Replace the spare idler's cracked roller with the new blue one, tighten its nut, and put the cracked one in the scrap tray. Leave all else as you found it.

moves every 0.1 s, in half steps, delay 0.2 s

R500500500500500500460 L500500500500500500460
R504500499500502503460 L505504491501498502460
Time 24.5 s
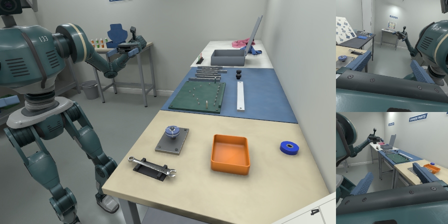C529 R383556375572508569567471432110e300605370 L437551476465507407406501535110e398588549

R510498497504506507460 L512508477504496502460
R519494495506510513460 L523514455507490502464
R528492493508514522460 L535522432510486502500
R534492490510518528460 L542528416511482504500
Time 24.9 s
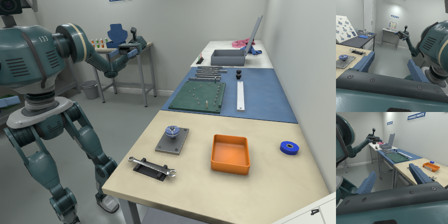C529 R385556375574509567567474430087e300605369 L439552473467508406406500533087e398588549

R538492489511520529467 L547530406512480505500
R539492488510522531500 L547532404512478505500
R539492488510522531500 L550532404512478505500
R535494489510522531500 L550532404514478504500
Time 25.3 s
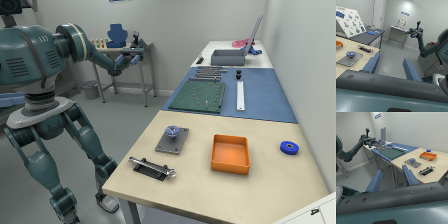C529 R392555373579520558560492420051e302600361 L447558455478515404402494521064e406585549

R535496492511520529500 L550532404515478506500
R532500494511520529500 L550532404514478507500
R532504497513522531500e536472465 L552532405512478505500
R528510500511522532500e538474471 L553534407514476504500e572488440
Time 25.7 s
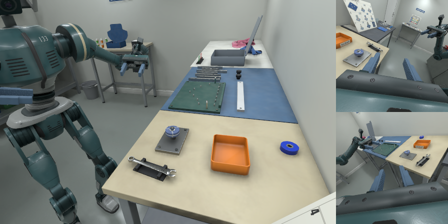C529 R400553371581534547547510412041e306593350 L457565435491525403401489506064e421578547

R525514502510522531500 L550534407515476506500e561512421
R522518505510520531500 L547532404516474507500e552526403
R520522509511520529500 L546532402516474507500
R520526512513522531500 L543532402516472507500
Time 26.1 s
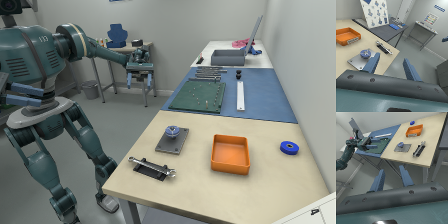C529 R406556371579549538528526408041e314587344 L468572415505535406402486489064e436575535

R517530514511522532500 L541534402519470507500
R516532516510520531500 L536532405520468509500
R512534518511520529500 L531532412520468509500
R511538520511522529500 L523530418520468509500
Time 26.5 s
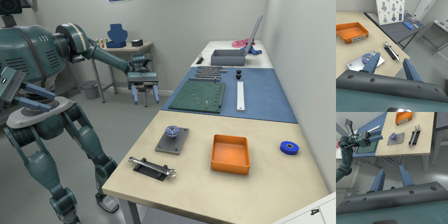C529 R410561374571563531506538408041e322583341 L476579395521547414407484468064e443580512

R512538521510522531500 L517526426520468509500
R511534520510520531500 L507522437523468509500
R510530518509518526500 L499520446523468509500
R507524515507514521500e522490498 L492516452520468509500
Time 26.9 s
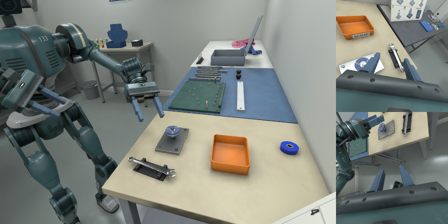C529 R412569378560576526483544412041e331582341 L481585378535561429417484446064e445581487

R505516509506508513500e510484490 L488516458520468509500e496464420
R503508503504504507500e501488492 L487514459520468509500e500452425
L487514462522470508500e496446423
L485512463519472507500e488446426
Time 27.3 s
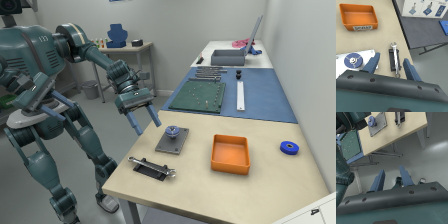C529 R414574380552582525470545416041e336579341 L479588369545573449433490427064e444576468

R500500500 L487510469518474506500e485446432
L488506476514480507500e485454447
L492506484509488505500e489468465
L496502493504494502500e496482485
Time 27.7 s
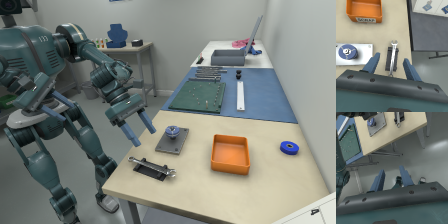C529 R414574380551582525469545416041e336579341 L476591361550581469449498414064e442565453

hold
hold
L500500500500500500500
hold
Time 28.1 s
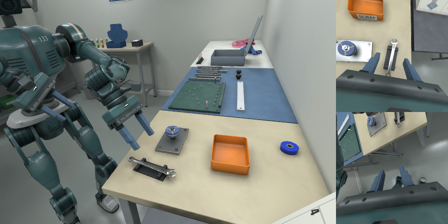C529 R414574380552582525469545416041e336579341 L476591360550583473453500412064e441560448

hold
L500504500500500500469
L502518496e500498500
L505536491e500494497
L510558487e498494494
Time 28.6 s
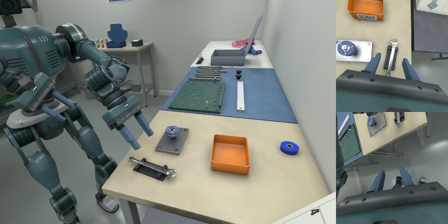C529 R414574380552582525469545416041e336579341 L476592360550583474453500412055e441560448

L510574484e494494489
L511574485e489500486
L511562488
L508548494
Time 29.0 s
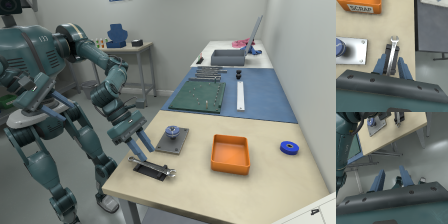C529 R414574380552582525469545416041e336579341 L478604357550583474453500412033e440559447

L506538498500502500500
L503522497
hold
hold
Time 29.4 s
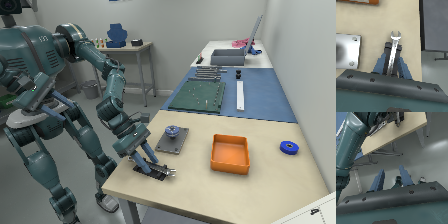C529 R414574380552582525469545416041e336579341 L479614356550583473453500412033e437561444

L500498500500500500467
hold
L500500500
hold
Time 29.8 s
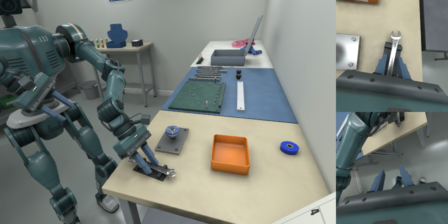C529 R414574380552582525469545416041e336579341 L479614356550583473452500412024e436561444

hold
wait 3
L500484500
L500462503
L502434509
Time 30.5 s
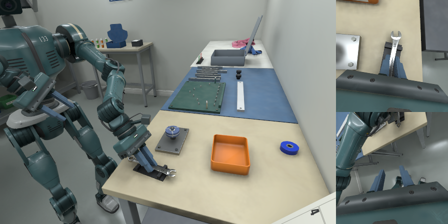C529 R414574380552582525469545416041e336579341 L479614356550583473453500412013e436561444

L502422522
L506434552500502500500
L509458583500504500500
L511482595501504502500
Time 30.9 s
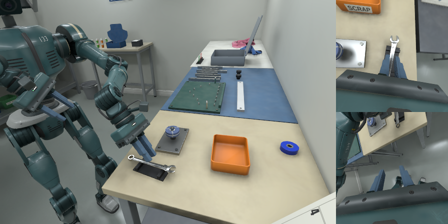C529 R414574380552582525469545416041e336579341 L480602358550582473452500412011e441557447

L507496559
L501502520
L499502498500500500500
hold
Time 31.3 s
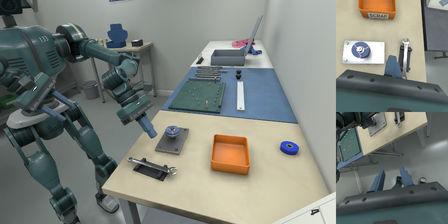C529 R414574381552582525469545416041e336579341 L481597373549583472450500413000e451558464

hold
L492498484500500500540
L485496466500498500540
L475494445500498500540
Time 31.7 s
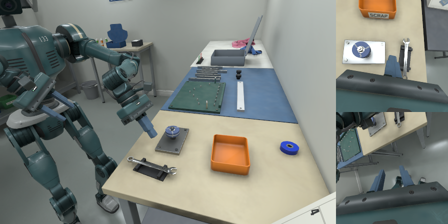C529 R414574380551582525469545416041e336579341 L481597373549583472450500413000e451558464

L472496435500496500540
L475496445500498500540
L485496463500498500533
L494498484
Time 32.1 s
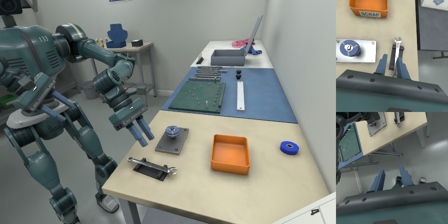C529 R414574380551582525469545416041e336579341 L477596363549583473452500412030e446556453

hold
hold
hold
hold
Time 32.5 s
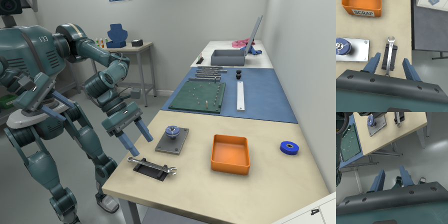C529 R414574380552582525469545416041e336579341 L475595358549583473453500412063e442555448

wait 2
L504514499500498500470
L509530498500496500500
L512548495500492500500
L515556493500490500500
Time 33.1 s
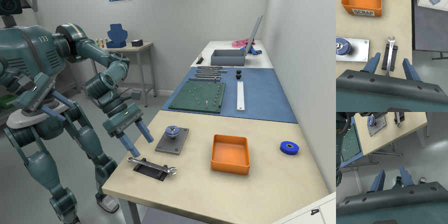C529 R414574380552582525469545416041e336579341 L476597358550583474454500411058e442555448

L515558493
L512552495500496500500
L509542498e490504490
L506530498e494498492
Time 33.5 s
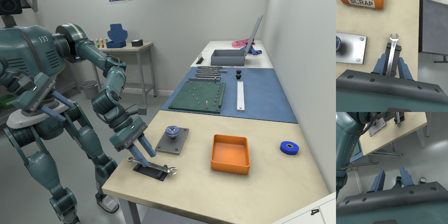C529 R414574380551582525469545416041e336579341 L478609357551583477458500409033e438559445

L504516499
hold
hold
L500498500500500500466
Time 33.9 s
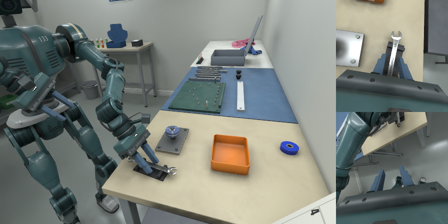C529 R414574380552582525469545416041e336579341 L480614357551583477459500409033e437559443

hold
hold
hold
hold
hold
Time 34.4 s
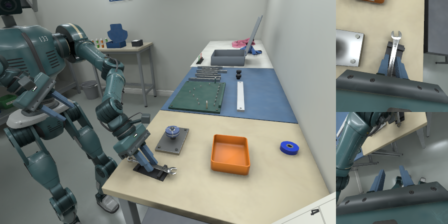C529 R414574380552582525469545416041e336579341 L480614357551583477459500409014e437559443

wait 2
L500484500
L500464500
L501436507
L501422520500502500500
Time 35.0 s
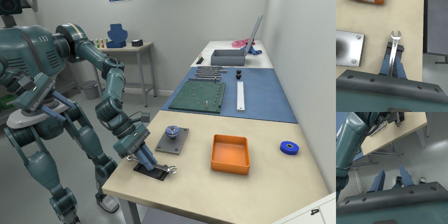C529 R414574380551582525469545416041e336579341 L480612357551583477459500409013e437559443

L506432552500504500500
L509456583500506500500
L513480604500508500500
L511492608500508500500
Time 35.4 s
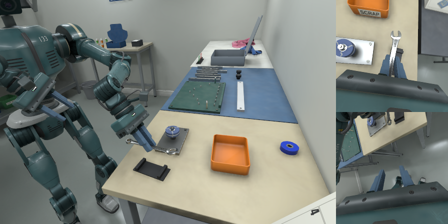C529 R414574380552582525469545416041e336579341 L480598364551582476457500410013e444554450

L511498608503508500500
L511498608503508500500
L512500609501508502500
L513500606500508500500
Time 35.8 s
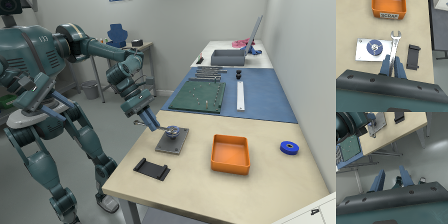C529 R414574380552582525469545416041e336579341 L483596386550582473452500413013e455556473

L511498598500508500500
L508498582500506500500
L506498557501504502500
L504502536
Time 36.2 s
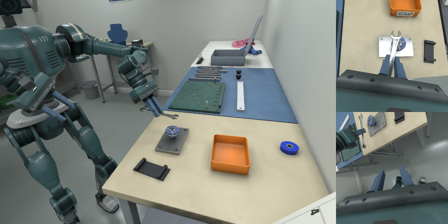C529 R414574380552582525469545416041e336579341 L485595407548582470447500415013e458556497

L503500516500502500500
hold
hold
hold
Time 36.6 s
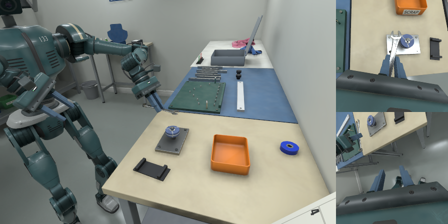C529 R414574380551582525469545416041e336579341 L486595414547583469445500417013e457555506

hold
L492508491
L482516481
L471524472500502500500
L466530466
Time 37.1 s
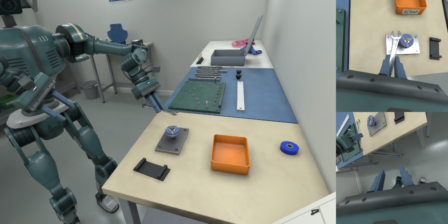C529 R414574380552582525469545416041e336579341 L485596413547583469445500416013e457555506

L465532464500502500500
L470526467
L487516477500502500500
L503508487
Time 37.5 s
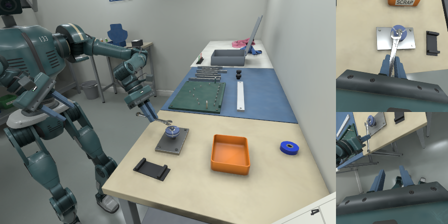C529 R414574380551582525469545416041e336579341 L478602406547583469444500417013e457559499

L514502491
L516500492
L519498495
L516500494e503490495
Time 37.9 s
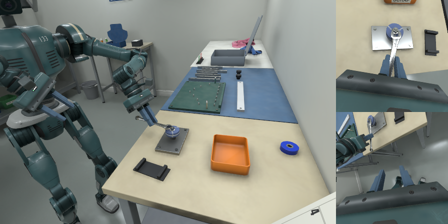C529 R414574380552582525469545416041e336579341 L478604403546583468443500418013e456561496

L510500497
hold
hold
L499498498500494500500
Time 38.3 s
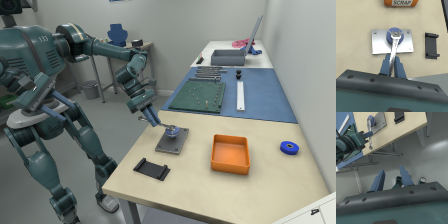C529 R414574380552582525469545416041e336579341 L481604402546583468443500418013e457559495

L496498495500488500500
L495500491500480500500
L494500487500476500500
L493500485498472501500
L491500479498470501500
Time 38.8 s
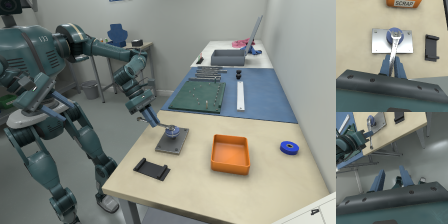C529 R414574380551582525469545416041e336579341 L481604401549583472450501414013e456560492

L490500475498470501500
L490500472498470501500
L490500472497470503500
L493500472496472501500
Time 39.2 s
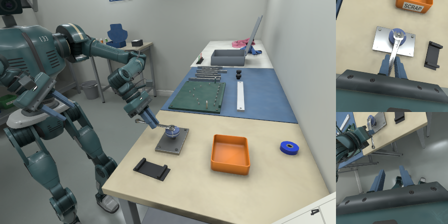C529 R414574381551582525469545416041e336579341 L480604399553583483467502406015e455561484

L495500475497472500500
L498500478498470501500e489490449
L499500480498472501500e493478454
L499502480500472500500e491474455
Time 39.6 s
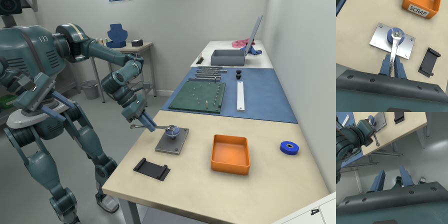C529 R414574380552582525469545416041e336579341 L479604395556583493486501401013e453562474

L502502483500474500500e490476456
L501500486500476500500e488484461
L501500489498482501500
L501500492500488500500
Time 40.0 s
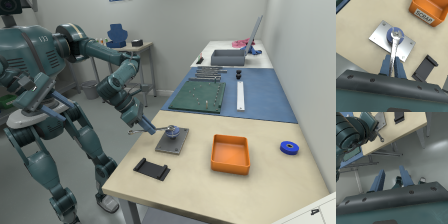C529 R414574380552582525469545416041e336579341 L479604391556583505507501400013e451557464

hold
hold
hold
L486492493e501488494
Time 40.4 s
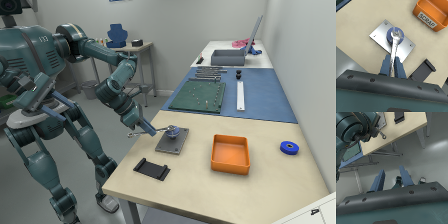C529 R414574380552582525469545416041e336579341 L479604389555583510517501401013e449556459

L474484488e501476492
L474466475500508500500e499470483
L485458463500516500500
L498472447500526500500
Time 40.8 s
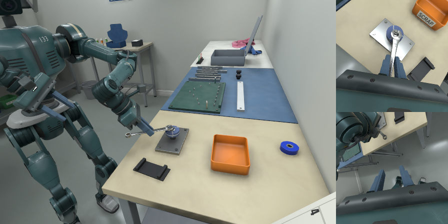C529 R414574380551582525469545416041e336579341 L476603388555583510516501401013e449554458

L509496436499534498500
L515508430499538498500
L515508430500540500500
L514510432498540501500
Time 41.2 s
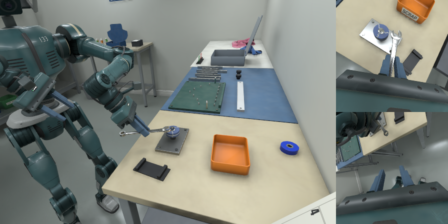C529 R414574380552582525469545416041e336579341 L475597378556583500499501400013e447550453

L512514433497540500500
L511524441499534498500
L509538454499526498500
L505552472500516500500
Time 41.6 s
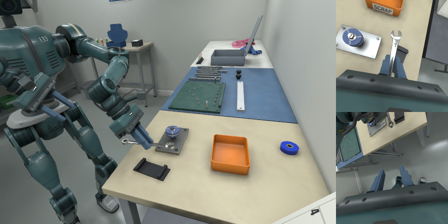C529 R414574380552582525469545416041e336579341 L478600364553583484471500404013e444550447

L504558489
L502550499
L500536500499500498523
L500520500
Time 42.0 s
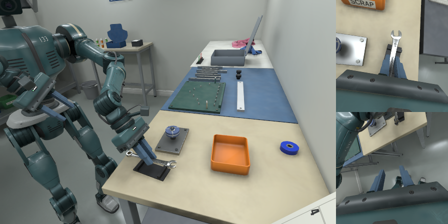C529 R414574380552582525469545416041e336579341 L480609357551583478459500409013e439554443

L500508500500500500500
hold
hold
hold
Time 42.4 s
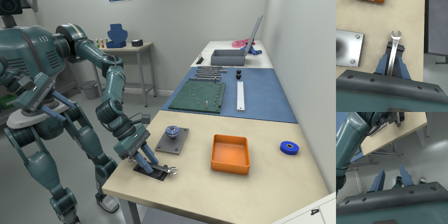C529 R414574380552582525469545416041e336579341 L480614357551583477459500409031e437556442

L498496501
L497482503
L497464505
L500444518500498500500
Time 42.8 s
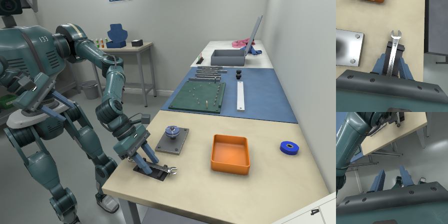C529 R414574380552582525469545416041e336579341 L479614357551583477459500409036e438556442

L505434537500496500534
L524444563500494500500
R501500502 L538462583500492500500
R507504512498500504500 L544474594500490500500
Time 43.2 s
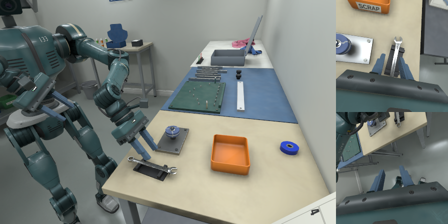C529 R414574380552582525469545416041e336579341 L480602362552583478461500408042e443552448

R516510526495500509500e531480500 L545476595500490500500
R526518544491500518500e554458497 L545474595500488500500
R536524559488500523500e577442502 L545474592500488500500
R543528571487500529500e595434515 L545476592500490500500
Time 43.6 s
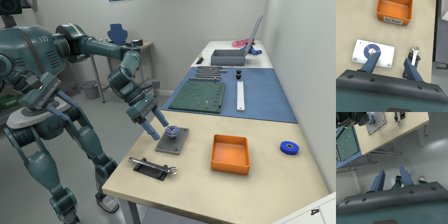C529 R416575384548585523467541415041e340578341 L489596382554582481467500406070e454549465

R547530578486500530500e604432531 L545476595500490500500
R548530580484500531500e604422541 L544474594502490499500
R547530578484500531500e600430558 L544472594502490499500
R547530575486500530500e592438574 L545474592500490500500
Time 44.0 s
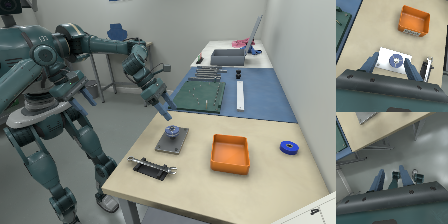C529 R425582399529595514460525412041e358565344 L498591402555582485475500403070e459547483

R545532577486500530500e583452587 L544476591500490500500
R540538568488500526500e568468589 L539478582500490500500
R531544553490500519500e547494578 L530480568500492500500
R519544529495500509500 L521486547500494500500
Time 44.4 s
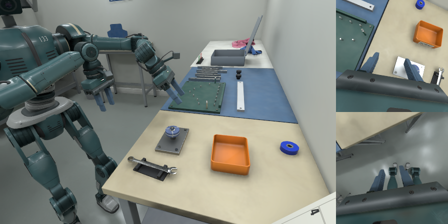C529 R435588415507600503456506410041e378551359 L508585421556582489482500402070e460544498

R508536509500504503500 L513492528
R502520499502534499500 L507496512
R499506498502568499500
R500500500500584500500e500494497
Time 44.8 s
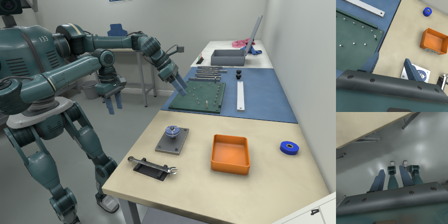C529 R438596420500600500453500412041e384552370 L512583430557582491485500401070e459542507

R500500500500588500500
R500500500500590500500
R500500500500588500500
R500500500500588500500
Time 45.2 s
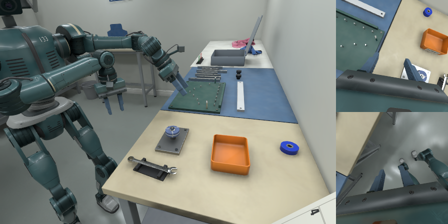C529 R438597420500600500411500454041e384552370 L512583430557582491485500401070e459542507

R500500500500582500500
R500500500500552500500
R500500500500520500500
hold
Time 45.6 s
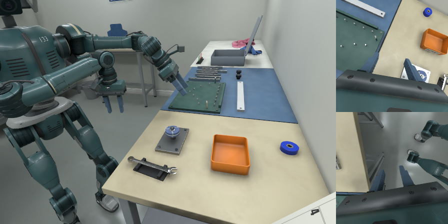C529 R438597420500600500401500512041e384554371 L512583430557582491485500401070e459542507

hold
hold
B507502500
B518504499
L503504500 B531508498
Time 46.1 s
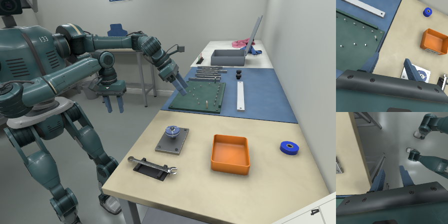C529 R438597420500600500401500515041e384554371 L512583430557582491485500401070e459542507

B542511498
B552513498
B559514497
B563515497
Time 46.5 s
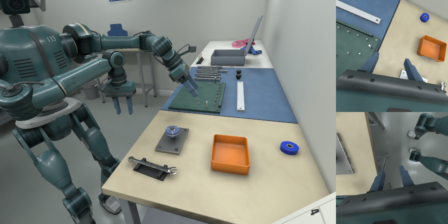C529 R451597414500600500401500516041e394554366 L525583424557582491485500401070e470542502

B563516497
L500500500 B560516497
B556514497
B549512498
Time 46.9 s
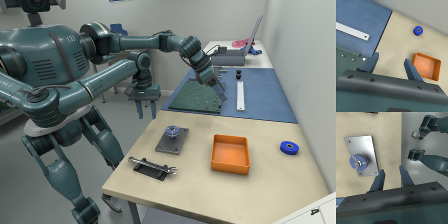C529 R476597403500600500401500517041e418554355 L550583412556582491484500401070e495542491

B538510499
B526507499
B513503499
hold
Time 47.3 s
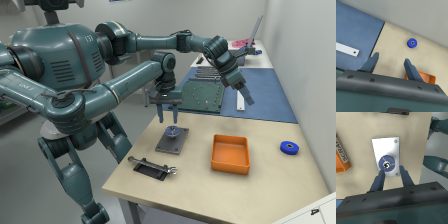C529 R494597394500600500401500517041e437554347 L568583403556582490483500401070e515542482

hold
hold
hold
hold
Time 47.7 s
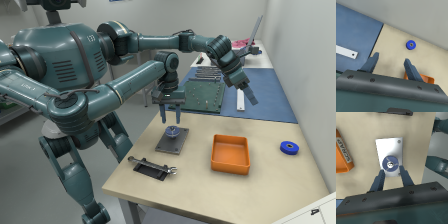C529 R495597394500600500402500517041e440554345 L569583402556582490483500401070e518542480

hold
R500502500500500500482
R502512493500496500500
R504524486500494500500
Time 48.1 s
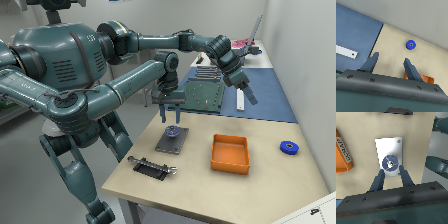C529 R496597394500600500402500517041e440554345 L569583402556582490483500401070e518542480

R505530488
R503526495
R500516500
hold
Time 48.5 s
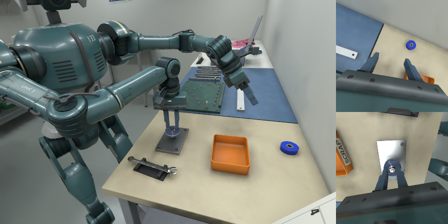C529 R497602391500600500401500515023e439556345 L569583402556582490483500401070e518542480

hold
R500498500500500500478
hold
hold
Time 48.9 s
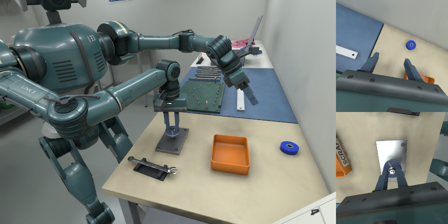C529 R496603391500600500401500515022e439557345 L569583402556582490483500401070e518542480

R503500500500500500500
hold
hold
R503500500500454500500
R502500499500410500500
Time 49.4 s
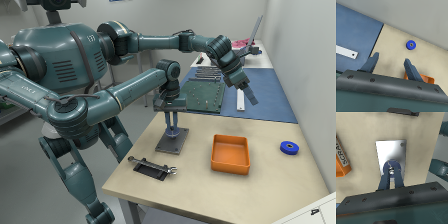C529 R496603392500600500401500514012e439557345 L569583402556582490483500401070e518542480

R500500500502390499500
R500500500500388500500
R500500500500388500500
R500500500500388500500
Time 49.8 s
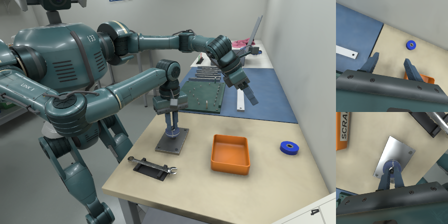C529 R496603392500600500411500455012e439555344 L569583402556582490483500401070e518542480

R499500498500388500500
R497500500500388500500
R497500500500388500500
R499500498500388500500
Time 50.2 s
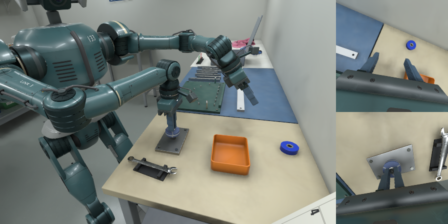C529 R496603392500600500471500404012e440551343 L570583402556582490483500401070e518542480

R499500498500386500500
R499500498500386500500
R497500497500388500500e500496497
R497502497500390500500
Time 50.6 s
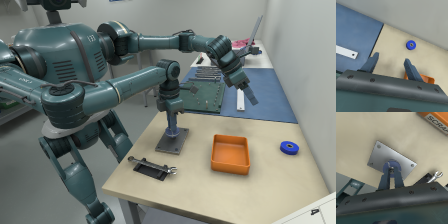C529 R496602392500600500550500413012e440548343 L569583402556582490483500401070e518542480

R497502497500388500500
R497502497498388501500
R497502497498388501500
R497502497498388501500
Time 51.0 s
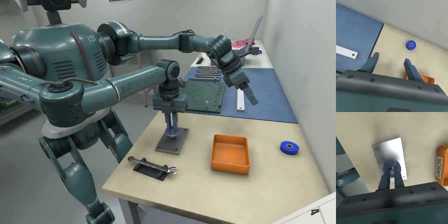C529 R496602392501600500597500476012e440547342 L569583402556582490483500401070e518543480

R497502497498388501500
R500502497498388501500
R500502497498388501500
R500502497500388500500
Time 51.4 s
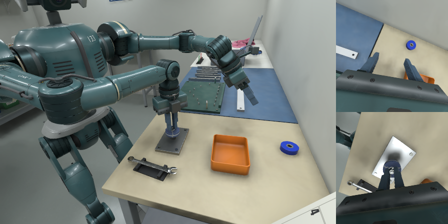C529 R496602392500600500585500553012e440545342 L569583402556582490483500401070e518543480

R500502497500388500500
R500502497500392500500
R500502497500408500500
R500502497500428500510
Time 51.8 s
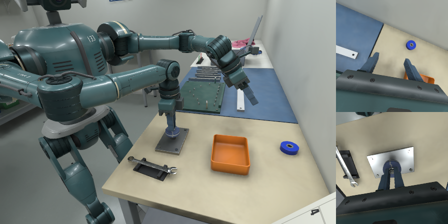C529 R496602392500600500520500598012e440544342 L569583402556582490483500401070e518543480

R499502498500460500508
R500500500500486500500
hold
R501500502500506500500
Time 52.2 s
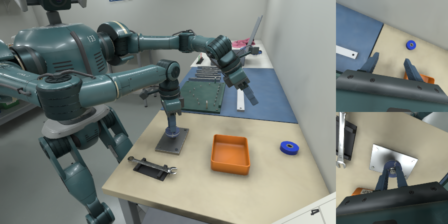C529 R496602391500600500478500597020e440543342 L569583402556582490483500401070e518543480

R500500500500544500500
R500500500500586500500e497512500
R500500500500608500500
R500502500500612500500
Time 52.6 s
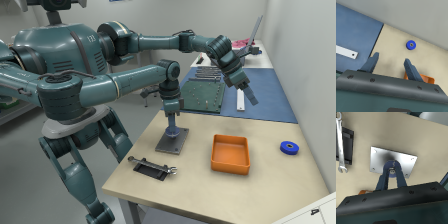C529 R496602392500600500498500600020e440543342 L569583402556582490483500401070e518543480

R500500500498612501500
R500500500498612501500
R500500500500610500500
R500500500500610500500
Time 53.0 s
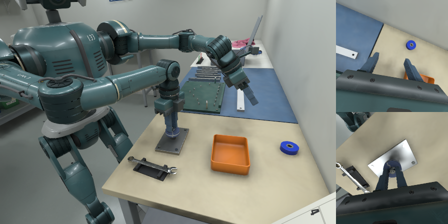C529 R496602392499600500571501571020e440545342 L569583402556582490483500401070e518542480

R500500500500612500500
R500500500499612498500
R500500500499612498500
R500500500500612500500
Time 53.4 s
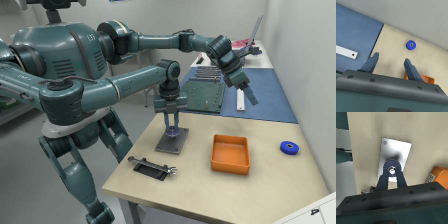C529 R496602392500600500600500499020e440546342 L569583402556582490483500401070e518542480

R500500500500612500500
R500500500500612500500
R500500500500612500500
R500500500500612500500e500516503
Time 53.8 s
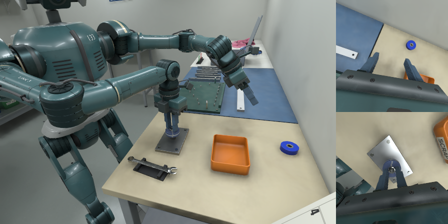C529 R496602391500600500568500427020e440547342 L569583402556582490483500401070e518542480

R500500500500610500500
R500500500500610500500
R500498500500612500500
R500500500498612501500
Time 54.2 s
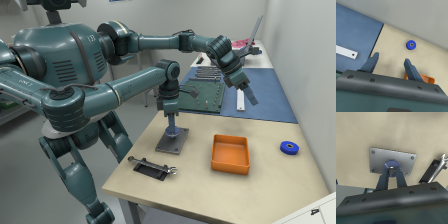C529 R496603392500600500495500400020e440550342 L569583402556582490483500401070e518542480

R500500500498612501500
R501500502500612500500
R500500500500612500500
R500500500500612500500e497522505
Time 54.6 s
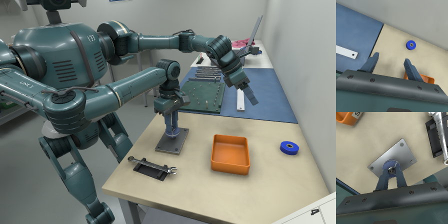C529 R496602391500600500424500435020e440552343 L569583402556582490483500401070e518542480

R500500500500612500500
R500502500500604500500
R500500500500566500500
R500500500500526500500
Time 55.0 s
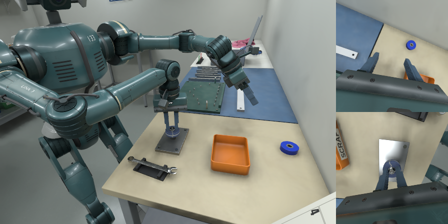C529 R496602391500600500400500510020e439556344 L569583402556582490483500401070e518542480

hold
hold
R500500500500498500480
hold
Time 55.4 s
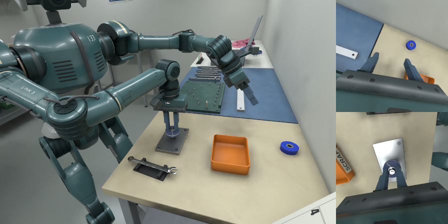C529 R496603391500600500404500529020e439557344 L569583402556582490483500401070e518542480

hold
hold
R500500500500494500500
R501500502500458500500
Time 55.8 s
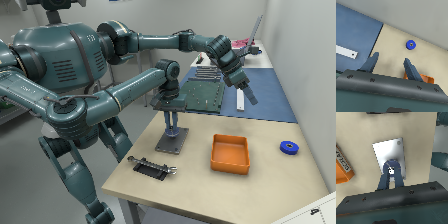C529 R496603391500600500404500529013e439557344 L569583402556582490483500401070e518542480

R501498502500418500500
R501498502500398500500
R500498503500394500500
R500498503499394498500
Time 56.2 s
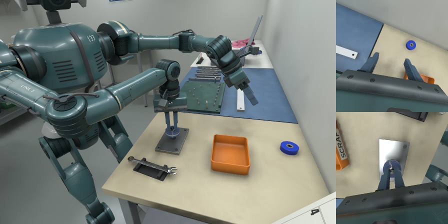C529 R496602391500600500400500491013e439556344 L569583402556582490483500401070e518542480

R498498501500392500500
R500498500500392500500
R500498500500394500500
R500498500500394500500
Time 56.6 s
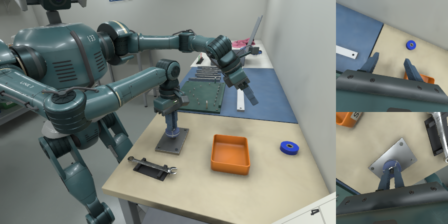C529 R496602392500600500435500424012e440552343 L569583402556582490483500401070e518542480

R500498500500394500500
R500498500500394500500
R500498500500392500500
R500498500500392500500
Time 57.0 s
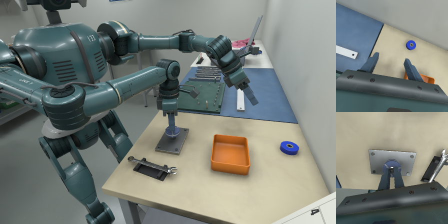C529 R496602392500600500506500400012e440549343 L570583402556582490483500401070e518542480

R500498500500394500500
R500498500501394502500e500498500
R500498500501394502500
R500498500500394500500
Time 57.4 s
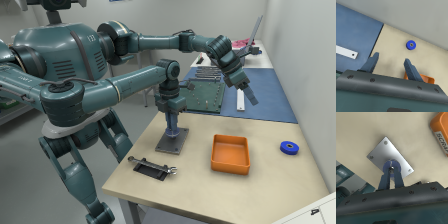C529 R496602392500600500574500433012e440547342 L569583402556582490483500401070e518542480

R500498500500392500500
R500498500500392500500
R500498500500394500500
R500500500500394500500
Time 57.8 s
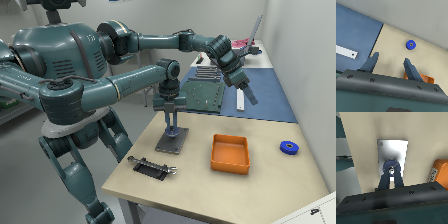C529 R496602392500600500600500504012e440546342 L569583402556582490483500401070e518542480

R500500500500394500500
R500500500500392500500
R500500500498392501500
R500500500498394501500
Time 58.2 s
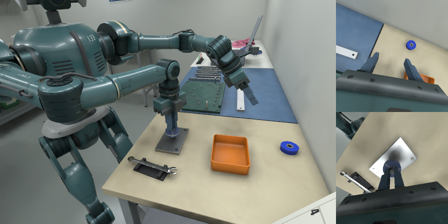C529 R496602392500600500569500572012e440544342 L569583402556582490483500401070e518542480

R500500500500398500500
R500500500500410500500
R500500500500430500510
R500500500500460500508
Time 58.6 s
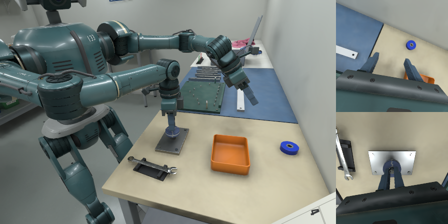C529 R496602392500600500502500600012e441543342 L569583402556582490483500401070e518542480

hold
R500500500500498500500
R500500500500506500500
R500500500500544500500
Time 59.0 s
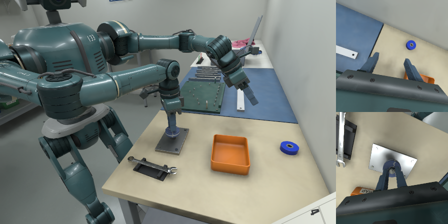C529 R496602392500600500477500597020e441542342 L569583402556582490483500401070e518542480

R500500500500586500500e500508500
R500500500500608500500
R500500500500612500500
R500498500500612500500
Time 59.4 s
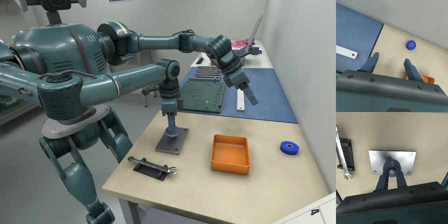C529 R496602392500600500517500598020e441543342 L569583402556582490483500401070e518543480

R500500500500610500500
R500500500500612500500e498512501
R500500500500612500500
R500500500500612500500
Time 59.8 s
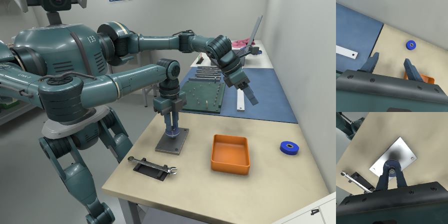C529 R496602392500600500583500556020e441544342 L569583402556582490483500401070e518543480

R500500500500612500500
R500500500499610498500
R500500500499610498500
R500500500500612500500
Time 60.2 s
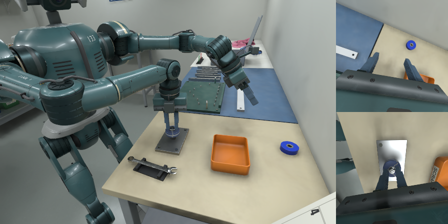C529 R496602392500600500598500478020e440546342 L569583402556582490483500401070e518543480

R500500500500612500500
R500500500500612500500
R500500500499610498500e500514503
R500500500499610498500
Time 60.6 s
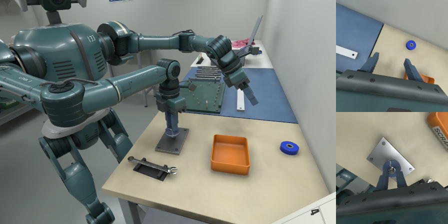C529 R496602392500600500552500415020e440547343 L569583402556582490483500401070e518543480

R500500500500612500500
R500500500500612500500
R500500500500612500500
R500500500500612500500
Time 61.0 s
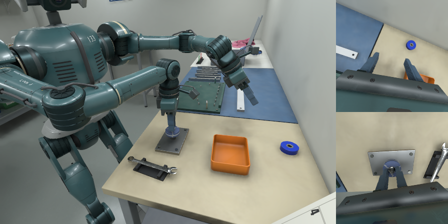C529 R496602392500600500475500403020e440550343 L569583402556582490483500401070e518543480

R500500500500612500500
R500500500499610498500e495520504
R500500500499610498500
R500500500500612500500
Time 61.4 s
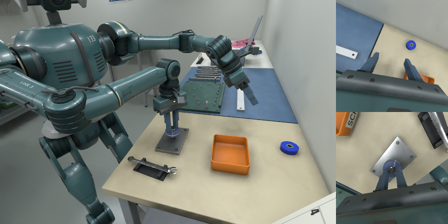C529 R496602392500600500413500451020e440552343 L569583402556582490483500401070e518543480

R500500500500604500500
R501500502500566500500
R500500503500526500500
R500500500
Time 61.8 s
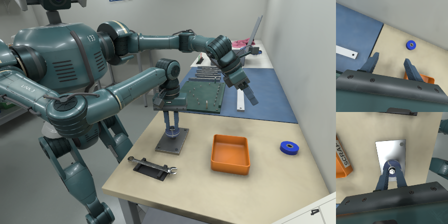C529 R496602392500600500403500524020e439556344 L569583402556582490483500401070e518542480

hold
R499500498500500500480
hold
R500500500
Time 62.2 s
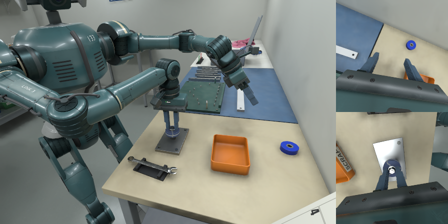C529 R496602392500600500404500529020e439556345 L569583402556582490483500401070e518542480

hold
R500500500500492500500
R500500500500456500500
R502500499500418500500
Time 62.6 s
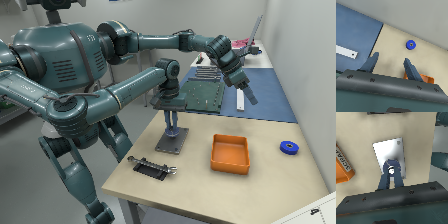C529 R496602392500600500404500529012e439556345 L569583402556582490483500401070e518542480

R500500497500398500500
R500500497500394500500
R500500497500394500500
R500500497500394500500
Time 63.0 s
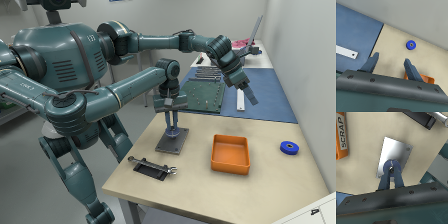C529 R496602392500600500404500471012e439554344 L569583402556582490483500401070e518542480

R500500497500394500500
R500500497500394500500
R500500497500394500500
R500500497500392500500
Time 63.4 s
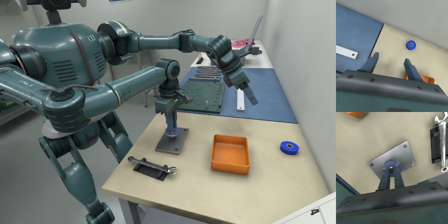C529 R496602392500600500451500413012e440551343 L569583402556582490483500401070e518542480

R500500497500392500500
R500500497499394498500
R500500497499394498500
R500500497498394501500e500498500
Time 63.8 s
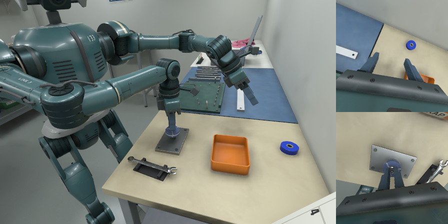C529 R496602392500600501526501403012e440548342 L569583402556582490483500401070e518542480

R499502496498394501500
R499502496500394500500
R499502496500392500500
R499502496500392500500
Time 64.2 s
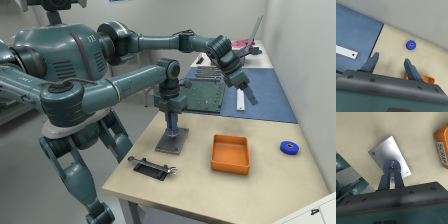C529 R496602392500600500586500448012e440547342 L569583402556582490483500401070e518543480

R499502496498394501500
R499502496497394500500
R499502496499394498500
R499502496500394500500
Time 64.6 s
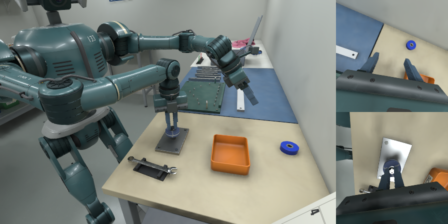C529 R496602392500600500597500523012e440545342 L569583402556582490483500401070e518543480

R499502496498394501500
R499502496498394501500
R499502496498394501500
R499502496498396501500
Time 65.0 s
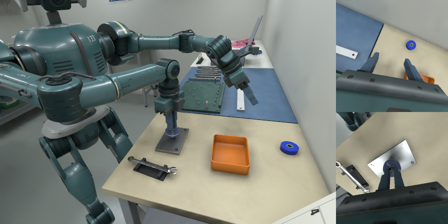C529 R496602392500600500554499584012e440544342 L569583402556582490483500401070e518543480

R499502496498410501500
R499502496498430501510
R499502496497460500508
hold
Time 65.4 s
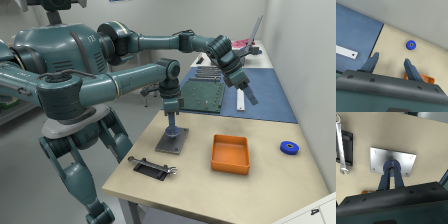C529 R496602392500600501488499599012e440543342 L569583402556582490483500401070e518543480

R500500500500498500500
R501498502500508500500
R501500502500544500500
R500500500500586500500
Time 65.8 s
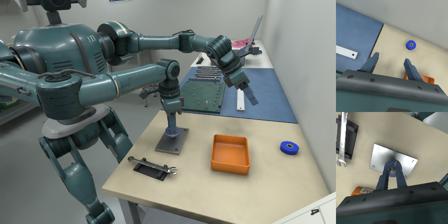C529 R496602391500600500477500597020e440542342 L569583402556582490483500401070e518543480

R500500500500608500500
R500500500500610500500e496514498
R500500500500612500500
R500500500500612500500
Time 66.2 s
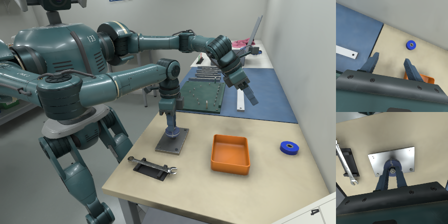C529 R496602391500600500536500593020e441543342 L569583402556582490483500401070e518543480

R500500500500612500500
R498500501500612500500
R500500500500612500500
R500500500500610500500
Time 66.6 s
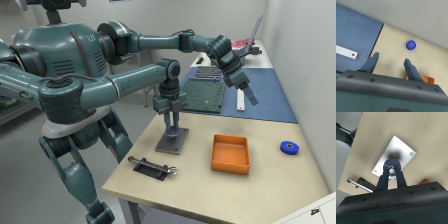C529 R496602391500600500592500538020e440545342 L569583402556582490483500401070e518542480

R500500500500610500500
R500500500499612498500
R500500500499612498500
R500500500500612500500
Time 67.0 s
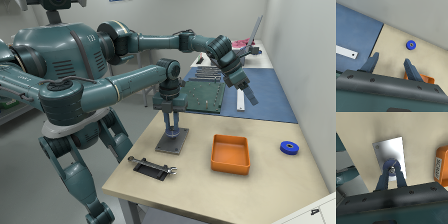C529 R496602391500600500592500460020e440546342 L569583402556582490483500401070e518542480

R500500500500612500500
R500500500500612500500
R500500500500612500500
R500500500500610500500e501516504
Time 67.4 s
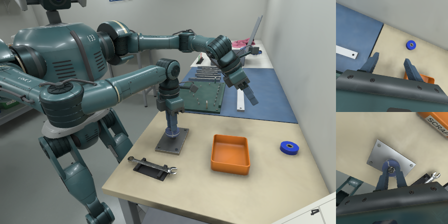C529 R496602391500600500535500406020e440547342 L569583402556582490483500401070e518542480

R500500500500610500500
R500500500500612500500
R500500500500612500500
R500500500500612500500
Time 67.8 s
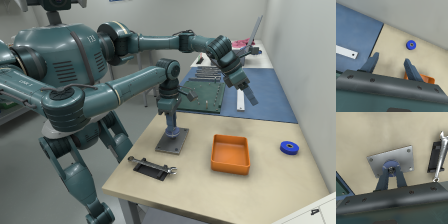C529 R496602391500600500457500410020e440550343 L569583402556582490483500401070e518543480

R501500502500612500500
R500500500500612500500
R500500500500612500500e498520507
R500500500500604500500
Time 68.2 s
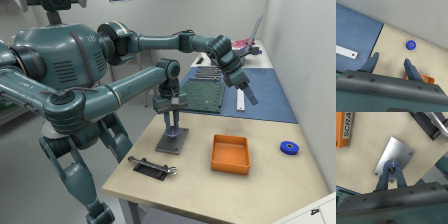C529 R496602391500600500405500469020e439552343 L569583402556582490483500401070e518543480

R498500501500566500500
R500500500500526500500
hold
hold
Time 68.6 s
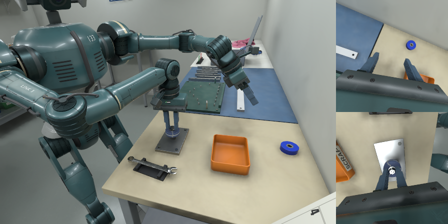C529 R496602391500600500404500528020e439556344 L569583402556582490483500401070e518542480

R500500500500498500480
hold
hold
hold
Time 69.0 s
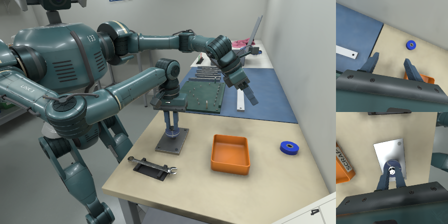C529 R496602391500600500404500528014e439556344 L569583402556582490483500401070e518542480

R501500502500494500500
R501500502500458500500
R501500502500418500500
R500500503500398500500
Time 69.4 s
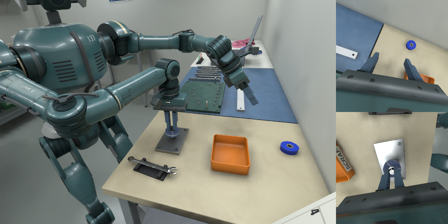C529 R496602391500600500403500524012e439556344 L569583402556582490483500401070e518542480

R500500503500394500500
R500500503500392500500
R498500501500392500500
R497500503500394500500
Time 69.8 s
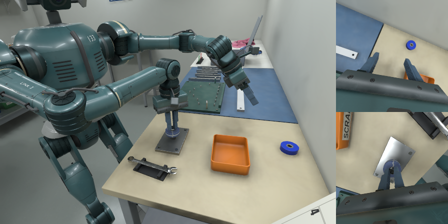C529 R496602391500600500412500453012e439553343 L570583402556582490483500401070e518542480

R497500503500394500500
R496500501500394500500
R496502501500392503500
R496502501500392503500
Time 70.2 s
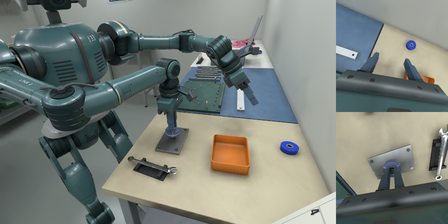C529 R497602392501600500469500405012e440550343 L570583402556582490483500401070e518542480

R496502498500394503500
R496502498498394501500
R496502498498394501500
R496502498500394503500
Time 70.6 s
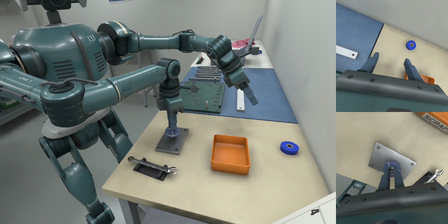C529 R497601392500600500544500410012e440547343 L570583402556582490483500401070e518542480

R497502497500394503500e499498498
R497502497498392501500
R497502497500392500500
R499502496500394500500
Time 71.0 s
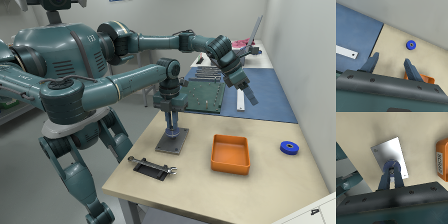C529 R496601392500600500594500466012e440546343 L569583402556582490483500401070e518542480

R499502496498394501500
R499502496498394501500
R501502494498394501500
R502502496500394500500
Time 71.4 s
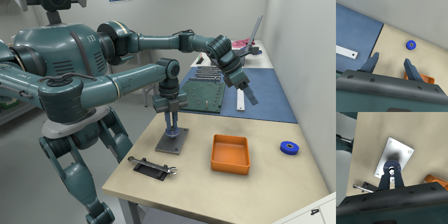C529 R496601392500600500591500542012e440544342 L569583402556582490483500401070e518542480

R502502496500394500500
R502502496500394500500
R503502497500396500500
R503502497500410500500
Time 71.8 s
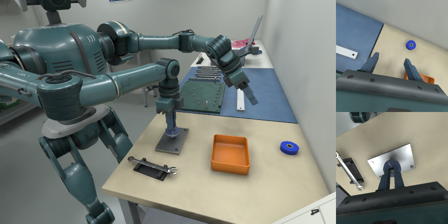C529 R496601392500600500537500593012e440543342 L569583402556582490483500401070e518542480

R503502497500430500510
R502502499499460498508
hold
R500500500500498500500
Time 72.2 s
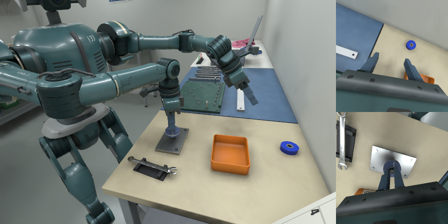C529 R496601392499600500479500598016e441542342 L569583402556582490483500401070e518542480

R500498500500508500500
R501500502500544500500
R501500502500586500500
R500500500500608500500e497514500
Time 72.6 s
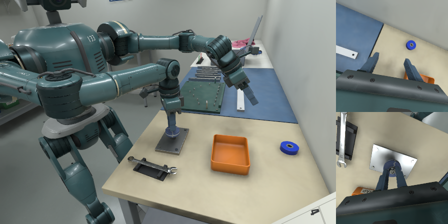C529 R496601392500600500481500598020e441542342 L569583402556582490483500401070e518542480

R500500500500610500500
R499500498500612500500
R500500500499612498500
R500500500499612498500
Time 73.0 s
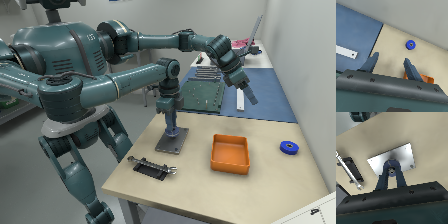C529 R496601392500600500554500584020e440544342 L569583402556582490483500401070e518542480

R500500500500612500500
R500500500500612500500
R500500500500612500500
R500500500500610500500
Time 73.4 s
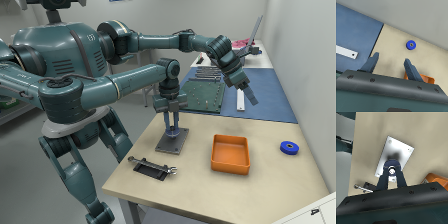C529 R496601392500600500598500519020e440545342 L569583402556582490483500401070e518542480

R500500500500610500500
R500500500499612498500
R500500500499612498500
R500500500500612500500
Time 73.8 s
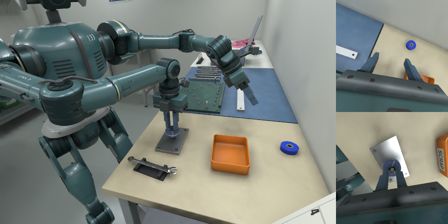C529 R496601392500600500582500443020e440546342 L569583402556582490483500401070e518542480

R500500500500612500500
R500500500500612500500
R500500500500610500500
R500500500500610500500e498516501
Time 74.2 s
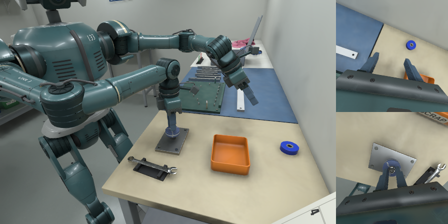C529 R496601392500600500515500401020e440548343 L569583402556582490483500401070e518542480

R500500500500612500500
R500500500500612500500
R500500500499612498500
R500500500500612500500
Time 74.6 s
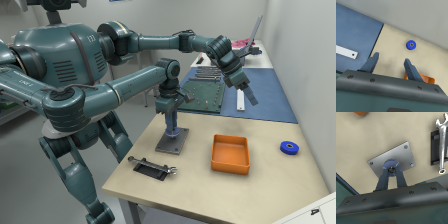C529 R496601392500600500439500421020e440551343 L569583402556582490483500401070e518543480

R500500500500612500500
R500500500500610500500
R501500502500604500500
R501500502500568500500
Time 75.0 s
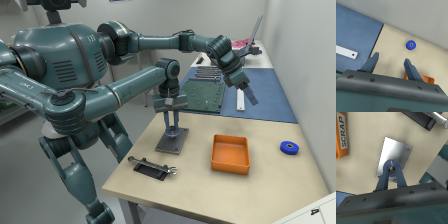C529 R496602391500600500401500489020e439553343 L569583402556582490483500401070e518542480

hold
hold
hold
R500500500500500500480
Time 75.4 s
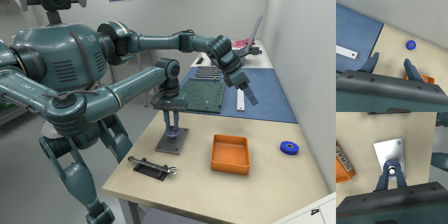C529 R496601392500600500404500528020e439554344 L569583402556582490483500401070e518542480

hold
hold
hold
R500500500500476500500
R499500498500434500500e502496499
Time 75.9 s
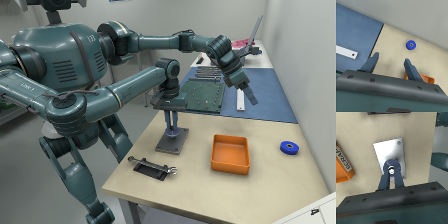C529 R496602392500600500404500528013e439554344 L569583402556582490483500401070e518542480

R499500498500402500500
R499500498500392500500
R499500498498392501500
R499500498498392501500
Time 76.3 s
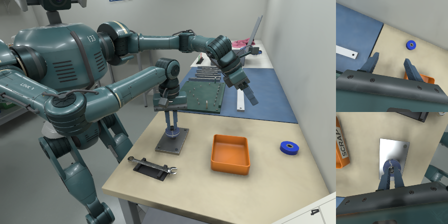C529 R496601392500600500401500489012e439553343 L570583402556582490483500401070e518543480

R499500498500390500500
R499500498501390502500
R499500498498390501500
R499500498500392500500
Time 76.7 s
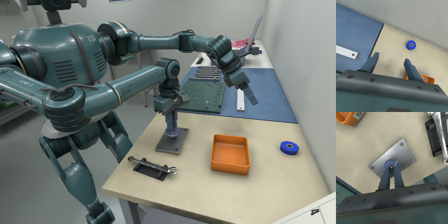C529 R496601392500600500438500422012e440550343 L570583402556582490483500401070e518543480

R499500498500392500500
R499500498500390500500
R499500498500390500500
R499500498500390500500
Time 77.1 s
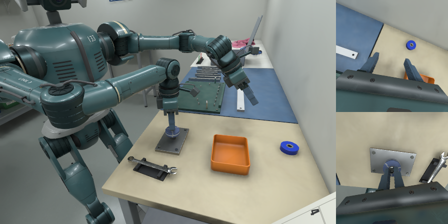C529 R496601392500600500512500401012e440548342 L570583402556582490483500401070e518543480

R499500498500392500500
R499500498500392500500
R499500498498390501500e503498503
R499500498498390501500
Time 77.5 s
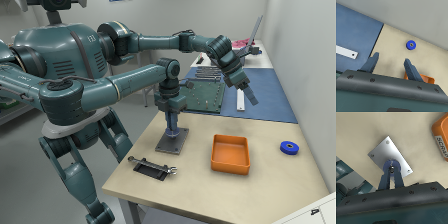C529 R496601392500600500579500439012e440546342 L570583402556582490483500401070e518543480

R499500498500392500500
R499500498501390502500
R499500498501390502500
R499500498500390500500
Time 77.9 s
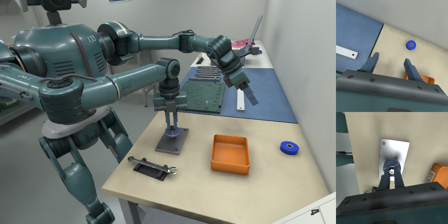C529 R496601392500600500599500512012e440545342 L570583402556582490483500401070e518543480

R499500498500400500500
R499500498500418500500
R499498498500446500500
R499494498498474501500
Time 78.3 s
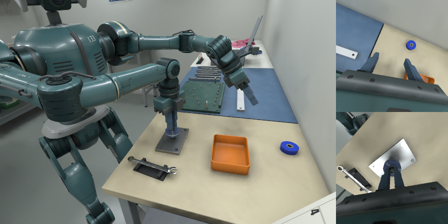C529 R496601392500600500563500578012e440544342 L570583402556582490483500401070e518543480

R499494498
R499496498
hold
hold
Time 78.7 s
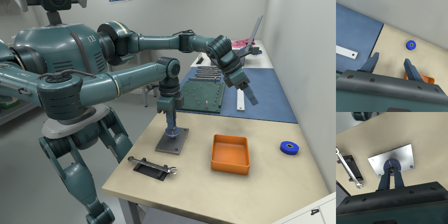C529 R496600392500600500541500591012e441543342 L570583402556582490483500401070e518543480

R499484498
R499468498
R499450496502502499500
R494442489502500496500 L497500500500500500503
R478446467506500485500 L483502498
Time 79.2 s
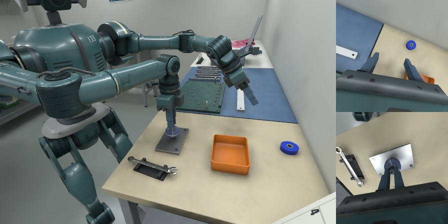C529 R496597391499600500541501591012e441541342 L569583402556582490483500401070e518543480

R461458444509500477500 L465504495500502500500
R451470429514500473500 L437506490500504500500
R449478426514500470500 L415510488500504500500
R447482427514500470500 L399514488500506500500
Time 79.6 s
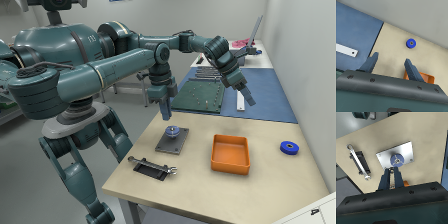C529 R492587385510599503541493591012e434537330 L566583402556582490482500402073e518543481

R446482425514500470500 L393514487500506500500
R448482424514500470500 L390514487501506502500
R449480426513500471500 L389514485501506502500
R454482435512500474500 L391514484e503506463
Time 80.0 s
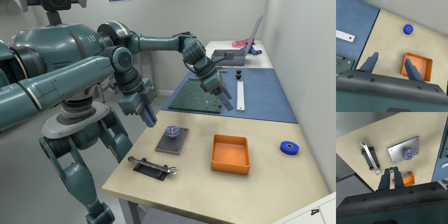C529 R481582369531594513537475589012e410540310 L546585399556582487479499402073e518545481

R463486445511500478500 L391514484500504500500
R475490461506502485500 L392512486502506499500
R485494476502502490500 L392514486501506502500e500506438
R494496489502500496500 L402514488501506502500e500486435
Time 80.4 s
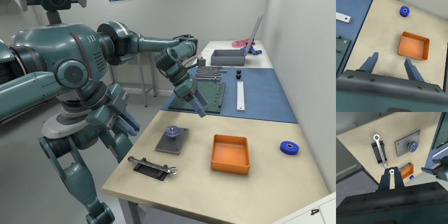C529 R471578355549585521531460587012e384543301 L523588396556582485475499403073e518547474

L416510489e501476439
L440508493500504500500e498476450
L462506495e499480467
L483502498e499492486
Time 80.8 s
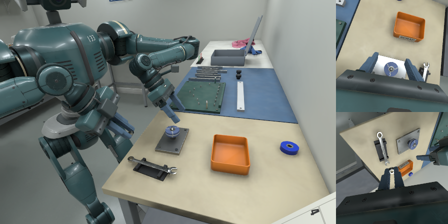C529 R469577352553582522529458586012e377544301 L502590393555582483471500404073e519545461

R500500500
L500500500
hold
hold
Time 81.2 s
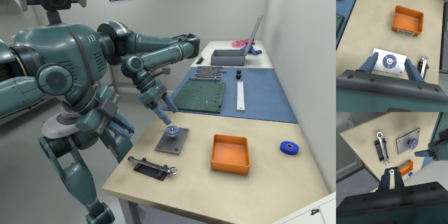C529 R469577352552582522529458586012e378544301 L497591392555582483470500405073e518543457

hold
L502518499501500502500e499492496
L502538499e500494497
L502552499e498506494
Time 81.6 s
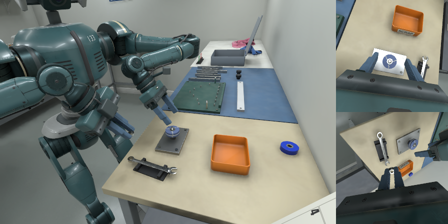C529 R469577352552582522529458586012e378544301 L497591392555582483470500405073e518543457

L502558499
L500552500
L500536500
L500518500
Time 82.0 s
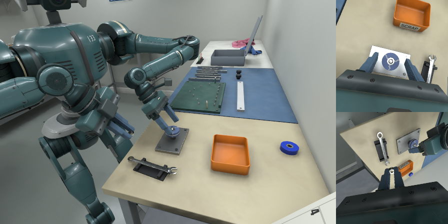C529 R469578352552582522529458586012e378544301 L498602392555582483470500405073e518545456

hold
L500502500
L500500500500500500471
hold
hold
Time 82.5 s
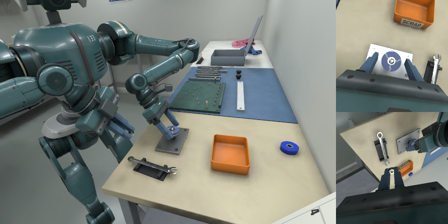C529 R469577352552582522529458586012e378544301 L498606392555582483470500405073e518547456

L500500500
hold
hold
hold
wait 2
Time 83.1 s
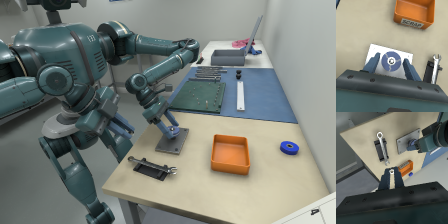C529 R469577352552582522529458586012e378544301 L498606392555582483470500405059e518547456

hold
L500500500500500500491
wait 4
L500484500
L500468500
L500456500
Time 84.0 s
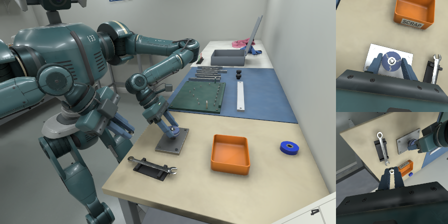C529 R469577352552582522529458586012e378544301 L498606392555582483470500405051e518547456

L503452497
L523452487
L546456475500498500500e502464506
L572478459500496500500
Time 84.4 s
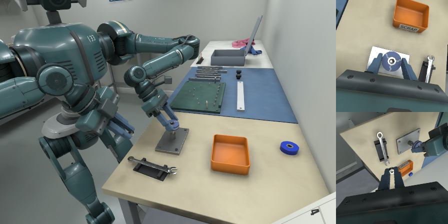C529 R469577352552582522529458586012e378544301 L498598392555582483470500405051e518544457

L587498449500496500500
L595512445500496500500
L596514444
L595516442499496498500
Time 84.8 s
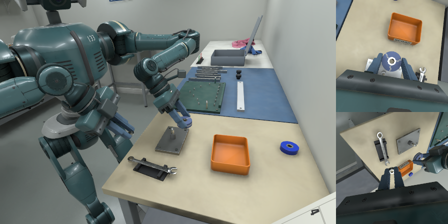C529 R469577352552582522529458586012e378544301 L511593384555582485472501404051e519539458

L593516443
L586516450499496498500e493504467
L574514457e492502465
L554510468
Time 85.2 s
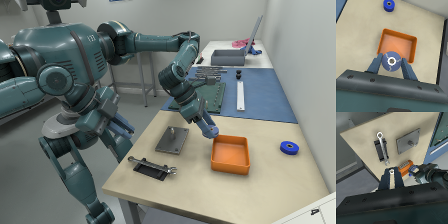C529 R469577352552582522529458586012e378544301 L531596373555582487475501403051e518541453

L533506480
L514504491500500500500
hold
hold
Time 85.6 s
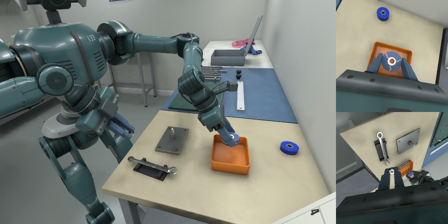C529 R469577352552582522529458586012e378544301 L543598366556582487476501403051e516541448

hold
hold
hold
L503514500
L503530500497498500500
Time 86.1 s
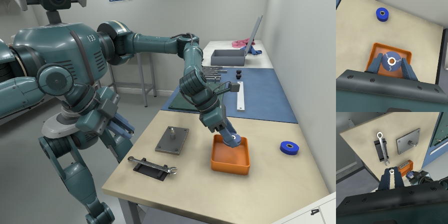C529 R469577352552582522529458586012e378544301 L544598366556582487477501403051e516541447

L503542500
L502546499
L500546500
L500544500
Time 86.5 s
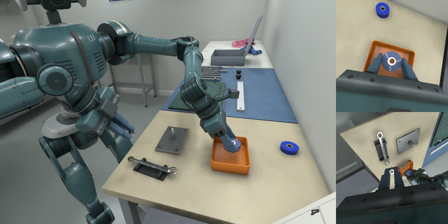C529 R469577352552582522529458586012e378544301 L544605366556582487478500403051e516544447

L501534502
L501526502500500500510
L500512500500500500508
hold
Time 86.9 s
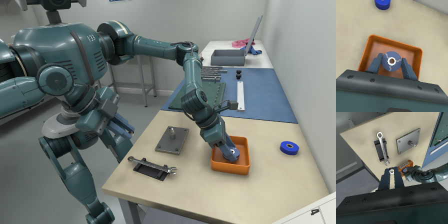C529 R469577352552582522529458586012e378544301 L544613366556582487477500403052e515549446

hold
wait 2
L500484500
L500466500
L501440502
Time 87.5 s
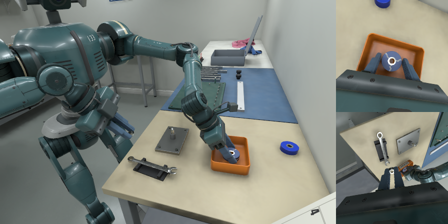C529 R469577352552582522529458586012e378544301 L544614366556582487477500403059e515549446

L507424502500500500513
L528420503500506497500
L554432505499510496500e509462524
L580462509498514494500e508476522
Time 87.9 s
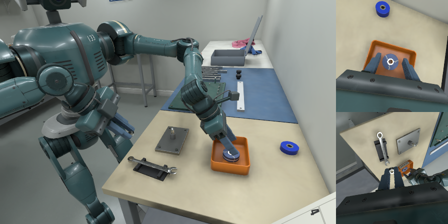C529 R469577352552582522529458586012e378544301 L545603366556582487477500403060e516544448

Re500504500 L596492509496516493500
L601508510496518493500
L601512510496518493500
L603508508496518493500
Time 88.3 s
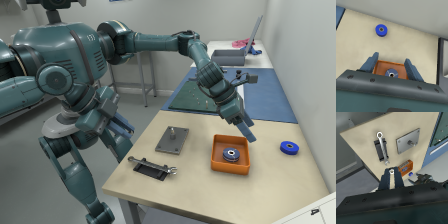C529 R469577352552582522529458586012e378544301 L560594367557579480468500405072e518540452

L600510511496518493500
L590508509496516493500
L575508506496514493500
L551504502498510494500
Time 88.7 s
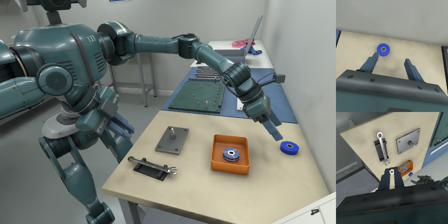C529 R469577352552582522529458586012e378544301 L581596369558576471456499410072e518543453

L531504503499506496500
L514502501
hold
hold
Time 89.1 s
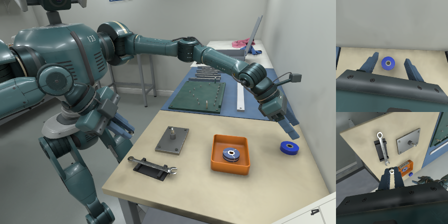C529 R469577352552582522529458586012e378544301 L593597371558574466449500414072e517545450

L500500500
hold
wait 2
L500514500
L500530500
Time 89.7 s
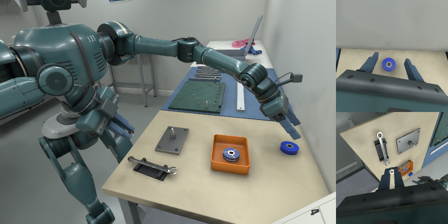C529 R469577352552582522529458586012e378544301 L593597371558574466449500414072e516545449

L500546500
L498552501
L498554501
L500548500
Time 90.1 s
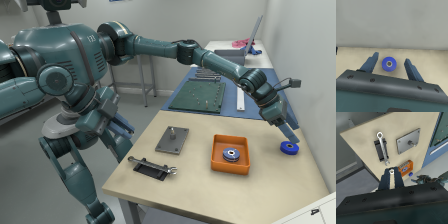C529 R469577352552582522529458586012e378544301 L593603371558574466449500414072e516548448

L500538500500502500500
L501528502
L500514500
hold
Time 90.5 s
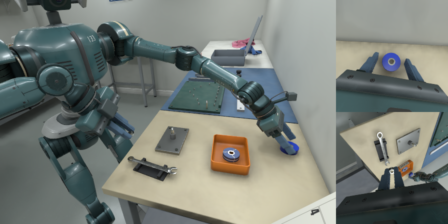C529 R469577352552582522529458586012e378544301 L593613371558574465449500414072e514553446

hold
L501500502500500500472
hold
hold
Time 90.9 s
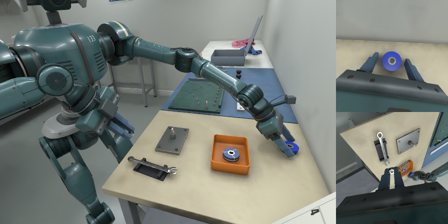C529 R469577352552582522529458586012e378544301 L593615371558574465448500414072e514554445

hold
hold
hold
L500500500500498500492
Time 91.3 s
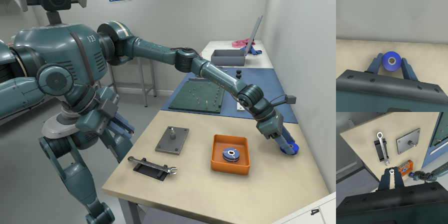C529 R469577352552582522529458586012e378544301 L593615371558574465448500414051e514554445

hold
L500500500500500500500
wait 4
L500484500
L500464500
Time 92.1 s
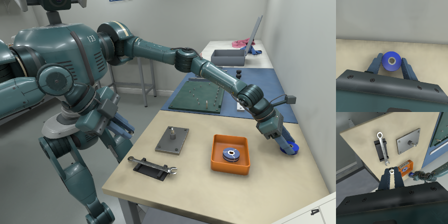C529 R469577352552582522529458586012e378544301 L593615371558574465449500414050e514554445

L497436500
L493416501
L470414507500498500500e520446549
L441428513501496502500
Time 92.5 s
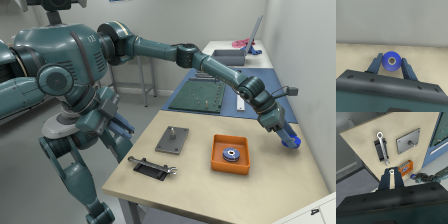C529 R469577352552582522529458586012e378544301 L593605371558574465449500414050e515551448

L416458520501494502500
L404482522500494500500
L397498523500494500500
L394502523501492502500
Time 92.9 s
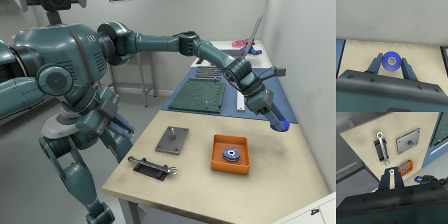C529 R469577352552582522529458586012e378544301 L580593374559574467452500412050e519541459

L394502523501492502500
L394504523501494502500e500494526
L395504524500494503500
L395504524501492502500
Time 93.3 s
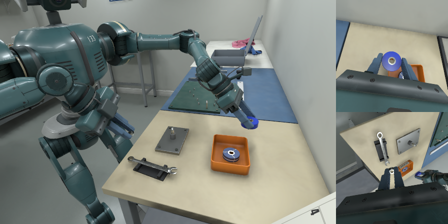C529 R469577352552582522529458586012e378544301 L558592379561573470456500410050e519540469

L394504523501492502500
L394504523500492500500
L394504523500492500500
L394504523501492502500e501502473
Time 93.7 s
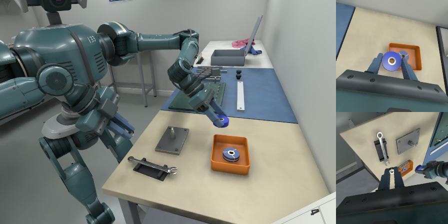C529 R469577352552582522529458586012e378545301 L536592384562574473461500408050e519540471

L394502523501492502500
L394502523501494502500
L399506522501494502500e495508444
L409508518501494502500e494482433
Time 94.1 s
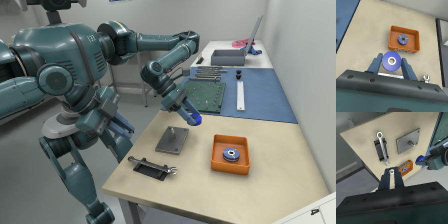C529 R469577352552582522529458586012e378544301 L515592389564573477466500406050e519541466

L436514514e491474442
L465520508501496502500e492478460
L487518503501498502500e498488481
L497508500
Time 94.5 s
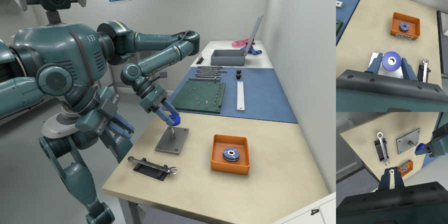C529 R469577352552582522529458586012e378544301 L498594392564574479469500405050e518540455

hold
hold
hold
L500510500499500498500e499498496
L499522498e497496487
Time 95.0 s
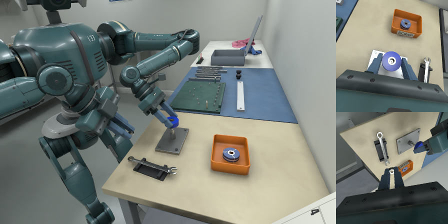C529 R469577352552582522529458586012e378544301 L498596392564574479469500405050e518538452

Re500506500 L500526497e497498487
L500524497e497500490
L500524500e496506493
L498526501e499510496
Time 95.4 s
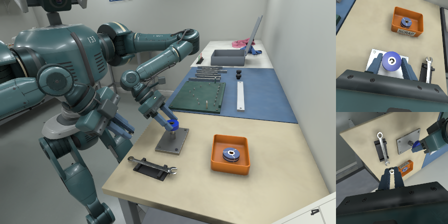C529 R469578352552582522529458586012e378545301 L498599392565573479469500405050e517538450

L500524500
L500522500
L500512500
hold
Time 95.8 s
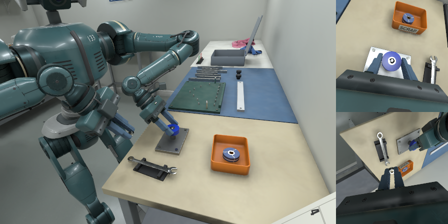C529 R469578352552582522529458586012e378545301 L498604392564573479469500405050e517539449

hold
L500504500500500500519
hold
hold
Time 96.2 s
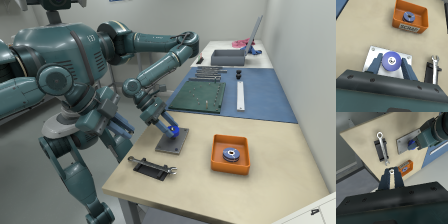C529 R469577352552582522529458586012e378545301 L498606392565573479469500405050e517540449

L500498500
hold
hold
L500490500
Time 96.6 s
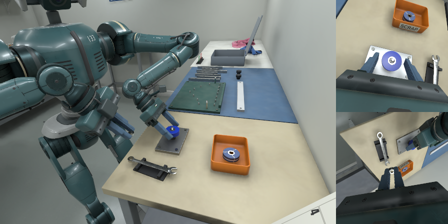C529 R469577352552582522529458586012e378545301 L498606392565573479469500405069e517541449

L500472500
L507448502
L520428502501498502500
L545430504501498502494
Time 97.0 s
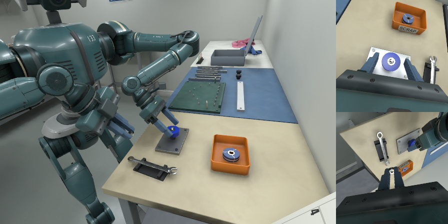C529 R469577352552582522529458586012e378545301 L498602392565573479469500405069e517539450

L577454509501496504500e509458573
R505502506498500501500 L601474512501494504500
R512504518495500507500 L610484513501494504500
R524510535494500515500 L610486513501494504500
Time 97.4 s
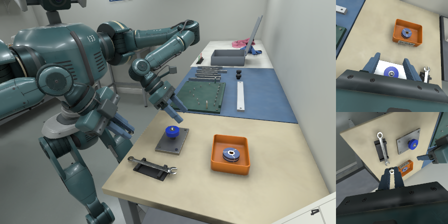C529 R469578352552582522529458586012e378545301 L510590393563575481472500404063e519530460

R538516552492500522500 L610486513501494507500
R548520567489500527500 L608486512499494506500e496490545
R552520576486500530500 L608486512501496504500
R554520578484500531500 L608486512501496504500
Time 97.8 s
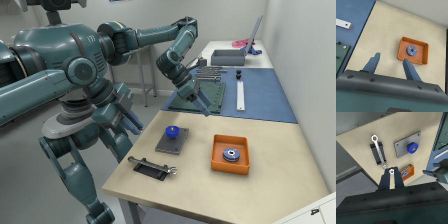C529 R475580361542589519534466588012e391544303 L533587396561578485476500403063e519528475

R555520579484500531500 L610486513501494504500
R553520580486500533500 L601486512501494504500
R553520580487500531500 L591488510501496504500
R549530571489498527500 L572490508500496503500
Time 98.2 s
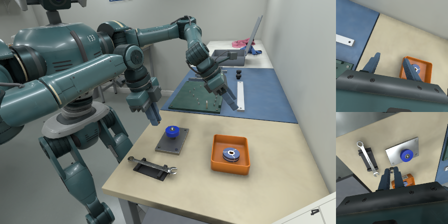C529 R486584377520598508540484590012e420540317 L556584399559580488480500402063e518527480

R539542556491498520500 L548494505
R524548535493500514500 L524496501500498500500
R510542515 L507498499
R503528503 L500500500500500500500
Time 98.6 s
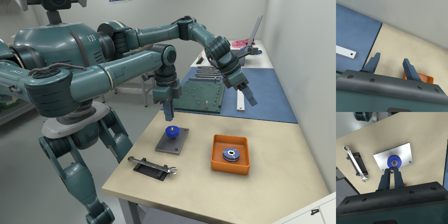C529 R495592391501600501541499591012e439539338 L569583401557581490482500402063e518528479

hold
hold
hold
L500500500
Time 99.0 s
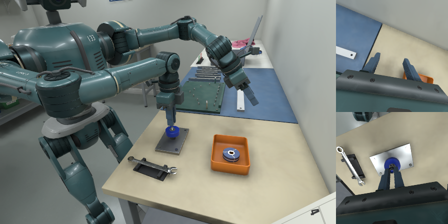C529 R496597392500600500541501591012e441541342 L570583401557582490482500402063e518528479

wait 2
R500508500
R501516502
R501520502501498502500
R500516500
R499516498500500500500
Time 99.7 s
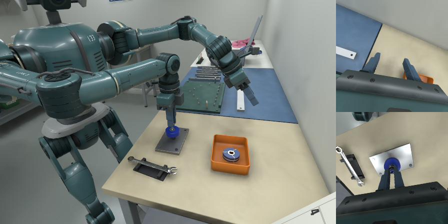C529 R496598392500600500541500591012e441542342 L570583401557582490482500402063e518528479

R500514500
hold
R500504500
hold
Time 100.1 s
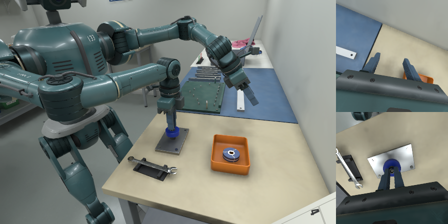C529 R496601392499600500541500591012e441544342 L570583401557582490482500402063e518528479

hold
R500504500500544500500
R500504500500588500500
R500504500500608500500
R500504500500608500500
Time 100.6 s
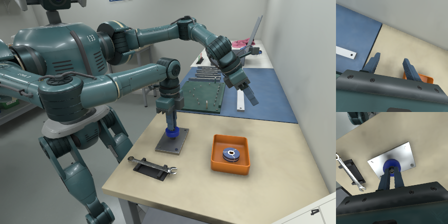C529 R496601392500600500558500581012e441544342 L570583401557582490482500402063e518528479

R500504500500610500500
R500504500500610500500
R500504500500610500500
R500504500500610500500
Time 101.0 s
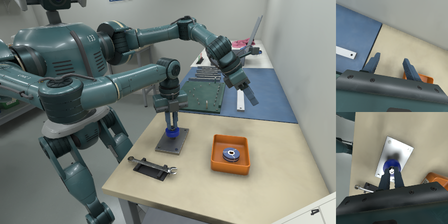C529 R496601392500600500598500517012e440545342 L570583401557582490482500402063e518528479

R502504499500610500500
R502504499500612500500
R502504499500610500500
R502504499500610500500
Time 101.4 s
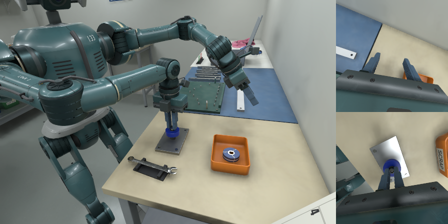C529 R496601392500600500582500443012e440546342 L569583401557582490482500402063e518528479

R502504499500610500500
R502502499500612500500
R502502499500612500500e500516503
R502502499500610500500 Le499492498
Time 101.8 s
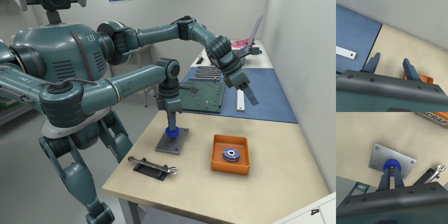C529 R496601392500600500518500402012e440547342 L569582401557582490482500402063e518528479

R502502499500610500500
R502500499500610500500
R502500499500610500500
R502500499500610500500
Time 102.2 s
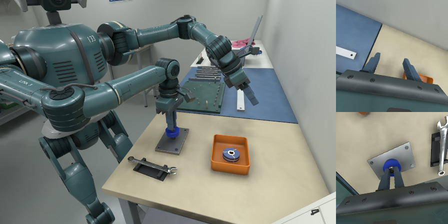C529 R496601392500600500442500418012e440550343 L570582401557581490482500402063e518527478

R502500499500608500500
R502500499501606502500
R502500499501592502500
R502498499500572500510
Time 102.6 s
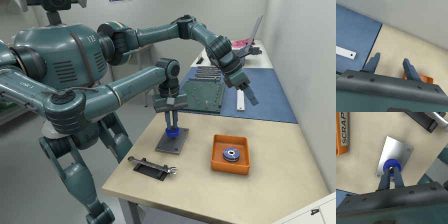C529 R496602392500600500402500483012e440552343 L570582401557582490482500402063e518527478

R502498499500540500508e498510504
hold
hold
hold
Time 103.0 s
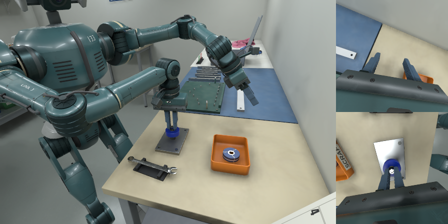C529 R496602392500600501403500525012e439555344 L570582401557582490482500402063e518527478

hold
hold
hold
R501500502500492500500
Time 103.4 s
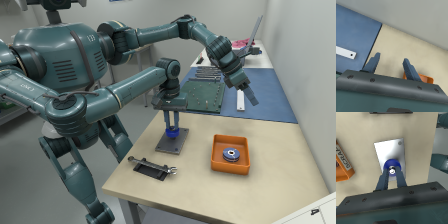C529 R496601391500600501403500525020e439555344 L570583401557582490482500402063e518526478

R501500502500456500500
R500500500499414498500
R497500500499392498500
R497502500500390500500
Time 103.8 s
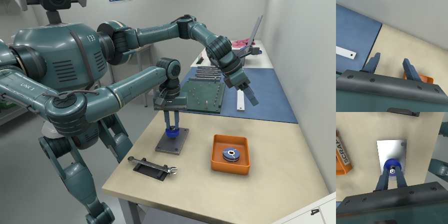C529 R497601392500600500400500505020e439554344 L570583401557582490482500402063e518526478

R500500500500390500500
R500500500500388500500
R500500500500388500500
R500500500500388500500
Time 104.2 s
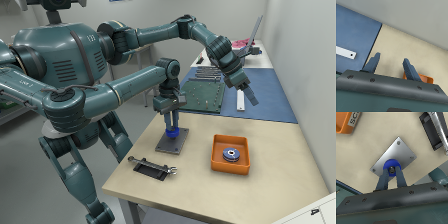C529 R496601392500600500427500432020e440551343 L570583401557582490482500402063e518526478

R500500500500388500500
R500500500500388500500
R500500500500388500500
R500500500500388500500
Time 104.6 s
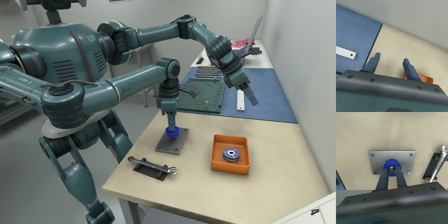C529 R496601392500600500499500400020e440548343 L570583401557582490482500402063e518526478

R500500500500388500500
R500500500500388500500e499500498
R500500500500390500500
R500502500500390500500
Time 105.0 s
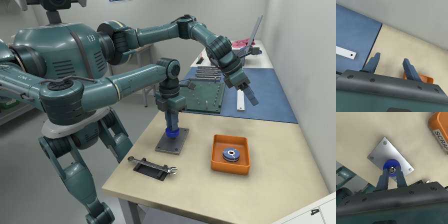C529 R496601392500600500572500430020e440546342 L570583401557582490482500402063e518526478

R502500499500388500500
R500500500500388500500
R500500500501388502500
R500500500501388502500
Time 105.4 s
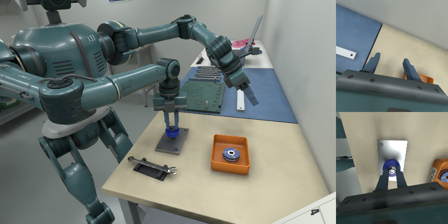C529 R496601392500600500600500503020e440545342 L570583401557582490482500402063e518527478

R500500500500388500500
R500500500502390499500
R500500500500390500500
R500500500500388500500
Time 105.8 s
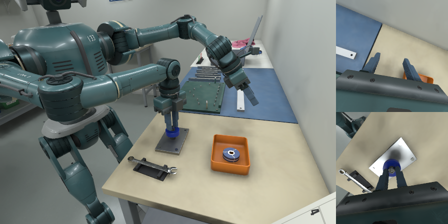C529 R496601392500600500567500574020e441544342 L570583401557582490482500402063e518527478

R500500500500388500500
R500500500500396500500
R500500500500434500500
R500500500500472500500
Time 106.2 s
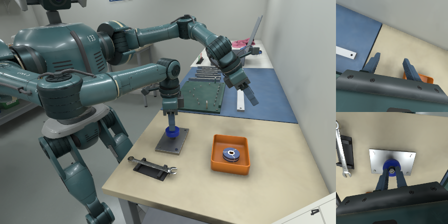C529 R496601392500600500494500600020e441542342 L570583401557582490482500402063e518527478

hold
hold
R500500500500502500480
hold
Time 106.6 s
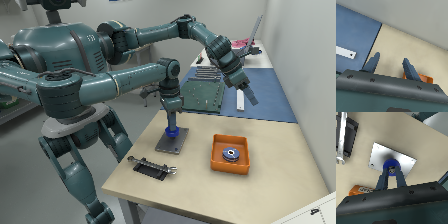C529 R496601392500600500473500596020e441542342 L570583401557582490482500402063e518527478

hold
hold
R500500500500508500500
R500500500500542500500
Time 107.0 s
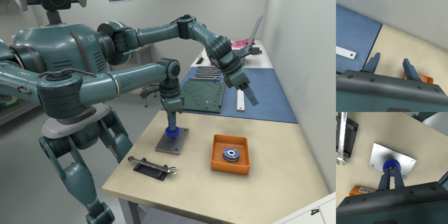C529 R496601392500600500473500596012e441542342 L570583401557582490482500402063e518527478

R500500500500582500500
R499500498500602500500
R500500500500606500500e500508500
R500500500500606500500
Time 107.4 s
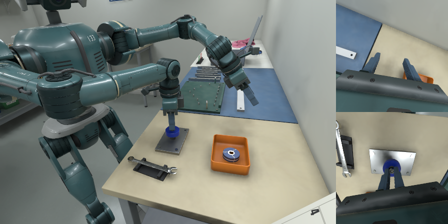C529 R496601392500600500512500599012e441542342 L570583401557582490482500402063e518527478

R500500500500606500500
R500500500500606500500
R500500500500608500500
R500500500500608500500e498514501
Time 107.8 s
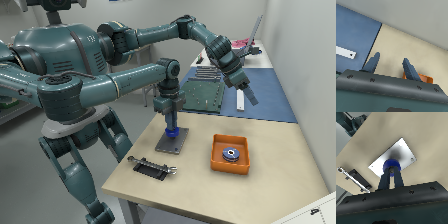C529 R496601392500600500578500563012e440544342 L570583401557582490482500402063e518527478

R500500500500606500500
R500500500500606500500
R500500500500608500500
R500500500500608500500
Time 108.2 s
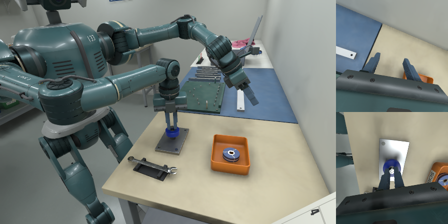C529 R496602392500600500600500491012e440546342 L570582401557582490482500402063e518527478

R500500500500606500500
R500500500500606500500
R500500500500606500500
R500500500500606500500
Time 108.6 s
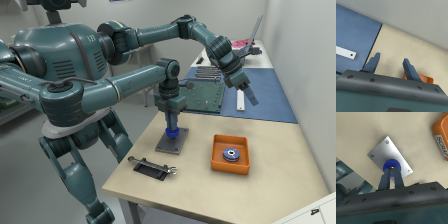C529 R496602392500600500565500424012e440547342 L570583401557582490482500402063e518527478

R500500500500606500500
R500500500500608500500
R500500500500608500500
R500500500500608500500
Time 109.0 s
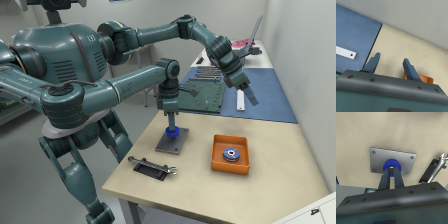C529 R496602392500600500494500400012e440548342 L570583401557582490482500402063e518527478

R500500500500606500500
R500500500500606500500
R500500500500606500500e498518504
R500500500500608500500
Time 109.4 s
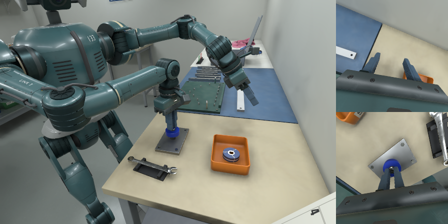C529 R496602392500600500426500433012e440550343 L570583401557582490482500402063e518527478

R500500500500604500500
R500498500500590500500
R500498500500570500510
R500498500500540500508
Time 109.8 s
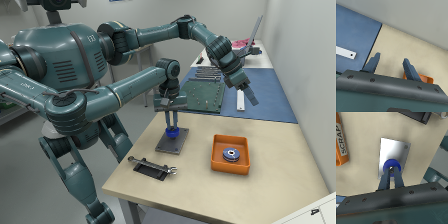C529 R496602392500600500400500501012e440553344 L570583401557582490482500402063e518527478

R500500500
R500502500500502500500
R500500500500492500500
R500500500500456500500
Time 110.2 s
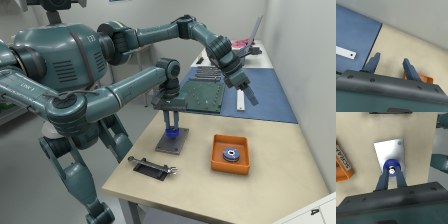C529 R496602392500600500403500526020e439554344 L570583401557582490482500402063e518527478

R500500500500414500500
R500500500500392500500
R500500500500388500500
R500500500500390500500
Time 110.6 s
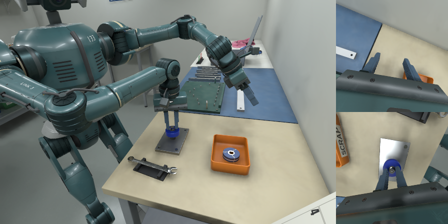C529 R496602392500600500401500485020e440553344 L570583401557582490482500402063e518527478

R500500500500388500500
R500500500500388500500
R500500500500388500500
R500500500500388500500
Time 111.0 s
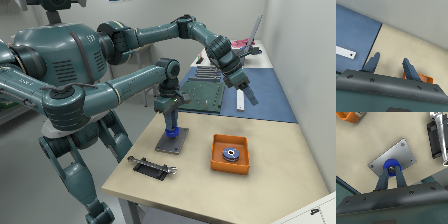C529 R496602392500600500442500418020e440550343 L570583401557582490482500402063e518527478

R500500500500390500500
R499500498500390500500
R500500500501388502500
R500500500501388502500
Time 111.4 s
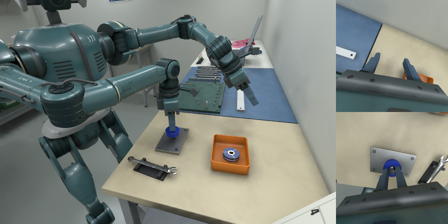C529 R496602392500600500518500402020e440548342 L570583401557582490482500402063e518527478

R500500500500388500500
R500500500500388500500e500498500
R500500500500390500500
R500500500500388500500
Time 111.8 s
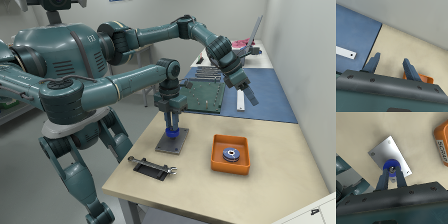C529 R496602392500600500584500445020e440546342 L570583401557582490482500402063e518527478

R500500500500388500500
R500500500500388500500
R500500500500388500500
R500500500500388500500
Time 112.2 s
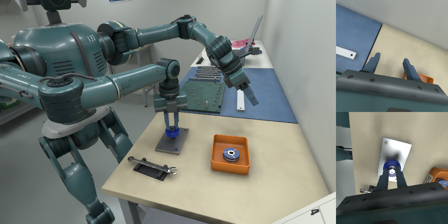C529 R496602392500600500597500523020e440545342 L570583401557582490482500402063e518527478

R500500500501388502500
R500500500501390502500
R500500500500390500500
R500500500500388500500
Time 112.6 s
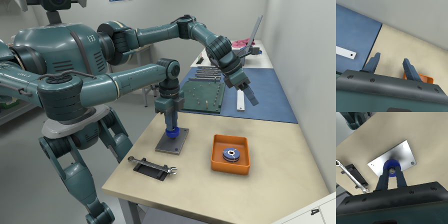C529 R496602392500600500551500586020e441543342 L570583401557582490482500402063e518527478

R500500500500394500500
R500500500500432500500
hold
hold
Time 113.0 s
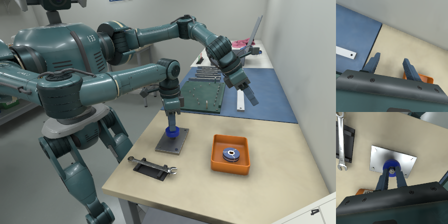C529 R496602392500600500478500598020e441542342 L570583401557582490482500402063e518527478

hold
R500500500500500500480
hold
hold
hold
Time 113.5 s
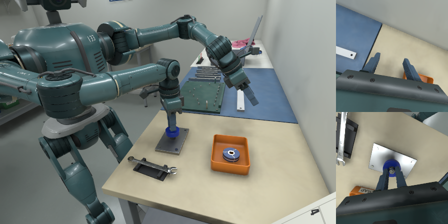C529 R496602392500600500474500597015e441542342 L570583401557582490482500402063e518527478

R500500500500526500500
R500500500500570500500
R502500499500602500500
R502500499500612500500e497514500
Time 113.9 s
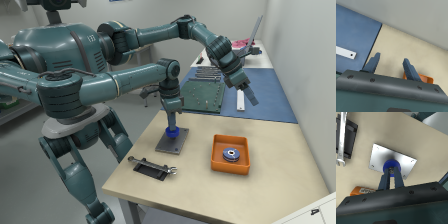C529 R496602392500600500480500598012e441542342 L570583401557582490482500402063e518527478

R502500499500614500500
R502500499499616498500
R502500499499616498500
R502500499500616500500
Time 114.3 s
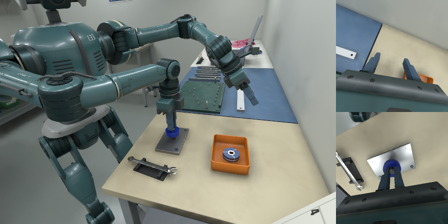C529 R496602392500600500554500584012e440544342 L570582401557582490483500402063e518526478

R502500499500616500500
R502500499500616500500
R500500497500614500500
R500500497499616498500
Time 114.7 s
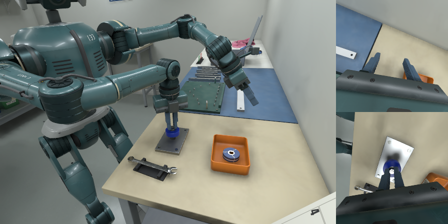C529 R496602392500600500599500516012e440545342 L570583401557582490482500402063e518526478

R500500497500616500500
R500500497500616500500
R499500498500614500500
R499500498498614501500
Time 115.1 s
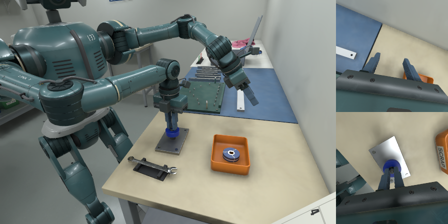C529 R496602392500600500579500438012e440547342 L570583401557582490482500402063e518526478

R500500500498616501500
R500500500500616500500
R500500500500616500500
R500500500500616500500
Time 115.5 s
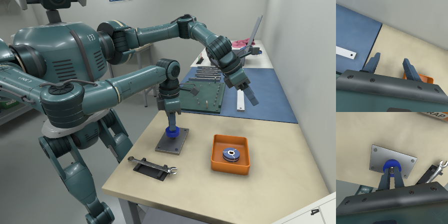C529 R496602392500600500507500400012e440548342 L570583401557582490482500402063e518526478

R500500500500614500500e501516504
R500500500500614500500
R500500500500616500500
R500500500500616500500
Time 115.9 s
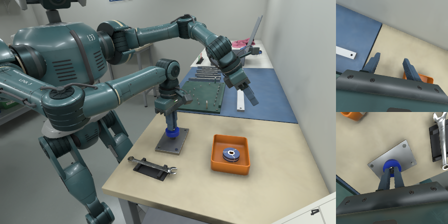C529 R496602392500600500431500427012e440551343 L570583401557582490482500402063e518526478

R500500500500604500500
R500500500500584500500
R500500500500556500510
R501500502500526500508
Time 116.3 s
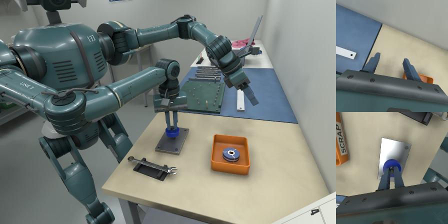C529 R496602392500600500400500499012e439553343 L570582401557582490482500402063e518527478

hold
R500500500500500500500
R499500498500476500500
R500500500500434500500
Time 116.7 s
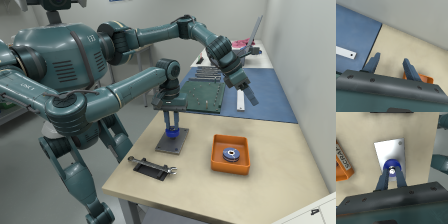C529 R496602392500600500403500525020e439554344 L570583401557582490482500402063e518527478

R500500500500400500500
R500500500500390500500
R500500500500388500500
R500500500500388500500
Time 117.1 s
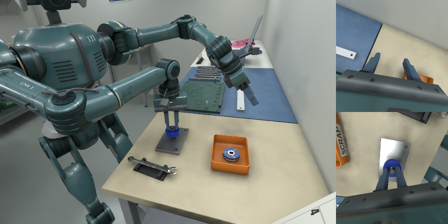C529 R496602392500600500401500484020e440552343 L570583401557582490482500402063e518527478

R500500500500388500500e502492499
R499500498500390500500
R500500500500388500500
R500500500500388500500
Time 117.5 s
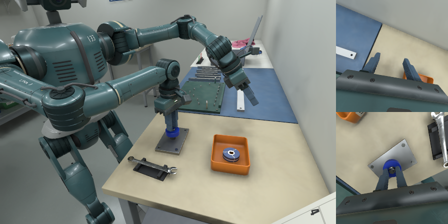C529 R496602392500600500443500418020e440550343 L570583401557582490482500402063e518527478

R500500500500388500500
R500500500500390500500
R500500500500388500500
R500500500500388500500
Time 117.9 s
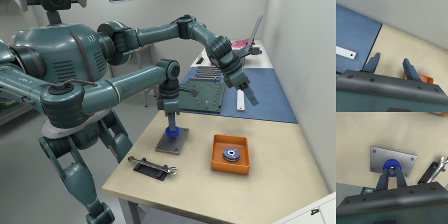C529 R496602392500600500520500402020e440548342 L570583401557582490482500402063e518527478

R500500500500388500500
R500500500500390500500
R500500500500390500500
R500500500500388500500
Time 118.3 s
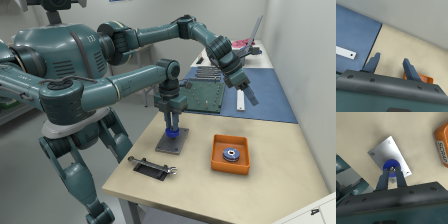C529 R496602392500600500585500447020e440546342 L570583401557582490482500402063e518527478

R500500500500388500500
R500500500500388500500
R500500500500388500500
R500500500500388500500
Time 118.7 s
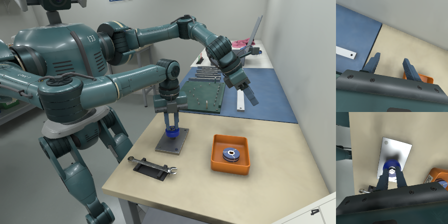C529 R496602392500600500597500524020e440544342 L570583401557582490482500402063e518527478

R500500500500390500500
R500500500500388500500
R500500500500388500500
R500500500500388500500
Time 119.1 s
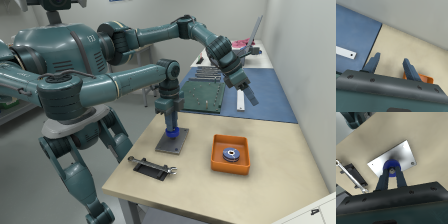C529 R496602392500600500550500586020e441543342 L570583401557582490482500402063e518527478

R500500500500412500500
R500500500500456500500
hold
hold
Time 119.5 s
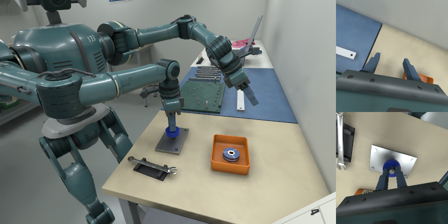C529 R496602392500600500478500597020e441542342 L570583401557582490482500402063e518527478

R500500500500500500480
hold
hold
hold
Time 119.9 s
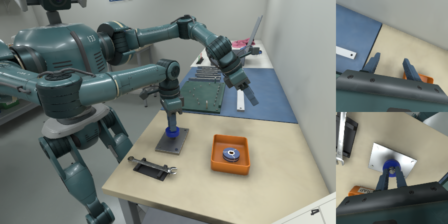C529 R496602392500600500472500596015e441542342 L570583401557582490482500402063e518527478

R500500500500508500500
R500500500498544501500e498510501
R500498497498582501500
R500498497500602500500
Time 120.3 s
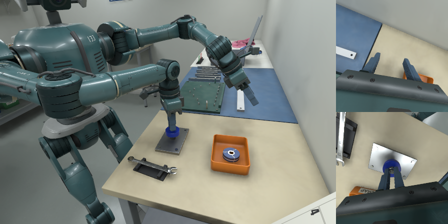C529 R496602392500600500478500597012e441542342 L570583401557582490482500402063e518527478

R500498497500606500500
R502498499500606500500
R502498499500606500500
R502498499500608500500
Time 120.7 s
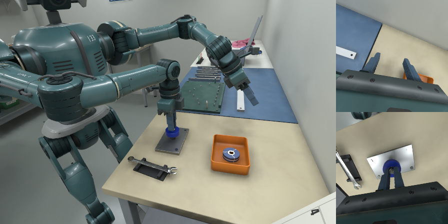C529 R496602392500600500548500588012e440544342 L570583401557582490482500402063e518527478

R500498497498608501500
R500498497497606500500
R500498497497606500500
R502498499499606498500
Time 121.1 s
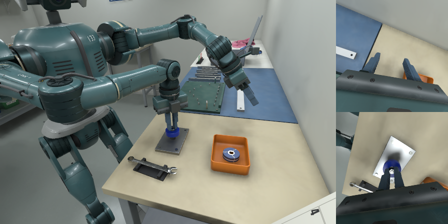C529 R496602392500600500595500530012e440544342 L570583401557582490482500402063e518527478

R502498499499608498500
R500498497499608498500
R500498497499606498500
R500498497500606500500
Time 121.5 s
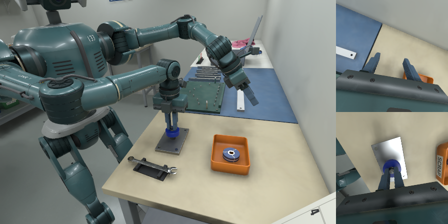C529 R496602392500600500589500455012e440545342 L570583401557582490482500402063e518527478

R502498499500608500500e500514503
R502498499497608500500
R502498499497608500500
R502498499499606498500
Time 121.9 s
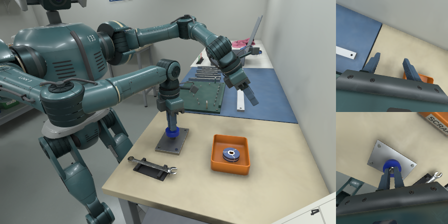C529 R496602392500600500533500406012e440547342 L570583401557582490482500402063e518527478

R502498499499606498500
R502498499499606498500
R502498499499606498500
R502498499499606498500
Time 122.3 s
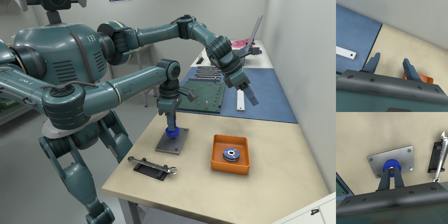C529 R496602392499600500458499409012e440549343 L570583401557582490482500402063e518527478

R502498499499608498500
R502498499499608498500
R502498499499604498500e498516504
R502498499500588500500
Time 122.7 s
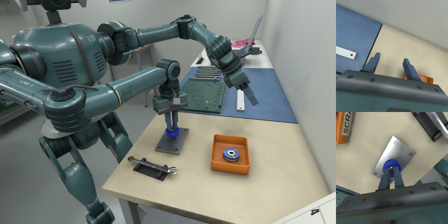C529 R496602392500600500407500464012e440551343 L570583401557582490482500402063e518527478

R502498499500570500510
R502498499499540498508
R498500501500514500500
hold
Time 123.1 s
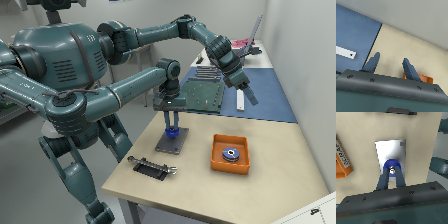C529 R496602391500600500403500522022e439554344 L570583401557582490482500402063e518527478

R498500501500492500500
R500500500500456500500
R500500500500414500500
R500500500500392500500
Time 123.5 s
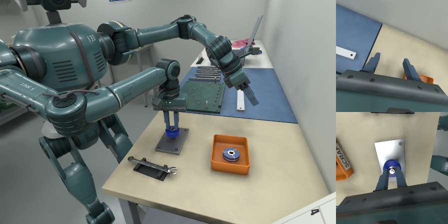C529 R496602392500600500402500520020e439554344 L570583401557582490482500402063e518527478

R500500500500388500500
R500500500500388500500
R500500500500390500500
R500500500500388500500
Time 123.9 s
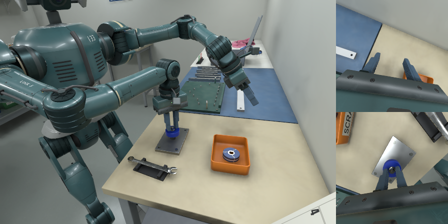C529 R496602392500600500415500447020e440551343 L570583401557582490482500402063e518527478

R500500500500388500500
R500500500501388502500
R500500500500388503500
R500500500500388500500
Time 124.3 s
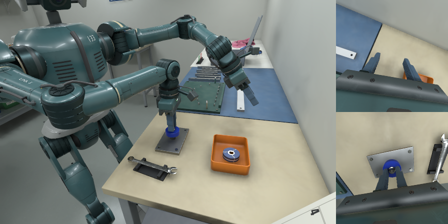C529 R496602392500600500480500402020e440549343 L570583401557582490482500402063e518527478

R500500500500390500500
R499500498500390500500
R500500500500388500500
R500500500501388502500
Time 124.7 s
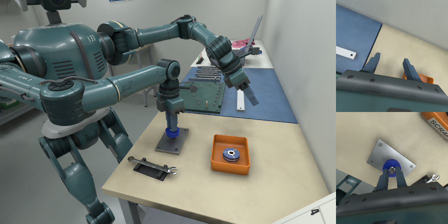C529 R496602392500600499556500417020e440546342 L570583401557582490482500402063e518527478

R500500500501388502500
R500500500500388500500
R500500500500388500500
R500500500501388502500e501500502
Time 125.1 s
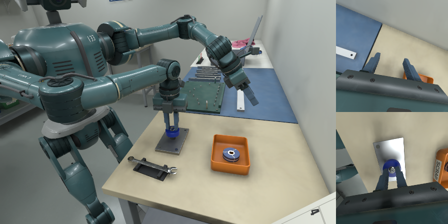C529 R496602392500600500599500484020e441545342 L570583401557582490482500402063e518527478

R500500500501390502500
R500500500500390500500
R500500500500388500500
R500500500501388502500
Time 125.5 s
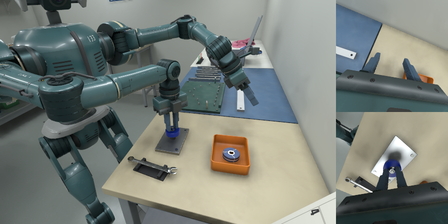C529 R496602392500600500580500560020e441544342 L570583401557582490482500402063e518527478

R500500500501388502500
R500500500500388500500
R500500500500396500500
R500500500500434500500
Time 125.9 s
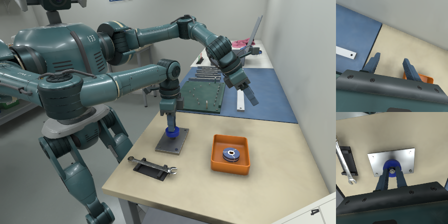C529 R496602392500600500512500599020e441543342 L570583401557582490482500402063e518527478

R500500500500474500500
hold
hold
R500500500500500500480
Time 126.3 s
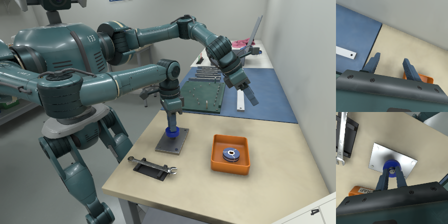C529 R496602392500600500472500596020e441542342 L570583401557582490482500402063e518527478

hold
hold
hold
R502500499500508500500
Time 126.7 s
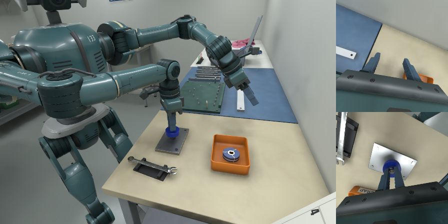C529 R496602392500600500472500596013e441542342 L570583401557582490482500402063e518527478

R502500499500546500500
R502500499500588500500
R502500499499610498500
R502500499499614498500
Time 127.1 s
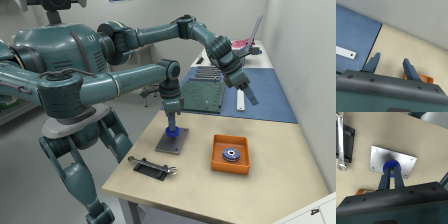C529 R496602392500600500493500600012e441542342 L570583401557582490482500402063e518527478

R502500499499614498500e497514500
R502500499500614500500
R502500499500614500500
R502500499499614498500
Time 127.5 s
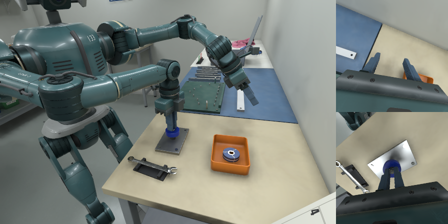C529 R496602392500600500568500573012e441544342 L570582401557582490482500402063e518526478

R502500499499614498500
R500500497499614498500
R500500497500612500500
R500500497500612500500
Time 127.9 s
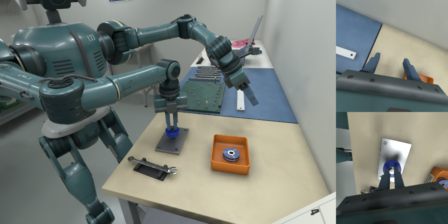C529 R496602392500600500600500500012e440545342 L570583401557582490482500402063e518526478

R500500497499614498500
R500500497499614498500
R500500497500614500500
R500500497500614500500
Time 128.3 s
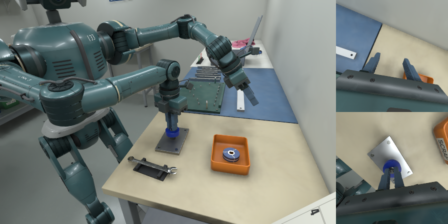C529 R496602392500600500568500427012e440547342 L570583401557582490482500402063e518526478

R499500498498614501500
R500500500498614501500
R500500500500614500500
R500500500500612500500
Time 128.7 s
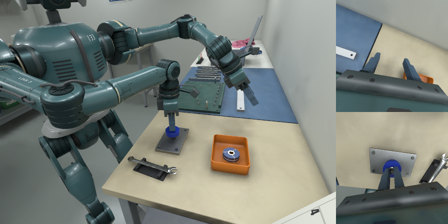C529 R496602392500600500493500400012e440548342 L570583401557582490482500402063e518526478

R500498500500612500500
R500498500500610500500
R500498500500594500500
R500498500500572500500
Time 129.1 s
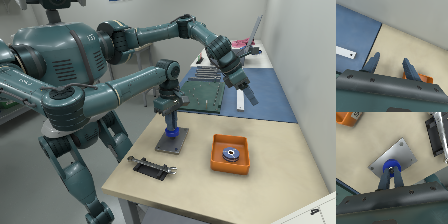C529 R496603392500600500423500437012e440550343 L570583401557582490482500402063e518526478

R500498500500542500500
hold
R500500500500504500500
hold
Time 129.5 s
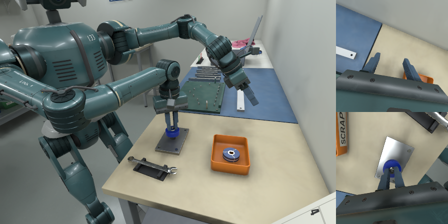C529 R496603391500600500403500474013e440552343 L570583401557582490482500402063e518526478

hold
R501500502500502500527
hold
hold
hold
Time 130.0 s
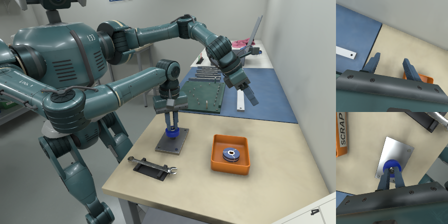C529 R496603392500600500403500475018e440552343 L570583401557582490482500402063e518526478

hold
hold
R500496500
R500486500
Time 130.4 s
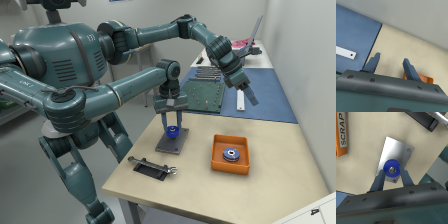C529 R496602392500600500403500476040e440552343 L570583401557582490482500402063e518526478

R500472500
R499456498
R499446498
R500454500e503486500
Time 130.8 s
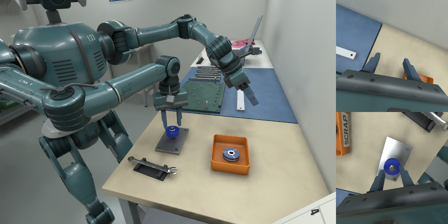C529 R496598392500600500403500476040e440550343 L570583401557582490482500402063e518526478

R500470500e504490502
R500486500e500498500
Re501498502
hold
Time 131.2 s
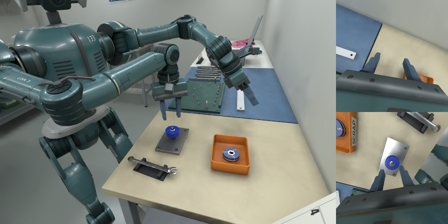C529 R496590391500600500403500476040e441547343 L570583401557582490482500402063e518527478

hold
B499500500
B493498500
B482494501
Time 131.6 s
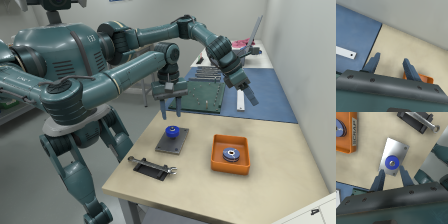C529 R496590391500600500403500476040e441546343 L570583401557582490482500402063e518527478

B469489502
B457485502
B448483503
B442481503
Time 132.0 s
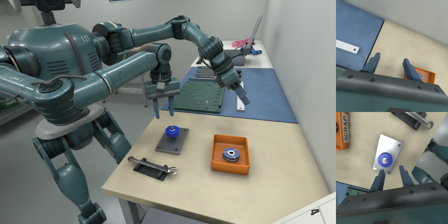C529 R488590395500600500403500475040e434546345 L561583404557582490483500401063e511527481

R498500501 B439480503
B439479503
B443480503
B449483503
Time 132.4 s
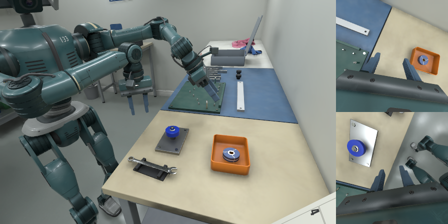C529 R463590404500600500403500475040e412546354 L537583414557582490484500401063e488527490

B458486502
B468490502
B481494501
hold
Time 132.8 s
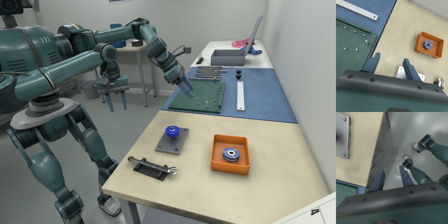C529 R443590412500600500403500474040e390546361 L516582422557581491484500401063e465527498

hold
hold
hold
hold
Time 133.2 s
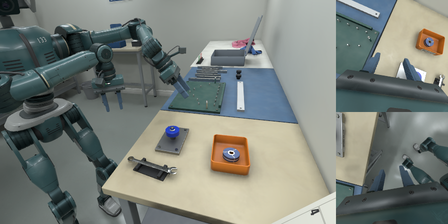C529 R440590413500600500404500474040e385546363 L514583423557582491485500401063e460527500

hold
hold
R494498489502500496500 L491502486500502500500
R485494479505500491500 L480506467500504500500
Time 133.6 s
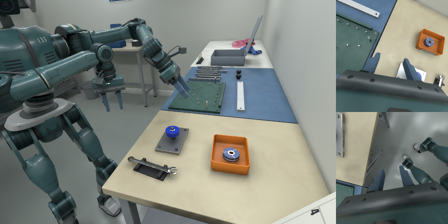C529 R440590413500600500404500474040e386546363 L513583423557582491485500401063e460527500

R474488459507500484500 L464512441500506500500
R464484444511500478500 L455516423501508502500
R455482433512500474500 L447516411501512502500
R451480429514500473500 L444518404500512500500e499502423
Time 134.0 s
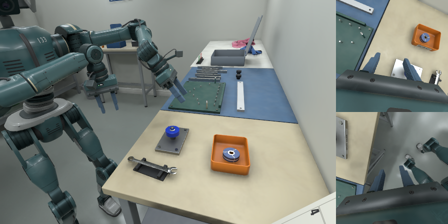C529 R436588407509600504404510474040e381548355 L508584415557582489481500402063e461527496

R450478427514500470500 L441518401500512500500e494500417
R450476427514500470500 L440520402500512500500
R450478427513500471500 L441520404501512502500
R453478427514500473500 L441520404500512503500
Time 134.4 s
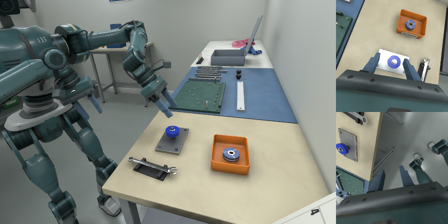C529 R426584392530595513408532476040e362551336 L497588395555582485473500404063e461528479

R458480436514500476500 L442518402498512501500
R464482447509500480500 L442520405500512500500
R475488464506500485500 L449516413500510500500
R487494477504500492500 L453516425500510500500
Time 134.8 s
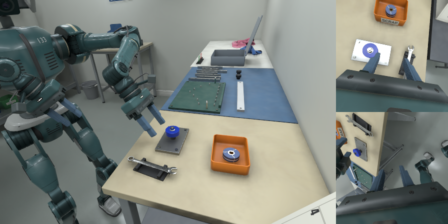C529 R417579378547585522417551480040e336555324 L484592374553583480465500406063e457531462

R494498489 L467510444
R499500498502500499500 L480506467500504500500
L491502486
R500500500 L497502497498502501500
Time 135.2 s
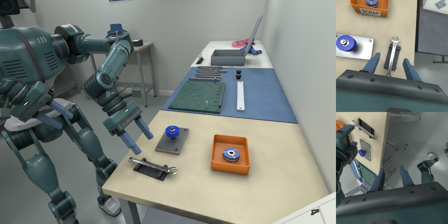C529 R414578374552582524420556481040e326555322 L476595360552583478460501408063e450535447

hold
L501500502
hold
hold
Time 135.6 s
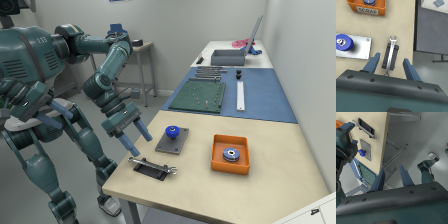C529 R414578374552582524420557481040e325555322 L475596359551583477459500409063e449535446

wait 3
L502500499
hold
L502500499
hold
hold
L504514499500500500470
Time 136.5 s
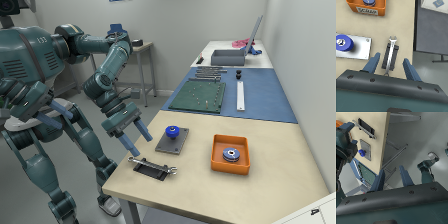C529 R414578374552582524420557481040e325555322 L475595359551583477459500409063e449535446

L510528497
L516546494
L518556493
L515558493
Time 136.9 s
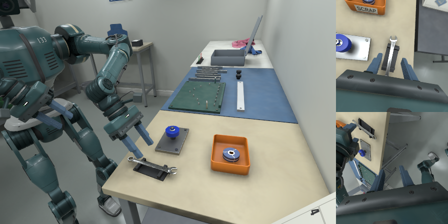C529 R414578374552582524420557481040e325555322 L477599358551583477459500409048e449537445

L513552494500500497500
L510540497
L506530498
L503516497
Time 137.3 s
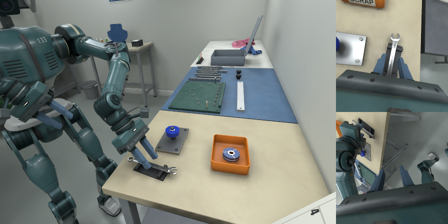C529 R414578374552582524420557481040e325555322 L480611357552582477459501409033e446544443

L502506499
hold
L500500500500500500466
hold
hold
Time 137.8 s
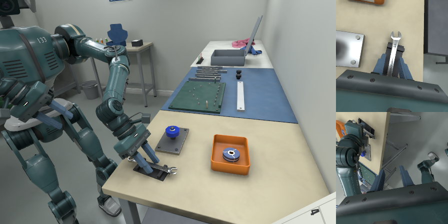C529 R414578374552582524420557481040e325555322 L480614357552582477459501409033e445546442

hold
hold
hold
hold
hold
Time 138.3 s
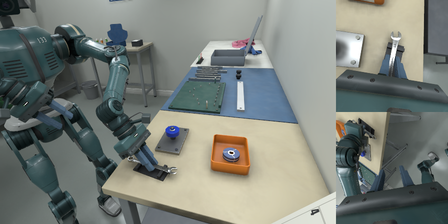C529 R414578374552582524420557481040e325555322 L480614357552582477459500409013e445546442

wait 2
L500484500
L501466502
L499440506e513458510
L500426516
L500430544500498500500
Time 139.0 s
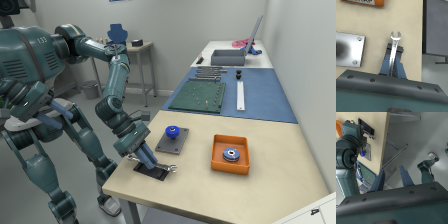C529 R414578374552582524420557481040e325555322 L480610357552582477459501409013e446545442

L500452575501494502500
L502474597500494500500
L502488602500494500500
L501496605500494500500
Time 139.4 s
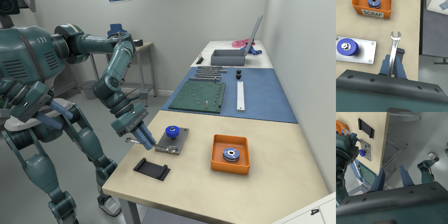C529 R414578374552582524420557481040e325555322 L480597366552582478460500408013e452535451

L503498604501494502500
L501500605501494502500
L502498602502494499500e513486588
L501498592502494499500
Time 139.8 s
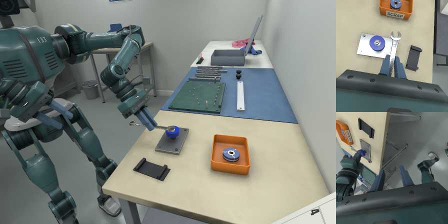C529 R414578374552582524420557481040e325555322 L481595387553582479464500407013e460531471

L501498577
L501500554501496502500
L501500533
L500500516
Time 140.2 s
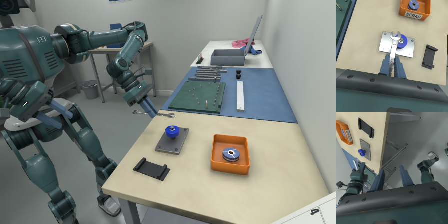C529 R414578374552582524420557481040e325555322 L481595406554582482467500406013e462529488

hold
hold
hold
hold
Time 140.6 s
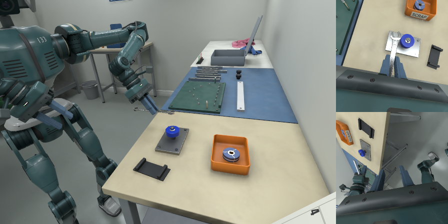C529 R414578374552582524420557481040e325555322 L481595411554583483468501405013e461529493

L495506488499498498500
L490516475
L481524461500498500500
L476528452500496500500
L476530452e496512439
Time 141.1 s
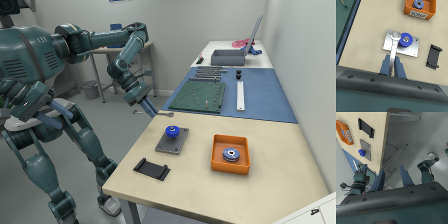C529 R414578374552582524420557481040e325555322 L479597407554582483469501405013e462530490

L481528458500496500500
L493518472
L504508486
L515502496
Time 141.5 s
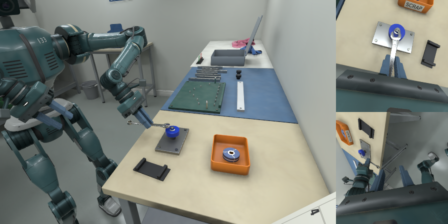C529 R414578374552582524420557481040e325556322 L475603398555582485472501404013e461533478

L519500498
L521498501
L518500500
L511500501
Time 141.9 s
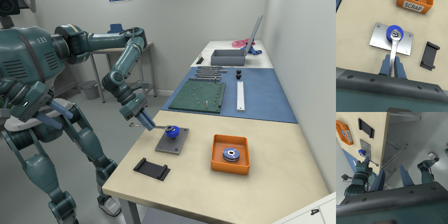C529 R414578374552582524420557481040e325555322 L478604397555582485472501404013e461534476

hold
hold
L504498505499506498500
L504498507499512498500
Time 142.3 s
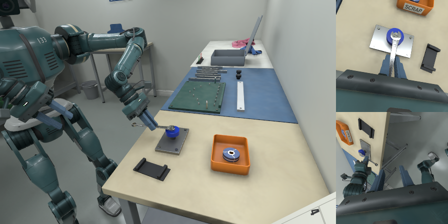C529 R414578374552582524420557481040e325556322 L480604397555582484472501404013e461534476

L505498512499518498500
L506500513502522499500
L507500515502524499500
L508500516502526499500
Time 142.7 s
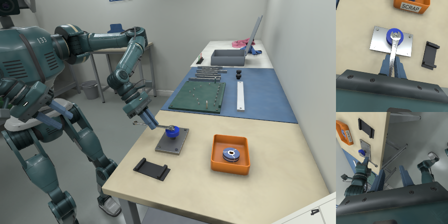C529 R414578374552582524420557481040e325556322 L480603398553582479463500407013e461534480

L510500518500526497500
L511500517500526497500
L511500517502526499500e499492537
L512500518502526499500e498488535
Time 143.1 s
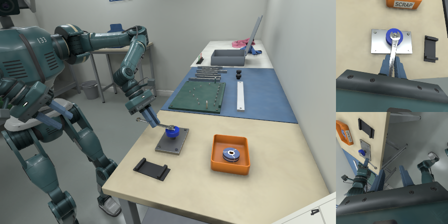C529 R414578373552582524420557481040e325556322 L481603401549582470447500415013e462534488

L514500517500526497500
L515500518500526497500
L514500517503522497500
L513500515503516497500
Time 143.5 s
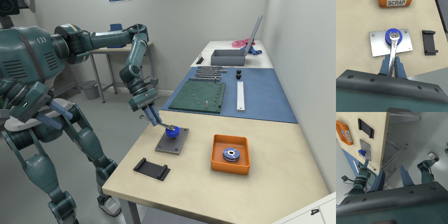C529 R414578373552582524420557481040e325556322 L483603403542582461433499425014e462532494

hold
hold
hold
L512500511500506497500
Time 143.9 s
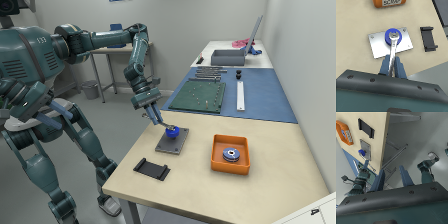C529 R414578373552582524420557481040e325555322 L483603404539582458427499431014e461532498

L512500511500508497500
L513500513502508496500
L513502513503506497500
L513502513503506497500
hold
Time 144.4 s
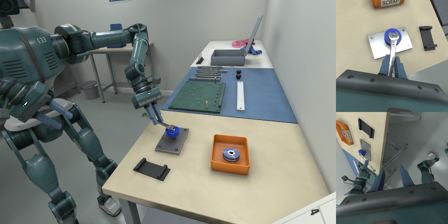C529 R414578373552582524420557481040e325555322 L484603404537582457425499434014e461532499

hold
L510502512503496497500
L508502509503492497500
L505502506503486497500
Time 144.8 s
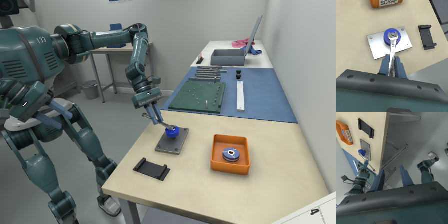C529 R414578373552582524420557481040e325555322 L484603404537582456424499435015e461532499

L503502503502484499500
L501502502502488499500
L498502501502490499500
L488496507
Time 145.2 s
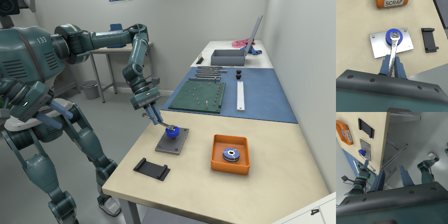C529 R414578374552582524420557481040e325555322 L483603404541582460430500428013e461533497

L478488511
L477468501500496500500
L481456480500494500500e501476479
L488470442501490502500e502480433
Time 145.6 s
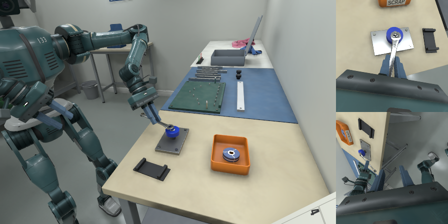C529 R414578374552582524420557481040e325555322 L481602405543582462433501426013e461532497

L499492410501484502500e500492399
L503508397500482500500e493510381
L503508394499482498500e484514386
L504506395497482500500e474514384
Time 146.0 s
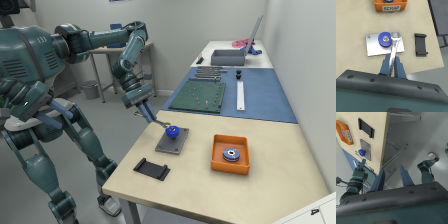C529 R414578374552582524420557481040e325555322 L479597394546582466439501421013e461529485

L504508395498482501500
L503510404500482500500
L504516417500486500500
L505524437499490498500
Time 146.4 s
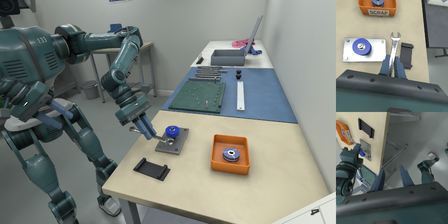C529 R414578374552582524420557481040e325555322 L480598372550582472450501413013e456532460

L504536455499492498500
L504548476
L502552490
L502544499
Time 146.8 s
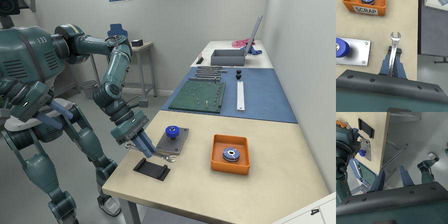C529 R414578374552582524420557481040e325555322 L480603358552582477458501409013e448539444

L500532500
R500500500 L500518500
hold
hold
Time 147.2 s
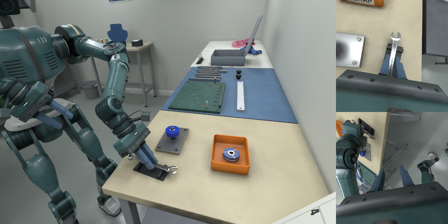C529 R414578374552582524420557481040e325555322 L481612357552582477459501409013e445544441

hold
hold
L500502500501500502523
hold
L500500500
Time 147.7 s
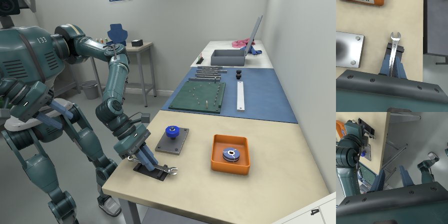C529 R414578374552582524420557481040e325555322 L481613357553582477458501409014e445545441

hold
hold
hold
L500490500
L497474503
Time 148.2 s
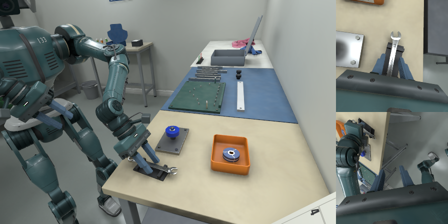C529 R414578374552582524420557481040e325555322 L480613357552582477458501409036e445545441

L491452505500500500534
L487428506
L485416507498500501500
L482416507
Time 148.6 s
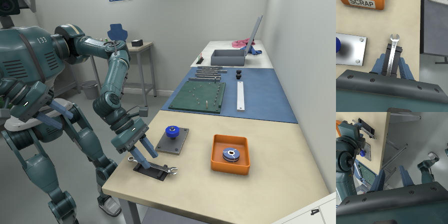C529 R414578374552582524420557481040e325555322 L479606357552582477458501409043e446542442

L485432507
L490452503
L497474503
hold
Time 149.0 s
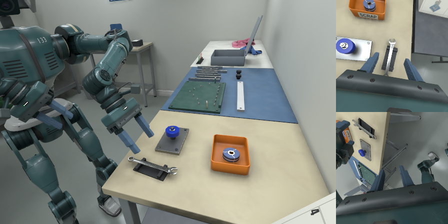C529 R414578374552582524420557481040e325555322 L476591359552582476458500409070e449532446

hold
hold
hold
hold
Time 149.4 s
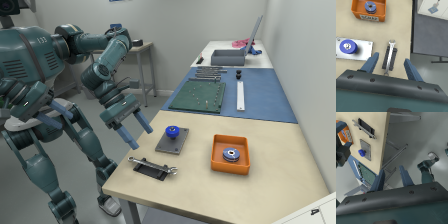C529 R414578374552582524420557481040e325555322 L476588359552582476459500409070e449531446

hold
hold
hold
hold
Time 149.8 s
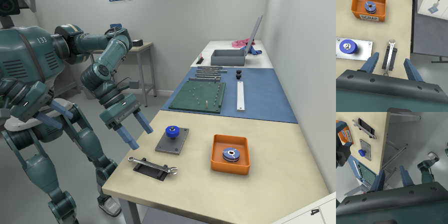C529 R414578374552582524420557481040e325555322 L476588359552582476459500409070e449531446

hold
hold
hold
hold
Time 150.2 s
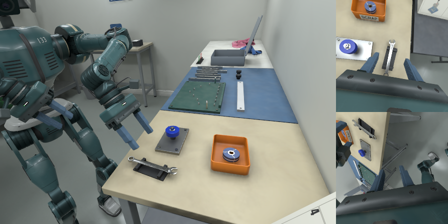C529 R414578374552582524420557481040e325555322 L476588359552582476459500409070e449531446

done
